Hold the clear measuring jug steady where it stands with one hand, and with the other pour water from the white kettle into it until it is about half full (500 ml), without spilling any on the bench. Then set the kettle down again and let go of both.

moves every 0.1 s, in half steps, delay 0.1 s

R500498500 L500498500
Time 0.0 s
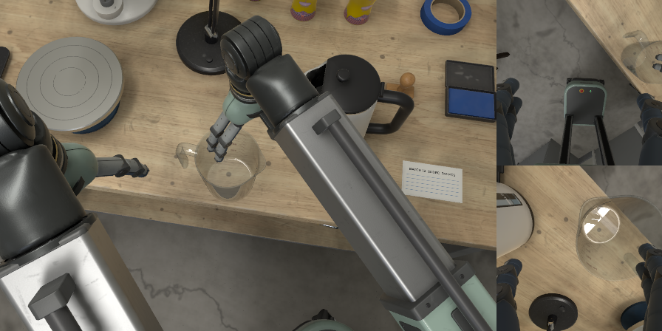C571 R501677327500600500420500440126t500425646i512574647m488574647e515621307 L450636283500600500580500560126t500575645i512426647m488426647e461586263

Rt500498499i500503499m500503499
Rt500490494i500510495m500510495
Rt500481487i500520488m500520488
Rt500476482i500525484m500525484
Rt500481485i500521486m500521486
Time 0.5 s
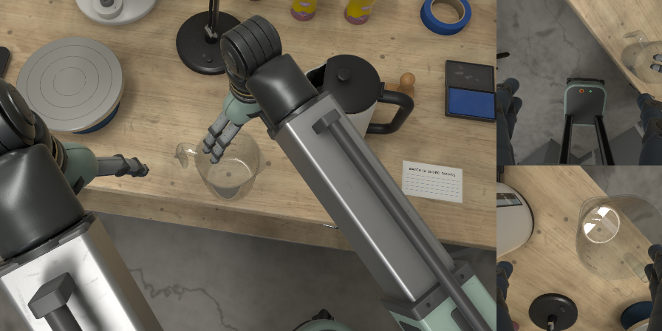C571 R501677327500600500420500440126t500413638i512586640m488586640e515621307 L450636283500600500580500560126t500575645i512426647m488426647e461585263

hold
hold
hold
Rt500501501i500499500m500499500 L502500498t500499500i500501500m500501500
R500500498504506507500t500511509i500488507m500488507 L500506500505500503500t500497501i500503501m500503501
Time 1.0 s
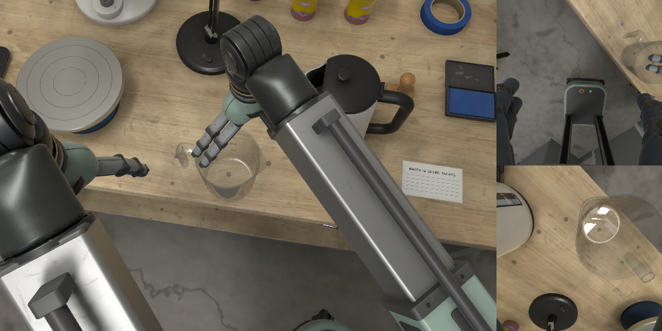C571 R501677327500600500420500440126t500398626i512602629m488602629e515620307 L450636283500600500580500560126t500575645i512426647m488426647e461586263

R500502498505512515500t500505504i500496503m500496503 L500516502510500508500t500489504i500509503m500509503
R500504498508520527500t500504503i500497501m500497501 L501528504515500511500t500496501i500503501m500503501
R497504497512526534500t500504504i500497501m500497501 L501536504518502517500t500489503i500508502m500508502
R497502497513532540500i500497501m500497501 L501542506520502518500t500501499i500499499m500499499
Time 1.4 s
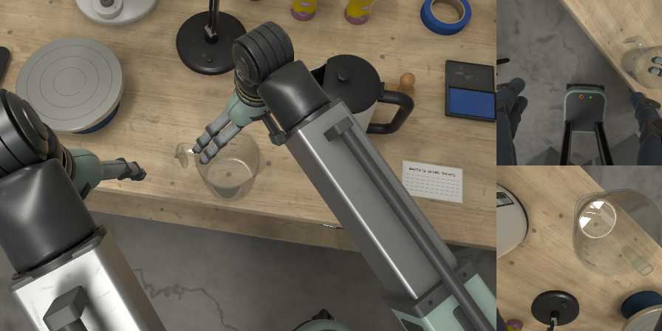C571 R500678327491600503416494446126t500404631i512596633m488596633e519621306 L450639284496600505580500560119t500568648i512432648m488432648e463588261

R495500497512536545500i500496502m500496502 L501544506523502522500t500494501i500505501m500505501
R496496499510538545500t500506503 L503546505525502521500t500508497i500495498m500495498
R496494501510538547500t500501500i500497502m500497502 L503546505526500523500
R499492504508538547500 L504546507526500523500
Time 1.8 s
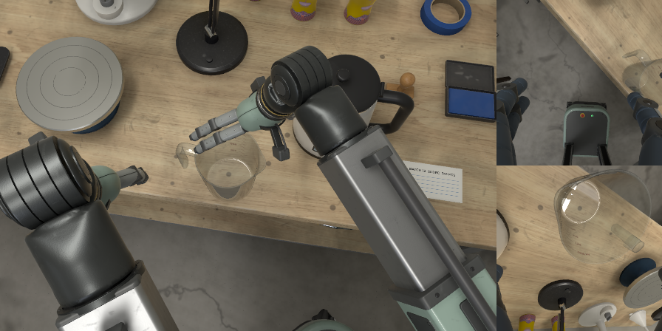C571 R499678327469594514410476463126t500410636i512592635m488592635e530624299 L450647285484597518581502559117t500567647i512433648m488433648e469596255

R501492504508540547500 L504544509526500523500t500503499i500497499m500497499
R502490508506540546500 L506546511524500524500
R502490510506540546500 L506546511524500524500
R505492513506540546500 L506546511524500525500
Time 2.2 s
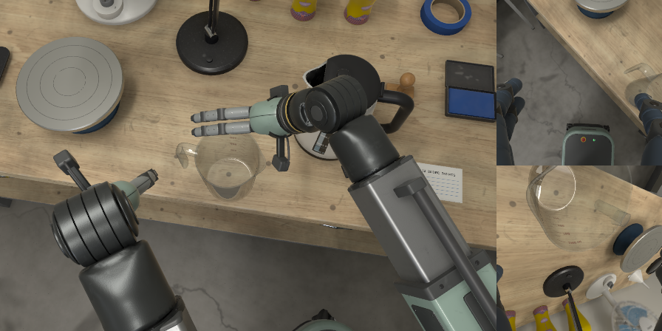C571 R498676328450582527413453482126t500409635i512590636m488590636e540629292 L450655287472591531580505559126t500573646i512429647m488429647e477606248

R508494517504542546500 L506546511526500525500
R508496519504542544500 L505546511526500523500
R509496523504542544500 L505546511526498523500
R511500524505542544500 L503548514526500523500
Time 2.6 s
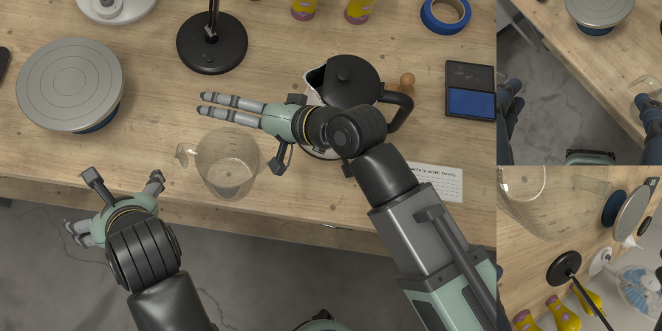C571 R499675332439567541426433500126t500409635i512590636m488590636e548636285 L450662290460581543579507560126t500573646i512429647m488429647e484618242

R514500528506542546500 L503548514526500523500
R516502527508542545500 L501548512525502521500
R517504529508540545500 L501546512525504521500
R519504529509540543500 L498546511525506521500
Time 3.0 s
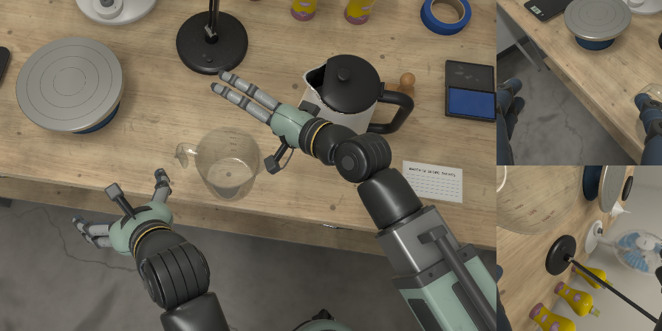C571 R501675337435549558447416513126t500409635i512590636m488590636e552644280 L450670292450568554578509561126t500573646i512429647m488429647e490631237

R521504528509540543500 L498548511527506521500
R524502524510542545500 L498548509527508519500
R527500519512540545500 L497546507526510517500
R528498514514540546500 L497546505526512517500
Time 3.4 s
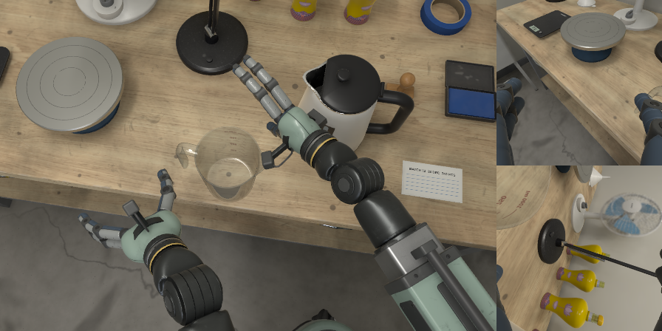C571 R505675342441530575474405517126t500409635i512590636m488590636e553653275 L450678294446553565580509560126t500573646i512429647m488429647e493644232

R531496512514538546500 L497544503526516515500
R534496507516538546500 L498544500526518515500
R537494500516536546500 L499544496525520513500
R541492493517536548500 L505544493525520511500
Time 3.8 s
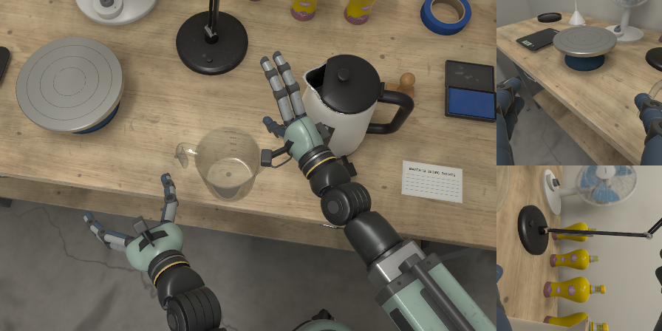C571 R510674344453510588503401512126t500409635i512590636m488590636e552662270 L449685295448538576584508554126t500573646i512429647m488429647e492657227

R543490489517534550500 L506540490524522509500
R545490482517532550500 L510538488524522507500
R546492478515532550500 L513536487522524506500
R547492473515530552500 L519532486519526504500
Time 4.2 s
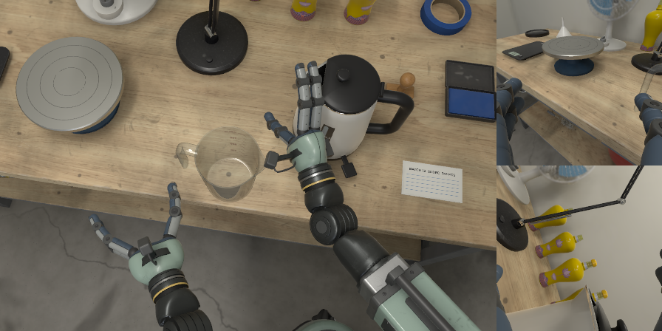C571 R517673342471490595531405500126t500409635i512590636m488590636e549670265 L451691294456524586589506544126t500573646i512429647m488429647e489668221

R549494471513530552500 L523530485519528502500
R548496469513528552500 L529526483516530500500
R546500467512526555500 L532522485516530500500
R544504466508524556500 L538516486514532499500
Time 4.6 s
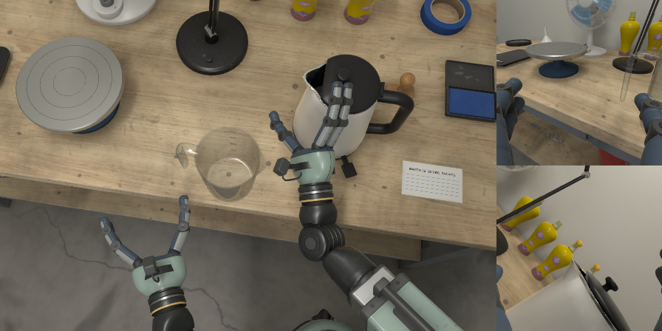C571 R526672337491478597557419486126t500409635i512590636m488590636e546676260 L455696291470514594595503530126t500573646i512429647m488429647e486677215

R542510466506522556500 L541512489512532499500
R538514469502520557500 L547506492510532498500
R535520472501518559500 L550502495508532498500
R528524478499516560500 L555498498505534497500
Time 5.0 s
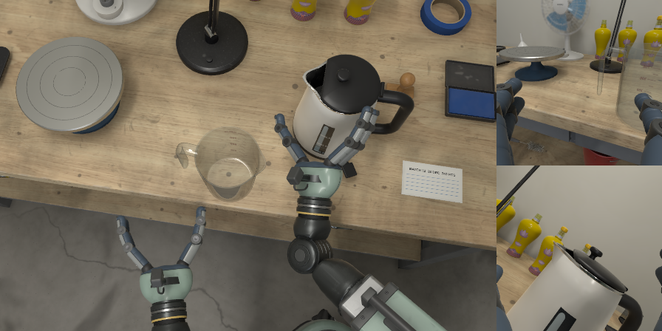C571 R533673332511475596578442476126t500409635i512590636m488590636e543679257 L462698290487507599599501513126t500573646i512429647m488429647e483682211

R522528481497514560500 L558494502503534497500
R515532482492512559500 L562492505502534500500
R509534486490510559500 L563488507498534500500
R503534487490508555500 L561488509496532501500
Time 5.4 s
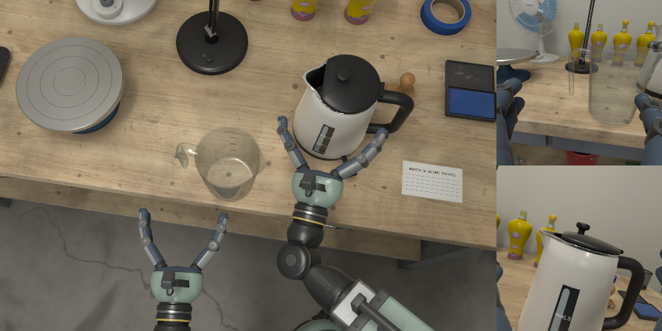C571 R537678328525484595591470471126t500409635i512590636m488590636e539679254 L472697290506505600600500494126t500573646i512429647m488429647e482683211

R500532490491508551500 L557488508496528501500
R496526491492506541500 L549490508496524501500
R496520493495504532500 L538492506496518501500
R497512497496502519500 L523494503
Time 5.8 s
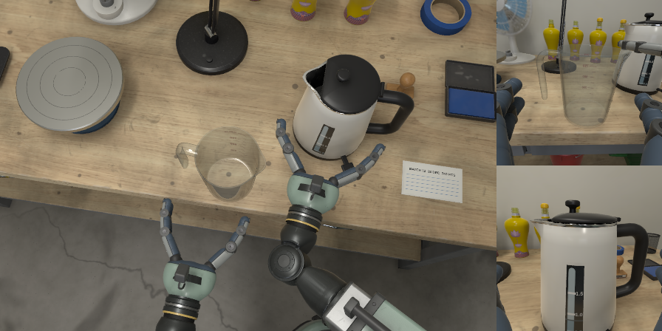C571 R537684327532497595595494468126t500409635i512590636m488590636e536677253 L482695291521508597598500479126t500573646i512429647m488429647e482681213

hold
hold
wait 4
L500496500
hold
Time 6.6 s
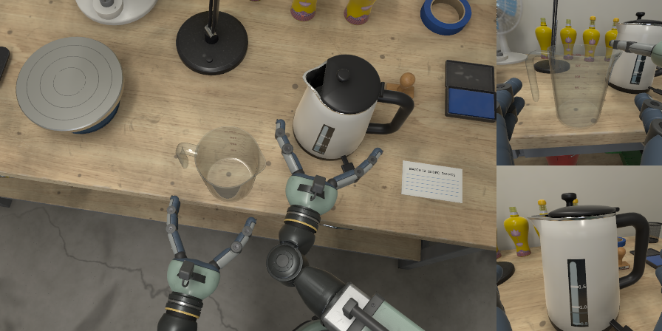C571 R537685326533500595595500467126t500409635i512590636m488590636e535677253 L484695292524509597597500476126t500573646i512429647m488429647e482680214

hold
hold
R508500510500496500500 L508506508500496500500
R517500523500490500500 L518514517502490500500
R527502539500484500500 L527524531502480500500
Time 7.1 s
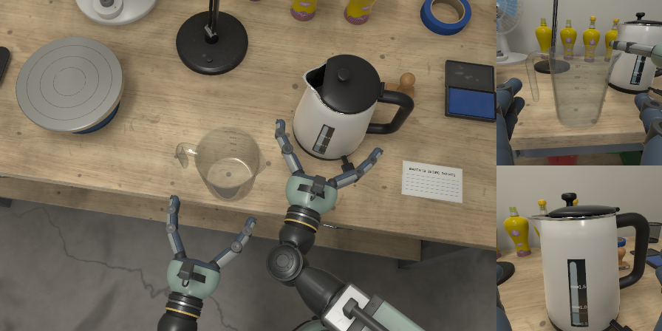C571 R537685327532500595595500468126t500409635i512590636m488590636e535677253 L484695292524509597597500476126t500573646i512429647m488429647e483680214

R530502551500482500500 L534530542502474500500
R527500560500482500500 L530532553502470500500
R522500565500486500500 L525530560502472500500
R518500564500490500500 L518526566500480500500
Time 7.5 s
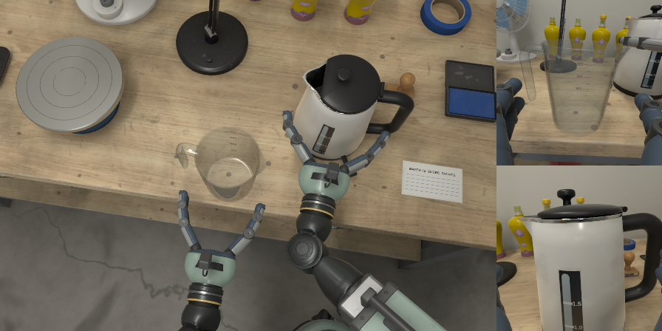C571 R541686334524500597597500476126t500409635i512590636m488590636e543677258 L488699298512507599599500488126t500573646i512429647m488429647e492684218

R515500558 L513518567
R511498551 L508512564
R509498543 L504508556500498500500
R508498535 L502504545
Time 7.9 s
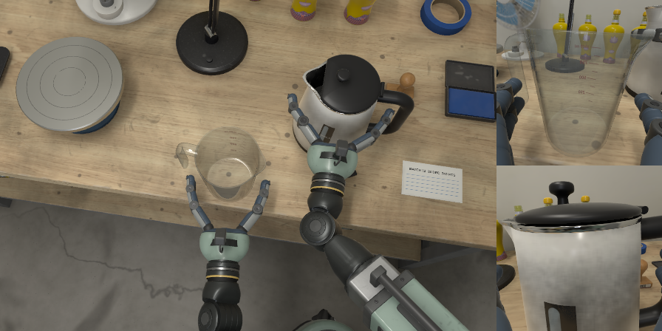C571 R544686344519500598598500481126t500409635i512590636m488590636e546677265 L491703309503507600600500497126t500573646i512429647m488429647e497688227

R506498525 L501502533
R503498516 L500500520
hold
hold
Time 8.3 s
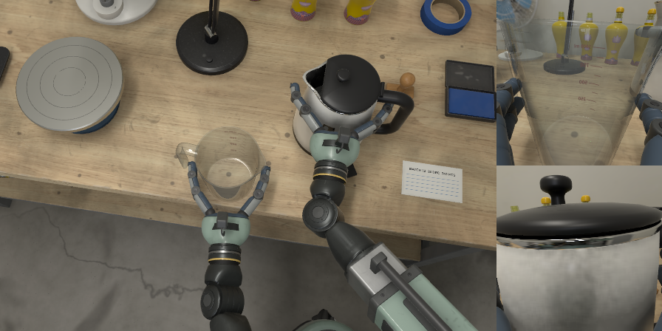C571 R545686349519500598598500481126t500409635i512590636m488590636e547677270 L491704315502507600600500498126t500573646i512429647m488429647e497689233

Lt500495500i500505500m500505500
hold
Lt500495500
Lt500497500i500504500m500504500
Lt500497500i500504500m500504500
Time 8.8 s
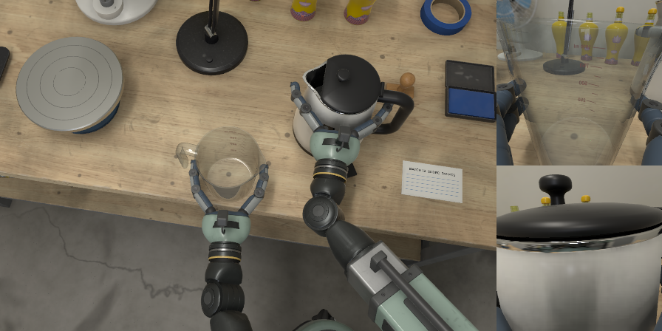C571 R545686349519500598598500481126t500409635i512590636m488590636e547677270 L491704316502507600600500498117t500568646i512434647m488434647e497689234

Lt500502500i500504500m500504500
Li500504500m500504500
Li500499500m500504500
Lm500504500
Lm500499500
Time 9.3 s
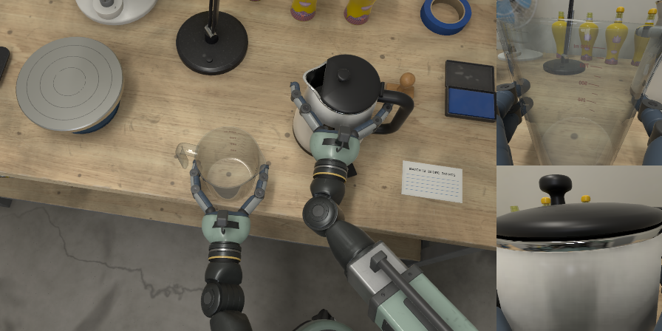C571 R545686349519500598598500481126t500409635i512590636m488590636e547677270 L491704316502507600600500498114t500570646i512438647m488439647e497689234

Lt500493501i500504500m500501500
Lt500488502i500509501m500505501
Lt500485502i500511501m500509501
Lt500488502m500511501
Li500511502m500512502
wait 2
Rt500504503i500495504m500495504
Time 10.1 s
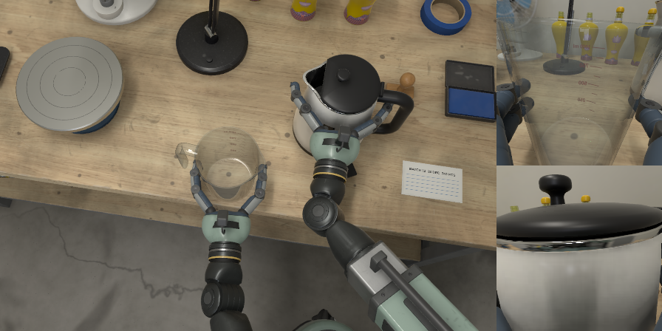C571 R545686349519500598598500481126t500409635i512590636m488590636e547677270 L491704316502507600600500498109t500566646i512438647m488440647e497689234

hold
Rt500504503i500494504m500494504
Rt500499499i500493504m500493504
Ri500494504m500494504
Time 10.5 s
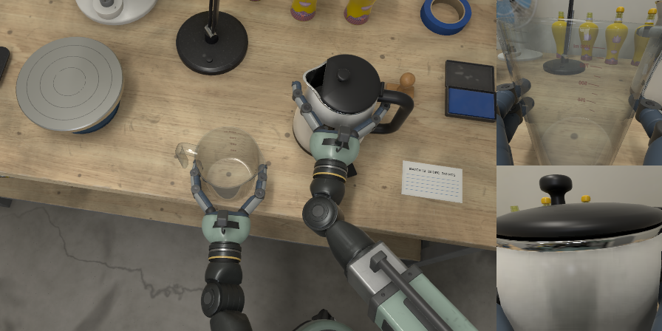C571 R545686349519500598598500481126t500412638i512585640m488585640e547677270 L491704316502507600600500498109t500566646i512438647m488440647e497689234

Ri500495503m500495503
Ri500495503m500495503
Rt500499499i500494503m500494503
Rm500499500
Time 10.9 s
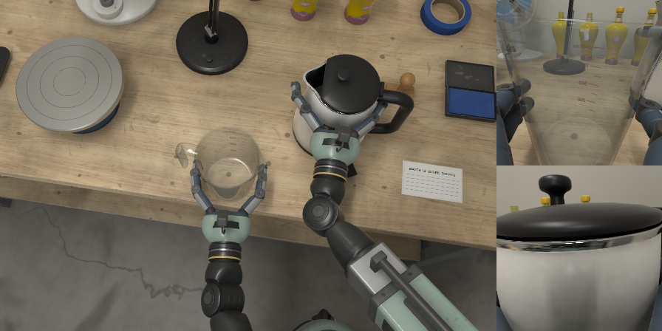C571 R545686349519500598598500481126t500410636i512579644m488579643e547677270 L491704316502507600600500498109t500566646i512438647m488440647e497689234

Rt500499499i500496502m500501499
Rt500498499i500496501m500502499
hold
Rt500503502i500497501m500497501
Rt500514508i500489504m500487505
Rt500525511i500480506m500478507
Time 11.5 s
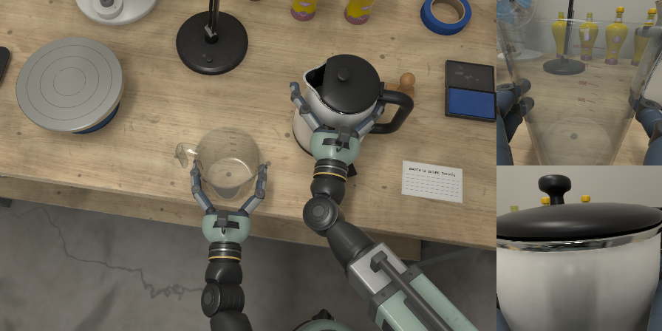C571 R545686349519500598598500481126t500409635i512573646m488580643e547677270 L491704316502507600600500498109t500566646i512438647m488440647e497689234

Rt500526510i500478506m500478507
Rt500526509i500473504m500475507
Ri500473503m500477506
R497496503m500476506
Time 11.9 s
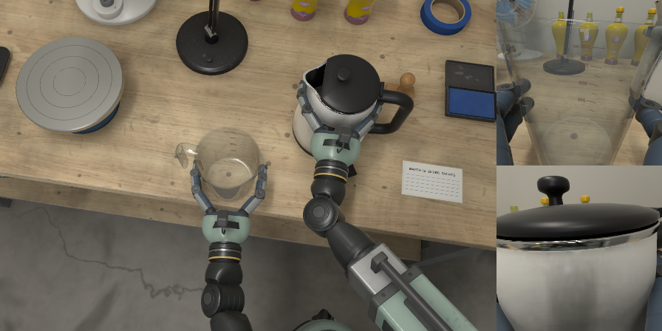C571 R545686349519500598598500481125t500425642i512566649m488569647e547677270 L491704316502507600600500498109t500566646i512438647m488440647e497689234

R497492503i500477503
R497486503
R497476503
R498466502
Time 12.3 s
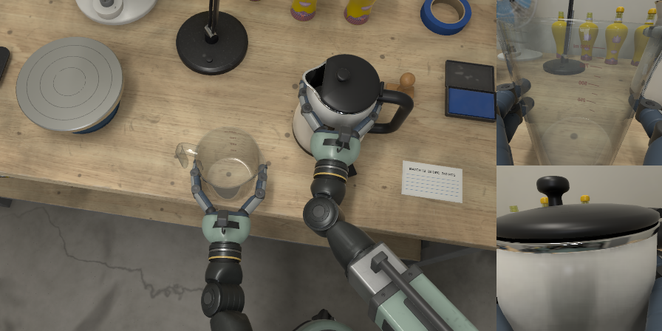C571 R545686349520500598598500480124t500425643i512563648m488569647e547677270 L491704316502507600600500498109t500566646i512438647m488440647e497689234

R500454500
R501446496
R501436496t500523507i500480503m500478505
R499436496
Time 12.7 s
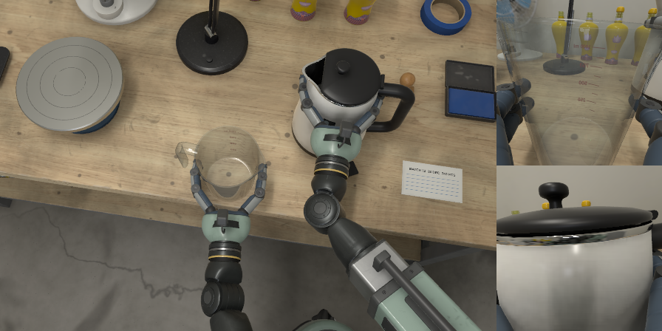C571 R545681350519500598598500481124t500424643i512563649m488568647e547674270 L491704316502507600600500498109t500566646i512438647m488440647e497689234

R499440496
R499450496
R500460498
R500472498
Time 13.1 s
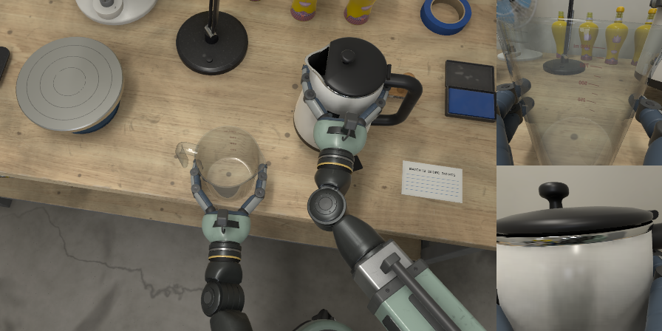C571 R545673350519500598598500481123t500425643i512563648m488568647e547667269 L491704316502507600600500498109t500566646i512438647m488440647e497689234

hold
hold
hold
hold
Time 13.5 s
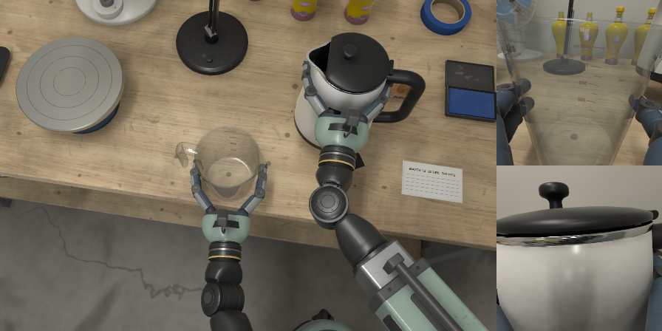C571 R545670350519500598598500481123t500425643i512563648m488568647e547665269 L491704316502507600600500498109t500566646i512438647m488440647e497689234

hold
R494490501497494497500
R485490505497486495500
R475488509498478492500
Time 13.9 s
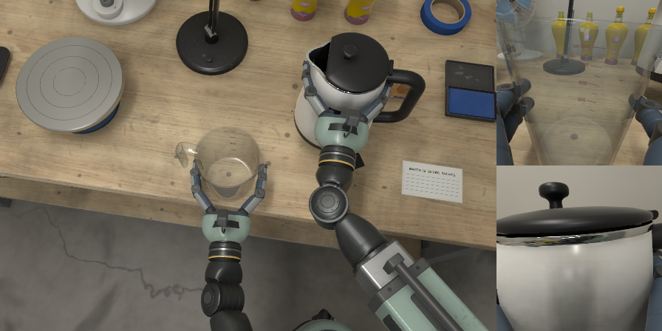C571 R545670350519500598598500481123t500425643i512563648m488568647e547665269 L491704316502507600600500498109t500566646i512438647m488440647e497689234

R468488511497470488500
R462488514499466484500
R458486513498462480500
R454486512499460478500
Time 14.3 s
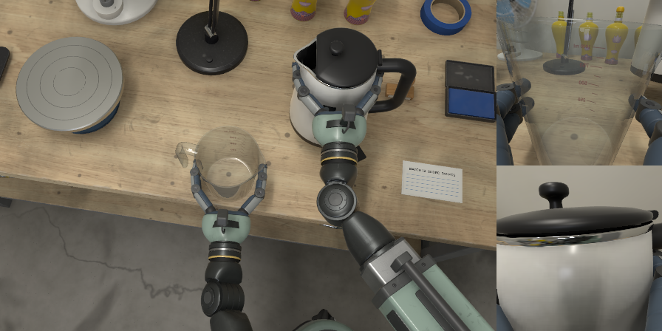C571 R540669352504499600600495496123t500425643i512563649m488568647e550664270 L491704316502507600600500498109t500566646i512438647m488440647e497689234

R453486508501460475500
R454486504502462473500 Lt500488502i500510501m500510501
R455486500506464470500
R458486495506466470500
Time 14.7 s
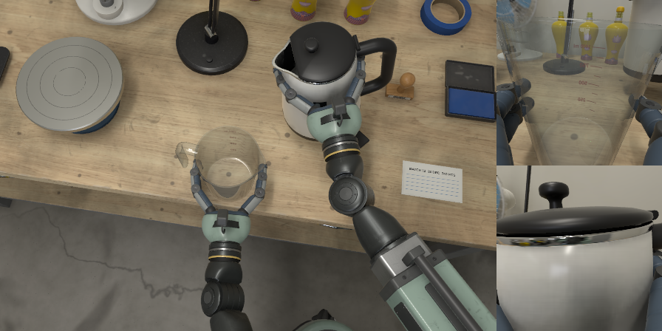C571 R531668354482499598597482518123t500425643i512563649m488568647e554663273 L491704316502507600600500498109t500566646i512438647m488440647e497689234

R461488490508470472500
R467488489509474474500
R473488488509476476500
R475488487509478476500
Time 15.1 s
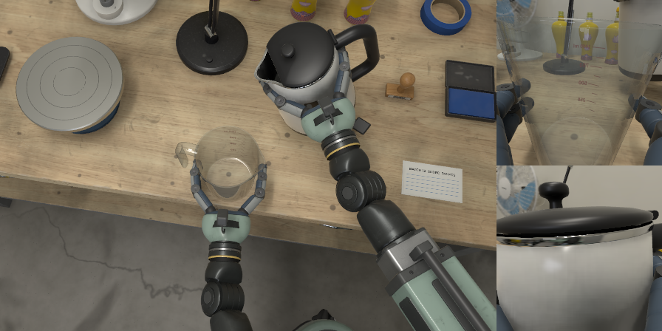C571 R524667353464499593589468534123t500425643i512563649m488568647e557663274 L491704316502507600600500498109t500565646i512438647m488440647e497689234

R479488486509480477500
R479486486509482477500
R478484484509482477500
R474484483511480477500
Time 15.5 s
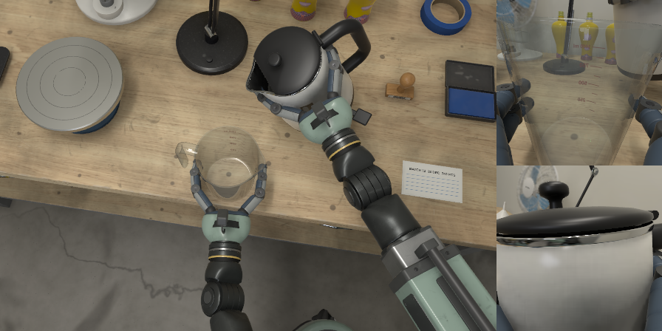C571 R520667352454499589580458542123t500425643i512563649m488568648e559663275 L491704316502507600600500498109t500565646i512438647m488440647e497689234

R471484480513478475500
R469484478516474472500
R466484477520470469500
R468486476522468469500
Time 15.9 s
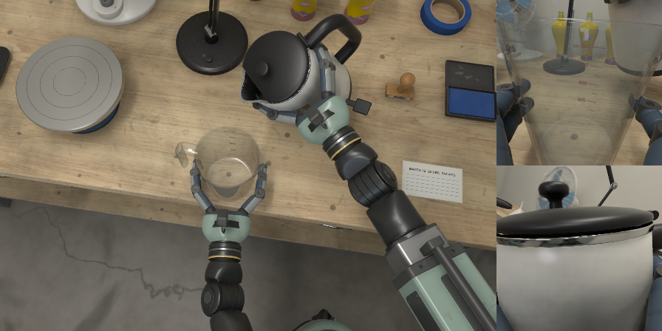C571 R515665349443499582570447548123t500424643i512563649m488567648e560661276 L491704316502507600600500498109t500565646i512438647m488440647e497689234

R468486476522466471500
R468486476525466472500
R471484478525466472500
R475484481525468474500
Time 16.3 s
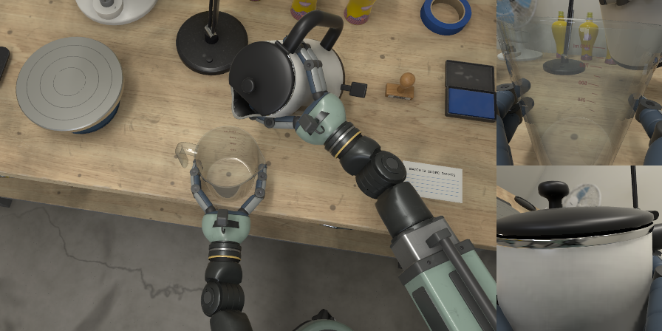C571 R510664345429499570553433552123t500424643i512562649m488567648e562660279 L491704316502507600600500498109t500565646i512438647m488440647e497689234

R478484482526470478500
R482484485522474481500
R485486489519480486500
R490488492516486488500
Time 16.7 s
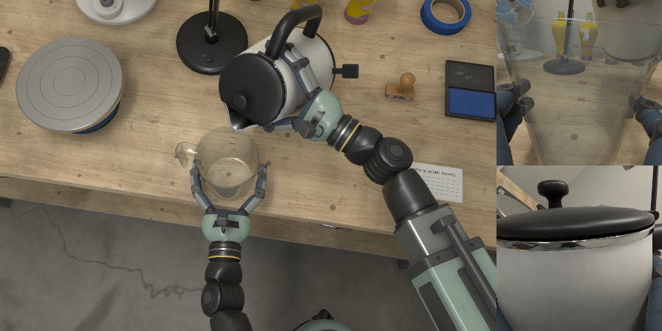C571 R506663342418499557536422551123t500423642i512562649m488566648e564659284 L491704316502507600600500498109t500565646i512438647m488440647e497689234

hold
R499490496
hold
hold
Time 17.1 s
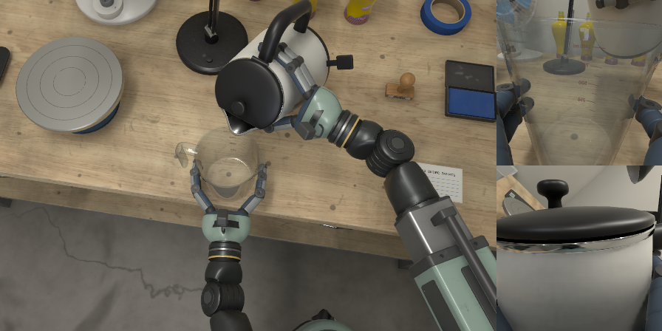C571 R504662342414499552531419550123t500423642i512562649m488566648e565659286 L491704316502507600600500498109t500565646i512438647m488440647e497689234

hold
R499492494512500491500
R496492493518500488500
R496492491521500485500t500528508i500478502m500479504
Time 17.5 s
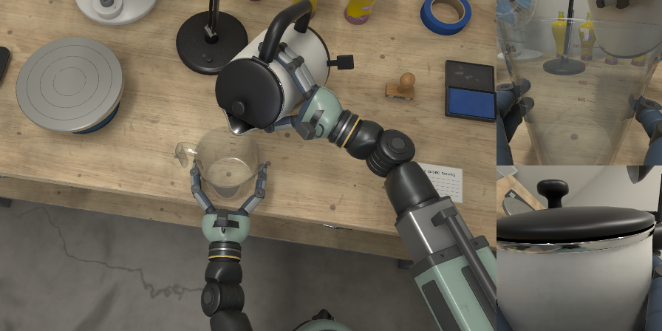C571 R504662342414499552531419550123t500423642i512562649m488566648e565659286 L491704316502507600600500498109t500565646i512438647m488440647e497689234

R496488491519500486500t500536510i500472499m500472501
R496488493518500488500
R496486493516500488500
R497488495514500491500t500537509i500471500m500471501
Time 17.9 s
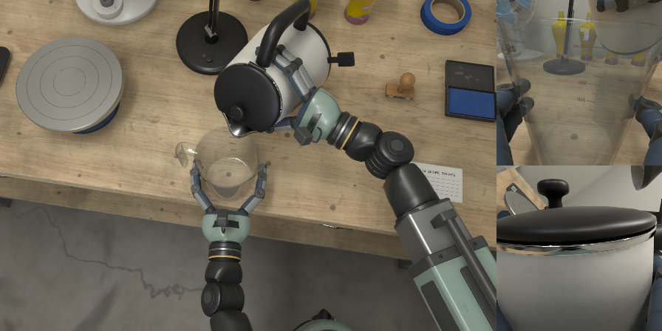C571 R504662341414500552526414543122t500423643i512561647m488564647e564659285 L491704316502507600600500498109t500565646i512438647m488440647e497689234

R499488494512500491500
R499488494512500491500
R499488494512500491500t500537508i500469500
hold
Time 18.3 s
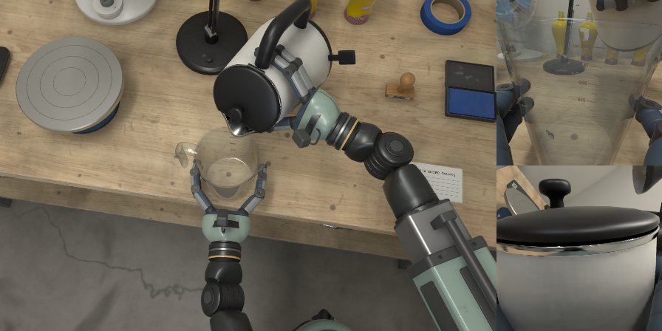C571 R503662340415500552524411540121t500425643i512562647m488564646e564658285 L491704316502507600600500498109t500565646i512438647m488440647e497689234

R499490494510500492500
hold
R499490494509500494500
R499490496509500494500
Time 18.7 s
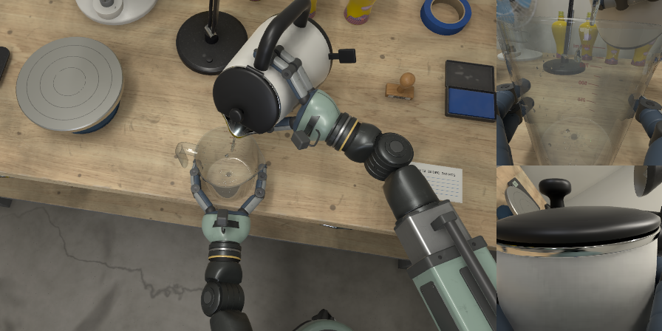C571 R503661340415500552523410538120t500426643i512562646m488565646e564658285 L491704316502507600600500498109t500565646i512438647m488440647e497689234

hold
R499490496509500494500
R499490496509500494500
hold
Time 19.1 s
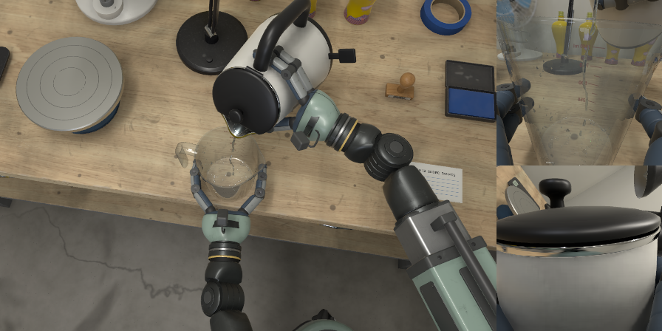C571 R503661340415500552522410537120t500426643i512562646m488565646e564658284 L491704316502507600600500498109t500565646i512438647m488440647e497689234

R499490496509500494500
R499490496511500494500
hold
R499490494510500492500
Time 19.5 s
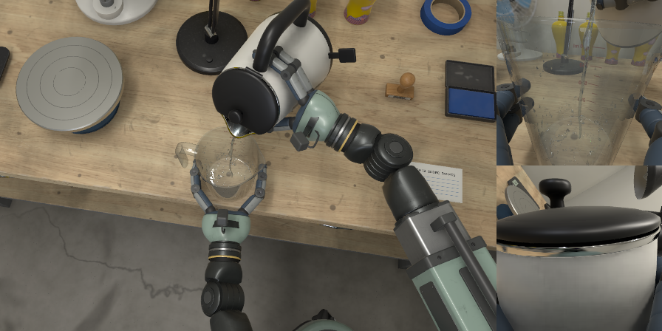C571 R503661340415500552522409535120t500426643i512562646m488565646e564658284 L491704316502507600600500498109t500565646i512438647m488440647e497689234

hold
R499490494510500492500
hold
R499490496510500492500
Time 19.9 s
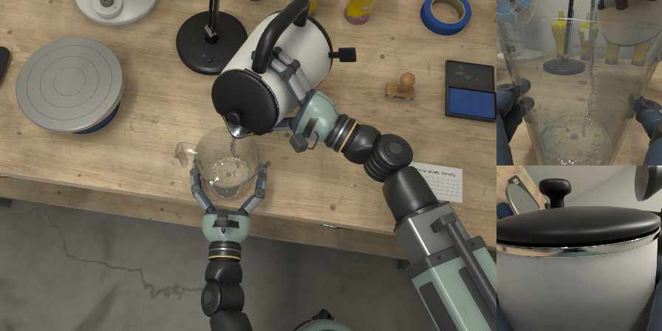C571 R503661339415500552521408534120t500426643i512562646m488565646e564658284 L491704316502507600600500498109t500565646i512438647m488440647e497689234

R499488494510500492500
R499488494510500492500
R499488494513500493500
R499490494513500493500
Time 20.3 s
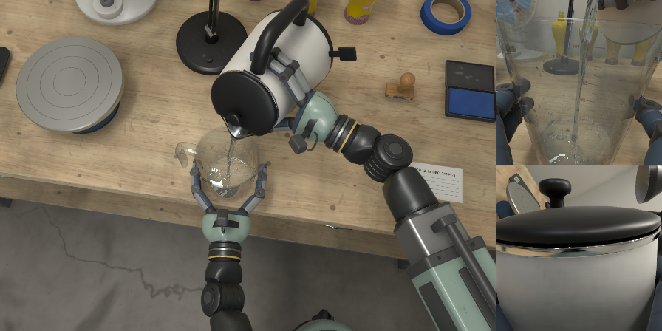C571 R502661339415500552519407532120t500426643i512562646m488565646e563657284 L491704316502507600600500498109t500565646i512438647m488440647e497689234

R499490494512500491500
R499490494510500492500
R499490494510500492500
hold
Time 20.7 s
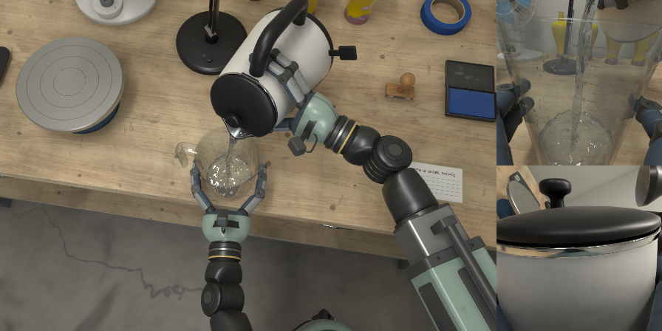C571 R502660338415500552518406529120t500426643i512562646m488565646e563657283 L491704316502507600600500498109t500565646i512438647m488440647e497689234

R499490496511500494500
hold
R499492496
R499492496
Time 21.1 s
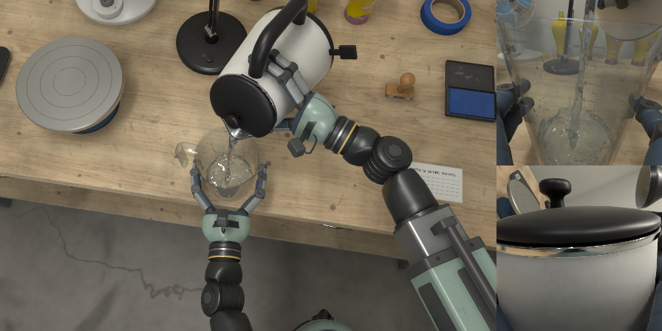C571 R502660338415500552517405527120t500426643i512562646m488565646e563657283 L491704316502507600600500498109t500565646i512438647m488440647e497689234

R499492496508500492500
R499490496
hold
hold
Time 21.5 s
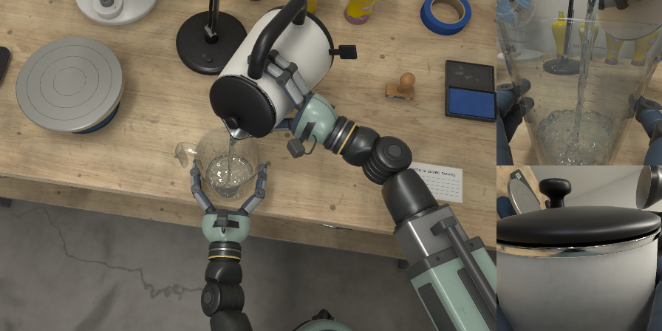C571 R502660338415500552516405526120t500426643i512562646m488565646e563657283 L491704316502507600600500498109t500565646i512438647m488440647e497689234

R499492496509500494500
hold
R499492496
hold
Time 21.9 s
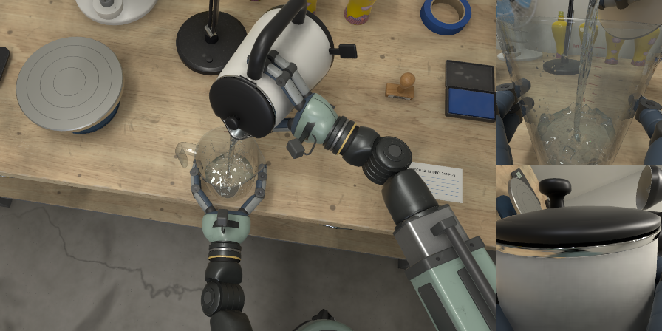C571 R502660338415500552515404525120t500426644i512562646m488565646e563657283 L491704316502507600600500498109t500565646i512438647m488440647e497689234

R499490496509500494500
hold
hold
R499492496
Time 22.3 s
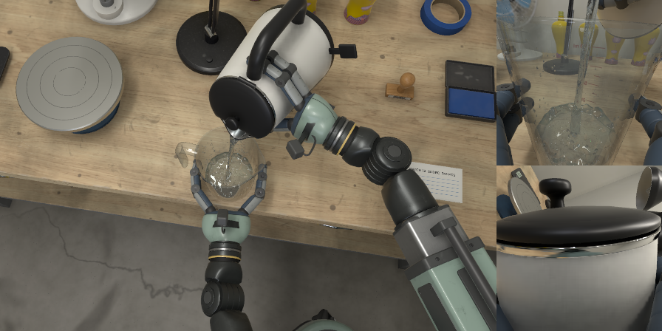C571 R502660338415500552515404524120t500426644i512562646m488565646e563657283 L491704316502507600600500498109t500565646i512438647m488440647e497689234

hold
hold
hold
hold
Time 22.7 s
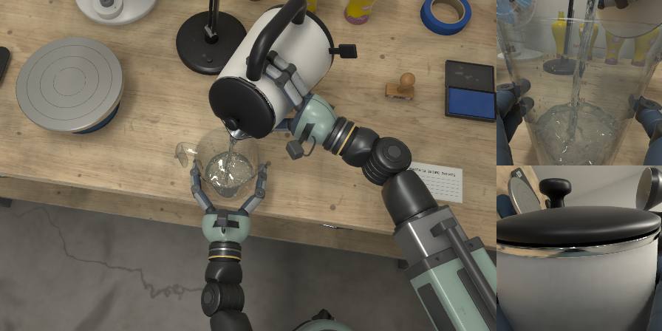C571 R502660338415500552515404524120t500426644i512562646m488565646e563657282 L491704316502507600600500498109t500566646i512438647m488440647e497689234

hold
R499492496507500494500
R499492496509500494500
R499490494511500494500
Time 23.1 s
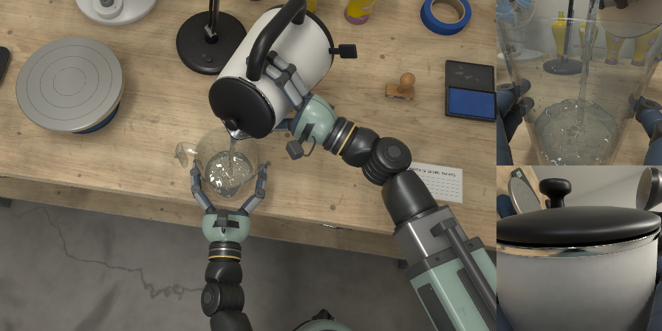C571 R502660338415500552515404524120t500426644i512562646m488565646e563657282 L491704316502507600600500498109t500566646i512438647m488440647e497689234

hold
R499492494508500492500
hold
R499492496509500494500
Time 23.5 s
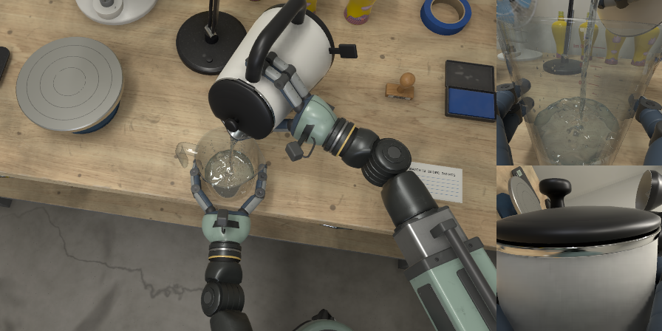C571 R502660337415500552514403522120t500426644i512562646m488565646e563657282 L491704316502507600600500498109t500566646i512438647m488440647e497689234

hold
R499492496509500494500
hold
R497492497
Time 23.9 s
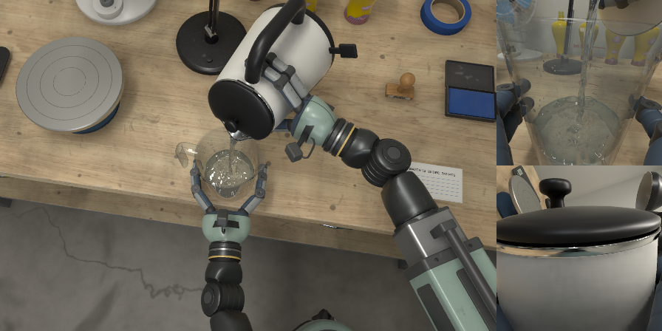C571 R501660337415500552513403521120t500426644i512562646m488565646e563657282 L491704316502507600600500498109t500566646i512438647m488440647e497689234

R497492497507500494500
hold
R499492496509500494500
hold
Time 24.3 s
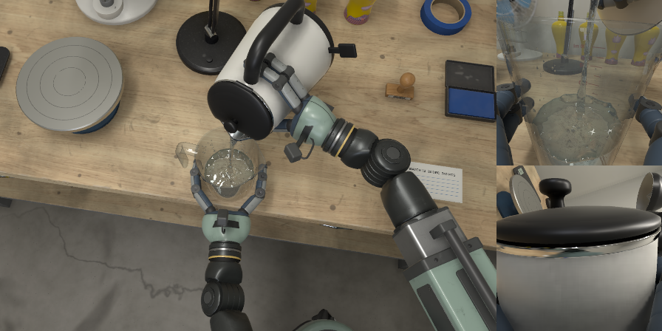C571 R501660337415500552512403520120t500426644i512562646m488565646e562657282 L491704316502507600600500498109t500566646i512438647m488440647e497689234

R499492496509500494500
R499492496
hold
R499492496507500494500
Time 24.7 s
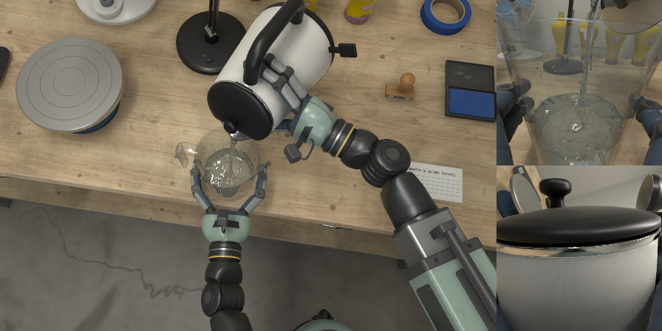C571 R501660337415500552511402518120t500426644i512562646m488565646e562657282 L491704316502507600600500498109t500566646i512438647m488440647e497689234

R499492496
R499492494509500494500
hold
hold
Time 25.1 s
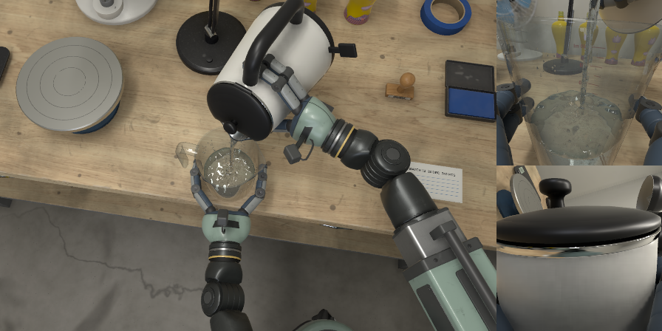C571 R501660336415500552511402518120t500426644i512562646m488565646e562657281 L491704316502507600600500498109t500566646i512438647m488440647e497689234

R499492496507500494500
hold
R499492496509500494500
hold
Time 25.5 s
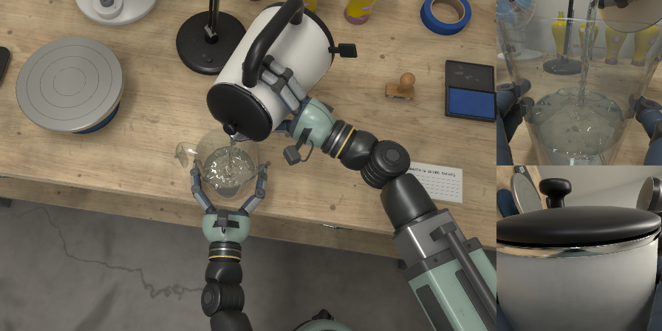C571 R501660336415500552510402517120t500426644i512562646m488565646e562657281 L491704316502507600600500498109t500566646i512438647m488440647e497689234

R499492496509500494500
hold
hold
R497494497507500494500
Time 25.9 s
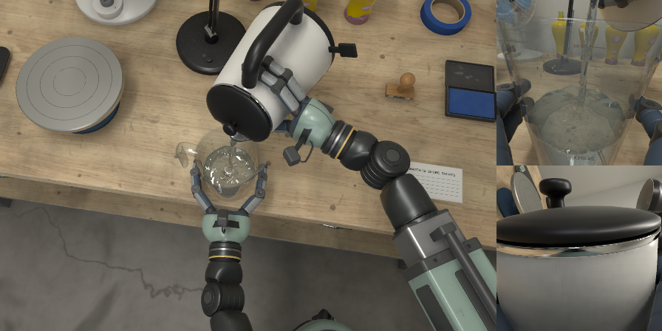C571 R501660336415500552510402515120t500426644i512562646m488565646e562657281 L491704316502507600600500498109t500566646i512439647m488440647e497689234

hold
R499494496509500494500
R499492496
hold
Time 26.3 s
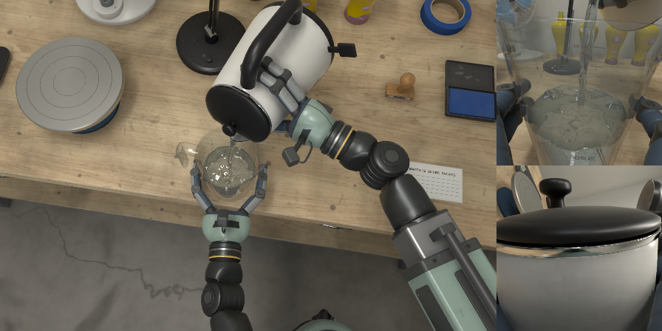C571 R501660336415500552509401514120t500426644i512562646m488565646e562657281 L491704316502507600600500498109t500566646i512439647m488440647e497689234

hold
R502494502500500498500
R506496507491500504500 Li500511502m500509501
R509498514480500511500
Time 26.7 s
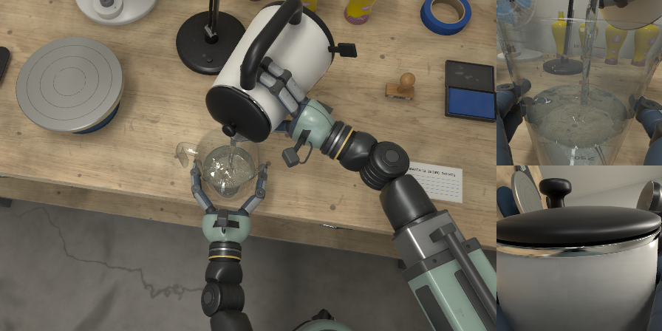C571 R501659336415500552509401514120t500426644i512562646m488565646e562657281 L491704316502507600600500498109t500566645i512439647m488440647e497689234

R512500518473500516500
R512502518469500519500
R512504518467500519500
R512504516467500519500t500536507m500469502
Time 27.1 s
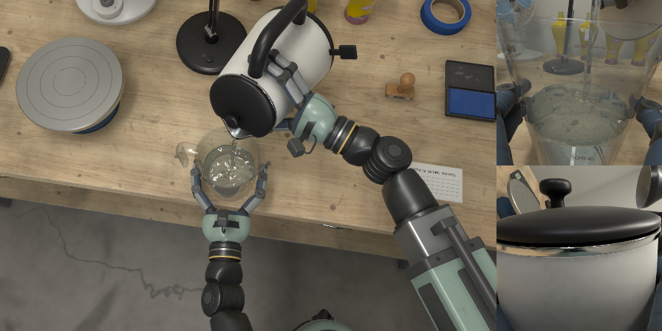C571 R502661339415500552518406530120t500426644i512562646m488565646e563657283 L491704316502507600600500498109t500566645i512439647m488440647e497689234

R509502514471500517500
R506498509482500510500
R503496503493500504500
hold
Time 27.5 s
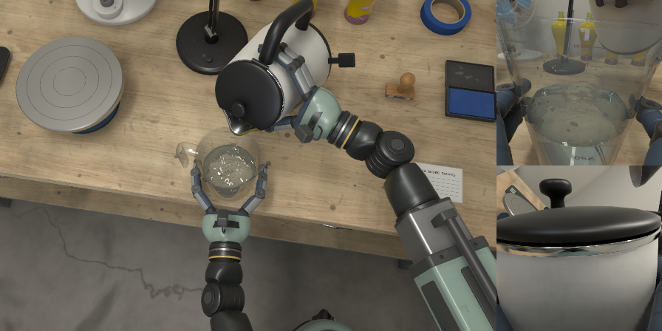C571 R504662341415500552529417547119t500427644i512563646m488565646e564659286 L491704316502507600600500498109t500566645i512439647m488440647e497689234

hold
hold
hold
hold
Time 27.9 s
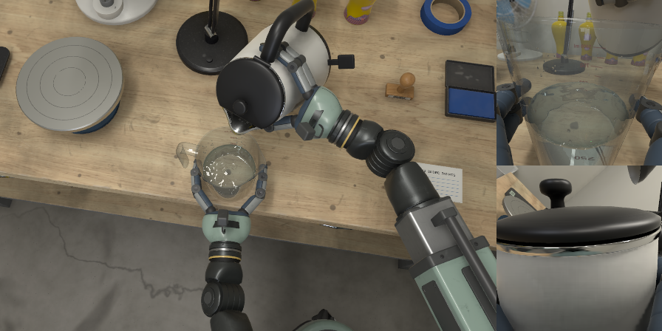C571 R504662342415500552530418549119t500427644i512563646m488565646e564659286 L491704316502507600600500498109t500566645i512439647m488440647e497689234

hold
hold
hold
hold
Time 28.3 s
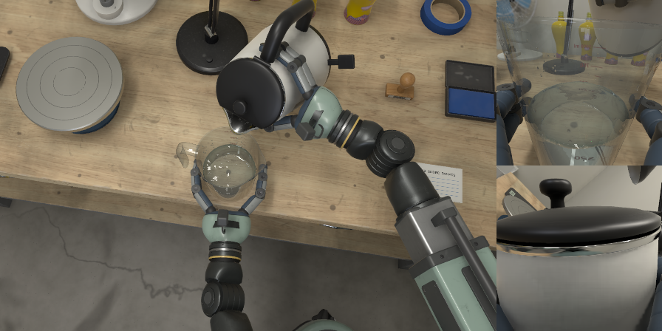C571 R504662342415500552530418549119t500427644i512563646m488565646e564659286 L491704316502507600600500498109t500566645i512439647m488440647e497689234

hold
hold
hold
hold
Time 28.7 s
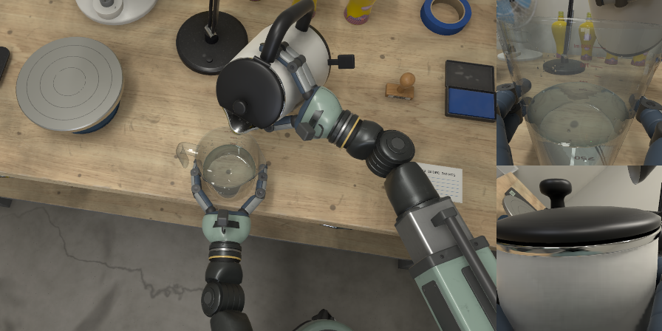C571 R504662342415500552530418549119t500427644i512563646m488565646e564659286 L491704316502507600600500498109t500566645i512439647m488440647e497689234

hold
hold
hold
hold
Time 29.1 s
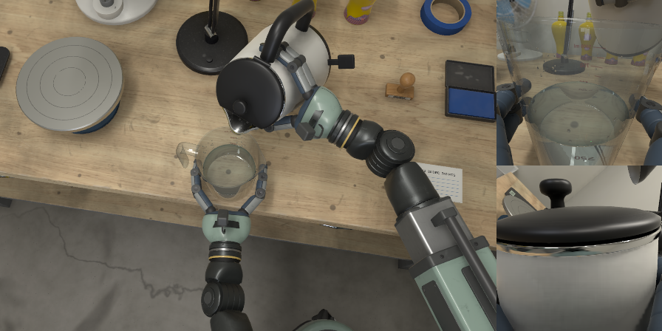C571 R504662342415500552530418549119t500427644i512563646m488565646e564659286 L491704316502507600600500498109t500566645i512439647m488440647e497689234

hold
R504494499500504500500
R507494503497510503500
R513496505491516506500
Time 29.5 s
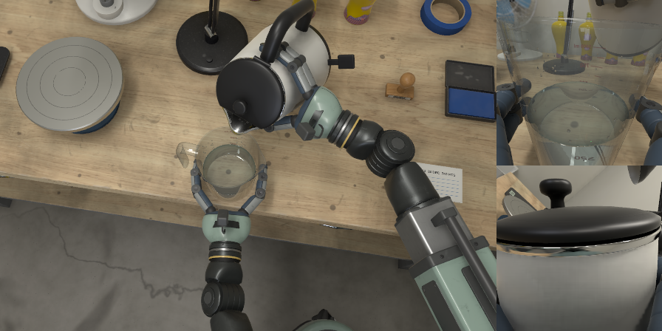C571 R504662342415500552530418549119t500427644i512563646m488565646e564659286 L491704316502507600600500498109t500566645i512439647m488440647e497689234

R516498507487522507500
R521500510484526510500
R523502511482530512500
R525502513483532516500
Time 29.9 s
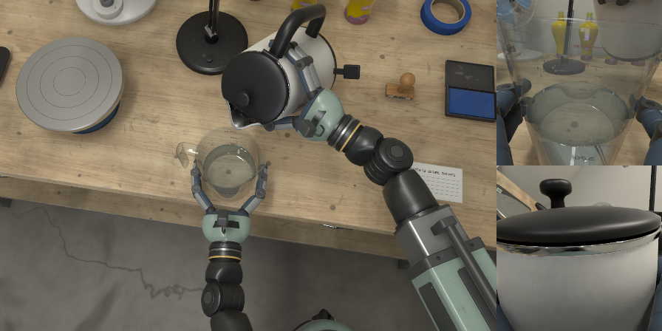C571 R507663343421500561541425552119t500427644i512563646m488565646e564659282 L491704316502507600600500498109t500566645i512439647m488440647e497689234

R526502515483532516500
R526502515485532518500
R526502517485530518500
R528504516485530518500
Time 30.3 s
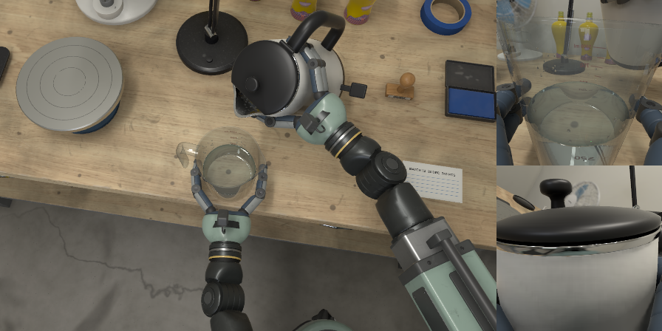C571 R512664347433500575558437552119t500427644i512563646m488565646e562660278 L491704316502507600600500498109t500566645i512439647m488440647e497689234

R528504514485528518500
R525502513489524517500
R523502511491522514500
R521500510492520512500
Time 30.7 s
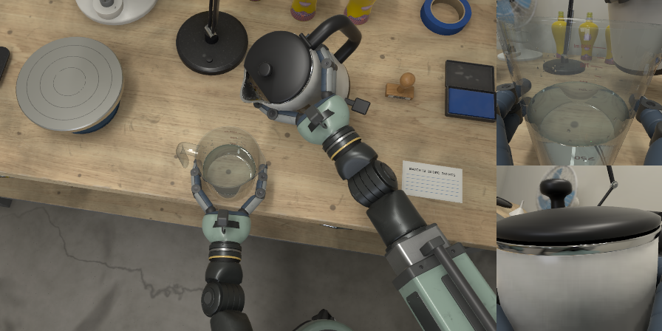C571 R517666350447500585573450546119t500428644i512563646m488565646e560661276 L491704316502507600600500498109t500566645i512439647m488440647e497689234

R521498510492518512500 Lt500486502i500510501m500508500
R520496508494518511500
R523496509495518513500
R526498509495520513500
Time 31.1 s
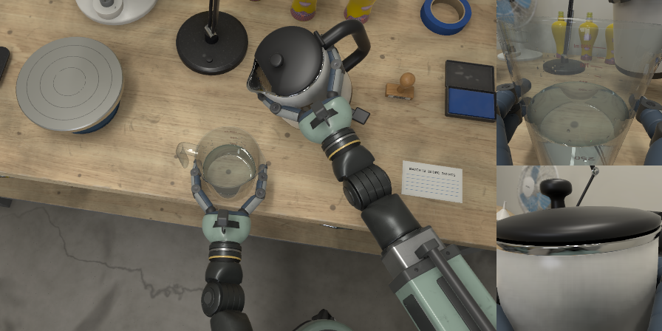C571 R520667352456500590582460540119t500428644i512563646m488566646e558662275 L491704316502507600600500498109t500566645i512439647m488440647e497689234

R530498508493522516500
R536500506492524518500
R540500504492528520500
R543502501493532522500
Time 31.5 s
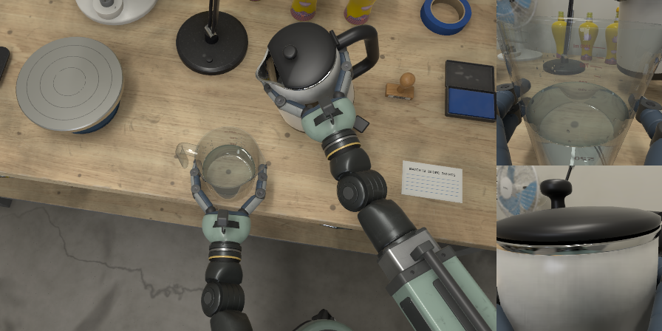C571 R525667354467500594590471532119t500428644i512563646m488566646e557663274 L491704316502507600600500498109t500565645i512438647m488440646e497689234

R545502498494534522500
R546502494496536519500
R545502488496536519500
R546502484498538517500
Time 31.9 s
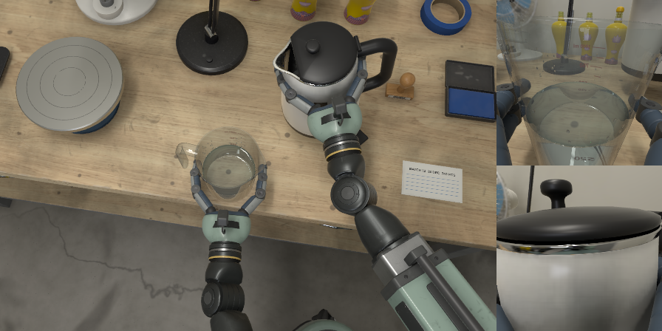C571 R533668354485500599598485515119t500428644i512563646m488566646e554663272 L491704316502507600600500498109t500565645i512438647m488440646e497689234

R547504480500538516500
R542510478501540514500
R535518480501538512500
R525534484500528508500
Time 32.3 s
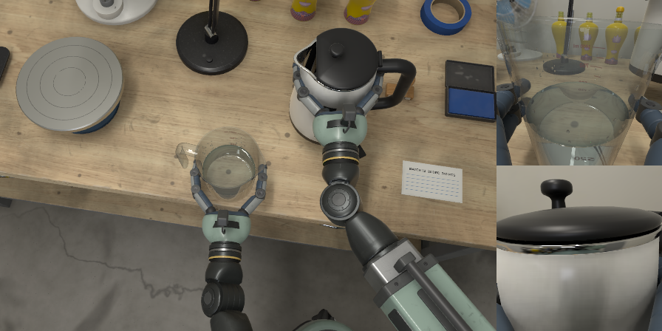C571 R541670352506500600600496494119t500429644i512564646m488566645e550665270 L491704316502507600600500498109t500565645i512438647m488440646e497689234

R516548490499516504500
R509552494t500533506m500466502
R503544497500502500500
R502534498
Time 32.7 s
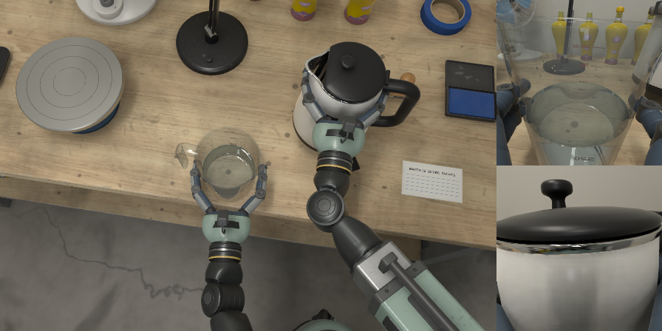C571 R545678350519500598598500481119t500429644i512564646m488566645e547671270 L491704316502507600600500498109t500565645i512438647m488440646e497689234

R500524498
R500516498
R500510498
R500504498
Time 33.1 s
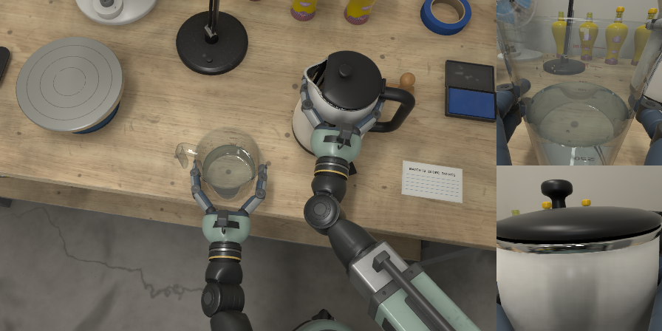C571 R545683350519500598598501481119t500429644i512564646m488566645e547676270 L491704316502507600600500498109t500565645i512438647m488440646e497689234

hold
hold
hold
R500500498t500524506i500475502m500474503 Lt500491502i500508501m500507501
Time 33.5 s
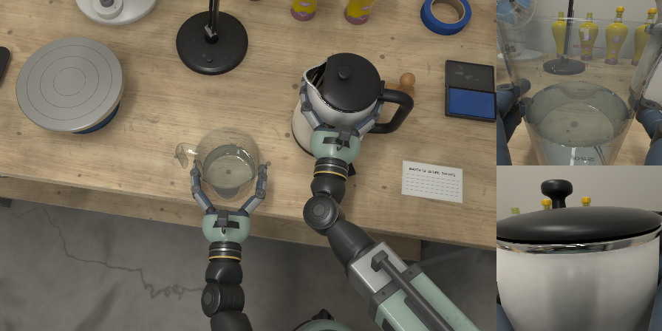C571 R545685350519500598598501481119t500429644i512564646m488566645e547677270 L491704316502507600600500498109t500565645i512438647m488440646e497689234

Rt500508503i500491502m500491502 Lt500497501i500503501m500502501
Rt500499500i500501500m500501500 Lt500501500i500499500m500499500
Rt500497500i500503500m500503500 Lt500503500i500497500m500497500
Rt500496500i500504500m500504500 Lt500504500i500495500m500495500
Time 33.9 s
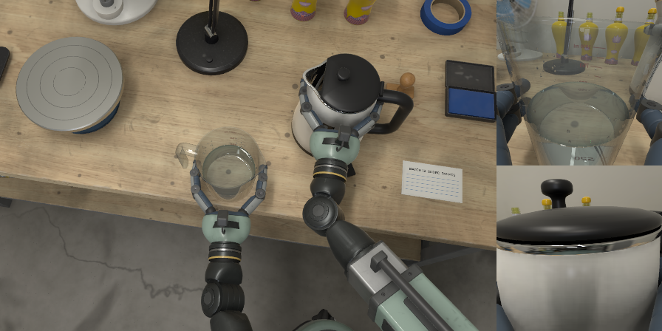C571 R545685350519500598598500481122t500427644i512565646m488568645e547677270 L491704316502507600600500498111t500567645i512438647m488439646e497689234

Rt500488495i500518496m500514497 Lt500505501i500489500m500488500
Rt500480487i500529487m500524488 Lt500504501i500492500m500490500
Rt500479485i500529484m500524487 Lt500505500
Rt500489492i500522485m500512492 Lt500502500
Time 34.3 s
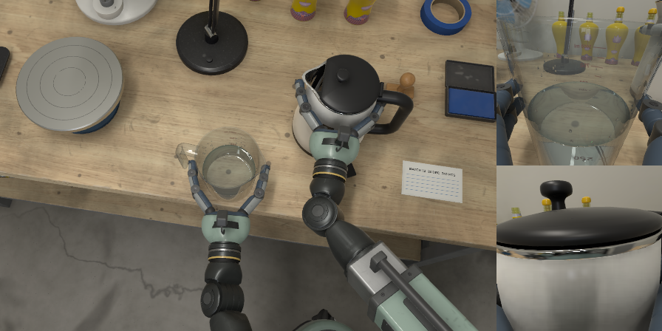C571 R545685349519500598598500481126t500415639i512580643m488582642e547677270 L491704316502507600600500498126t500573645i512428647m488428646e497689234

Rt500500501i500513490m500501499 Lt500499500
Rt500506505m500496503 Lt500499500
Ri500505496 Lt500499500
Ri500503497m500498501
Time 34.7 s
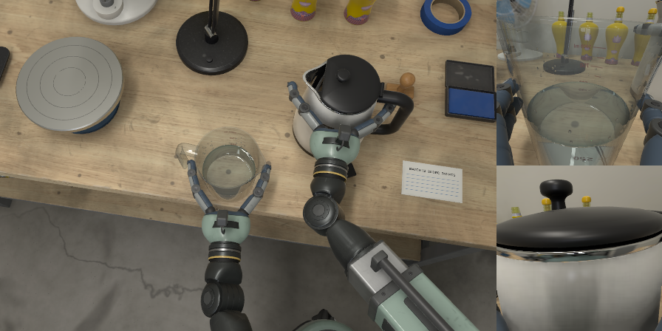C571 R545685350519500598598500481126t500406633i512597632m488593635e547677270 L491704316502507600600500498126t500574645i512427647m488427646e497689234

Ri500501499
R499496496t500501501i500504497m500498501 L499498496
R497498486t500505503i500498501m500495502 L499496484
R494498471t500510505i500494504m500492504 L497494468
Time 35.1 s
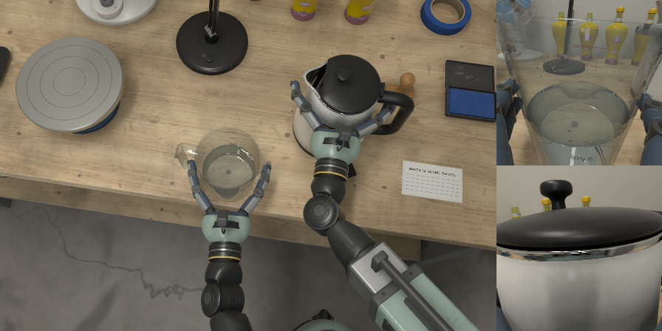C571 R545685350519500598598500481126t500409635i512597632m488590636e547677270 L491704316502507600600500498126t500574645i512427647m488427646e497689234

R489498451t500512506i500491506m500491505 L493490450500504500500
R486500437500502500500t500496497i500494503m500504498 L488484435500508500500
R482500428500506500500i500498501m500506497 L482478426500516500500
R477502423500512500500t500491495 L477470423498524500500
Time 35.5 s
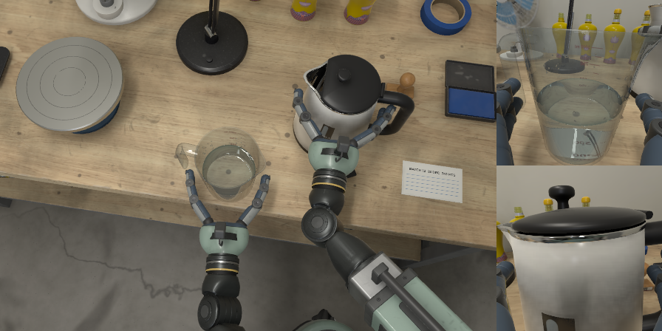C571 R544685343519500598598500481126t500418640i512590637m488583640e546676264 L490703309504507600600500496126t500574645i512427647m488427646e496687227

R472502426500518500500t500496498 L474468426498528500500
R469502435500522500500 L473468434498526498500
R470502449500520500500 L476472446498522498500
R473502463500516498500 L481476461498516500500
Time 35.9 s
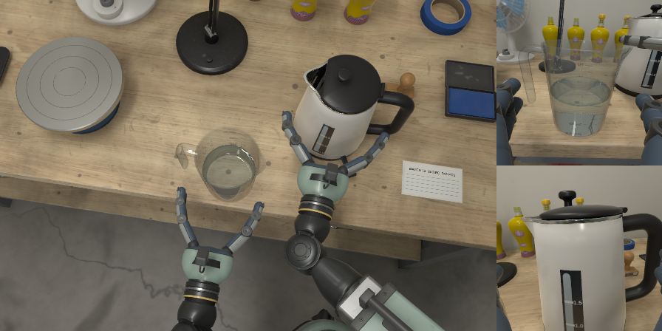C571 R540686331527500596596500473126t500409635i512590636m488589637e540677256 L487698297517508598598500482126t500574645i512427647m488427646e487683217

R483500477500510500500 L489484476498510500500
hold
R497498497500502500500
hold
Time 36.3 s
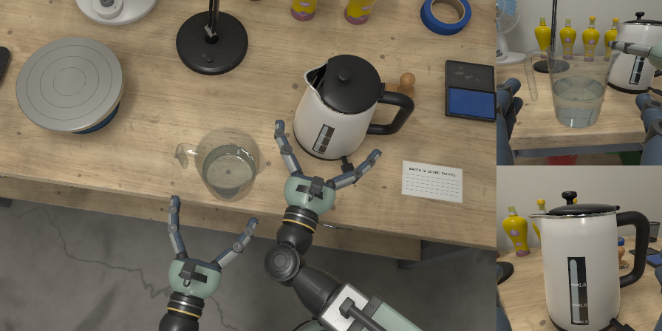C571 R537686326534500594594500466126t500409635i512590636m488590636e534677253 L485695292525509597597500475126t500574645i512427647m488427646e483680214

hold
hold
hold
hold
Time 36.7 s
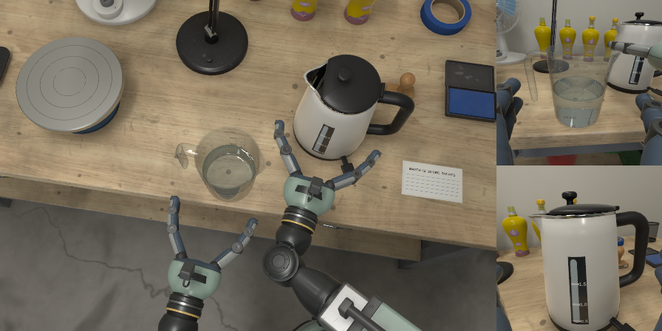C571 R537686326534500594594500466126t500409635i512590636m488590636e533677253 L484695292525509597597500475126t500574645i512427647m488427646e482680214

hold
hold
hold
hold
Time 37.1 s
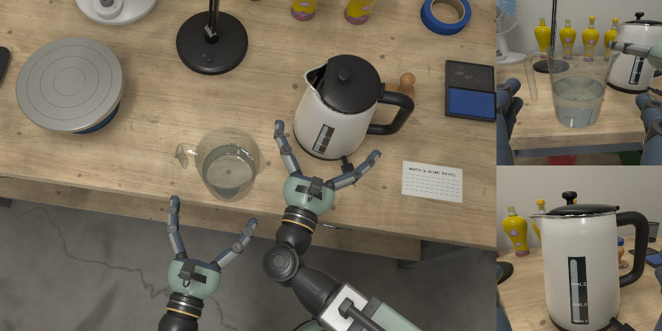C571 R537686326534500594594500466126t500409635i512590636m488590636e533677253 L484695292525509597597500475126t500574645i512427647m488427646e482680214

hold
hold
hold
hold
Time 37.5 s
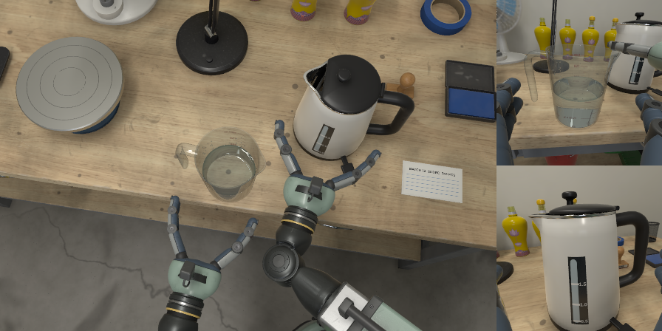C571 R537686326534500594594500466126t500409635i512590636m488590636e533677253 L484695292525509597597500475126t500574645i512427647m488427646e483680214

hold
hold
hold
hold
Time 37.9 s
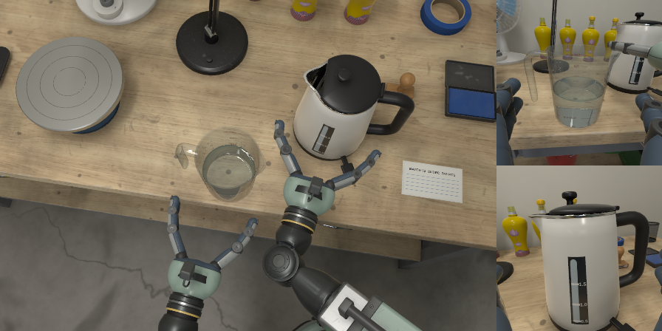C571 R537686326534500594594500466126t500409635i512590636m488590636e533677253 L484695292525509597597500475126t500574645i512427647m488427646e483680214

done
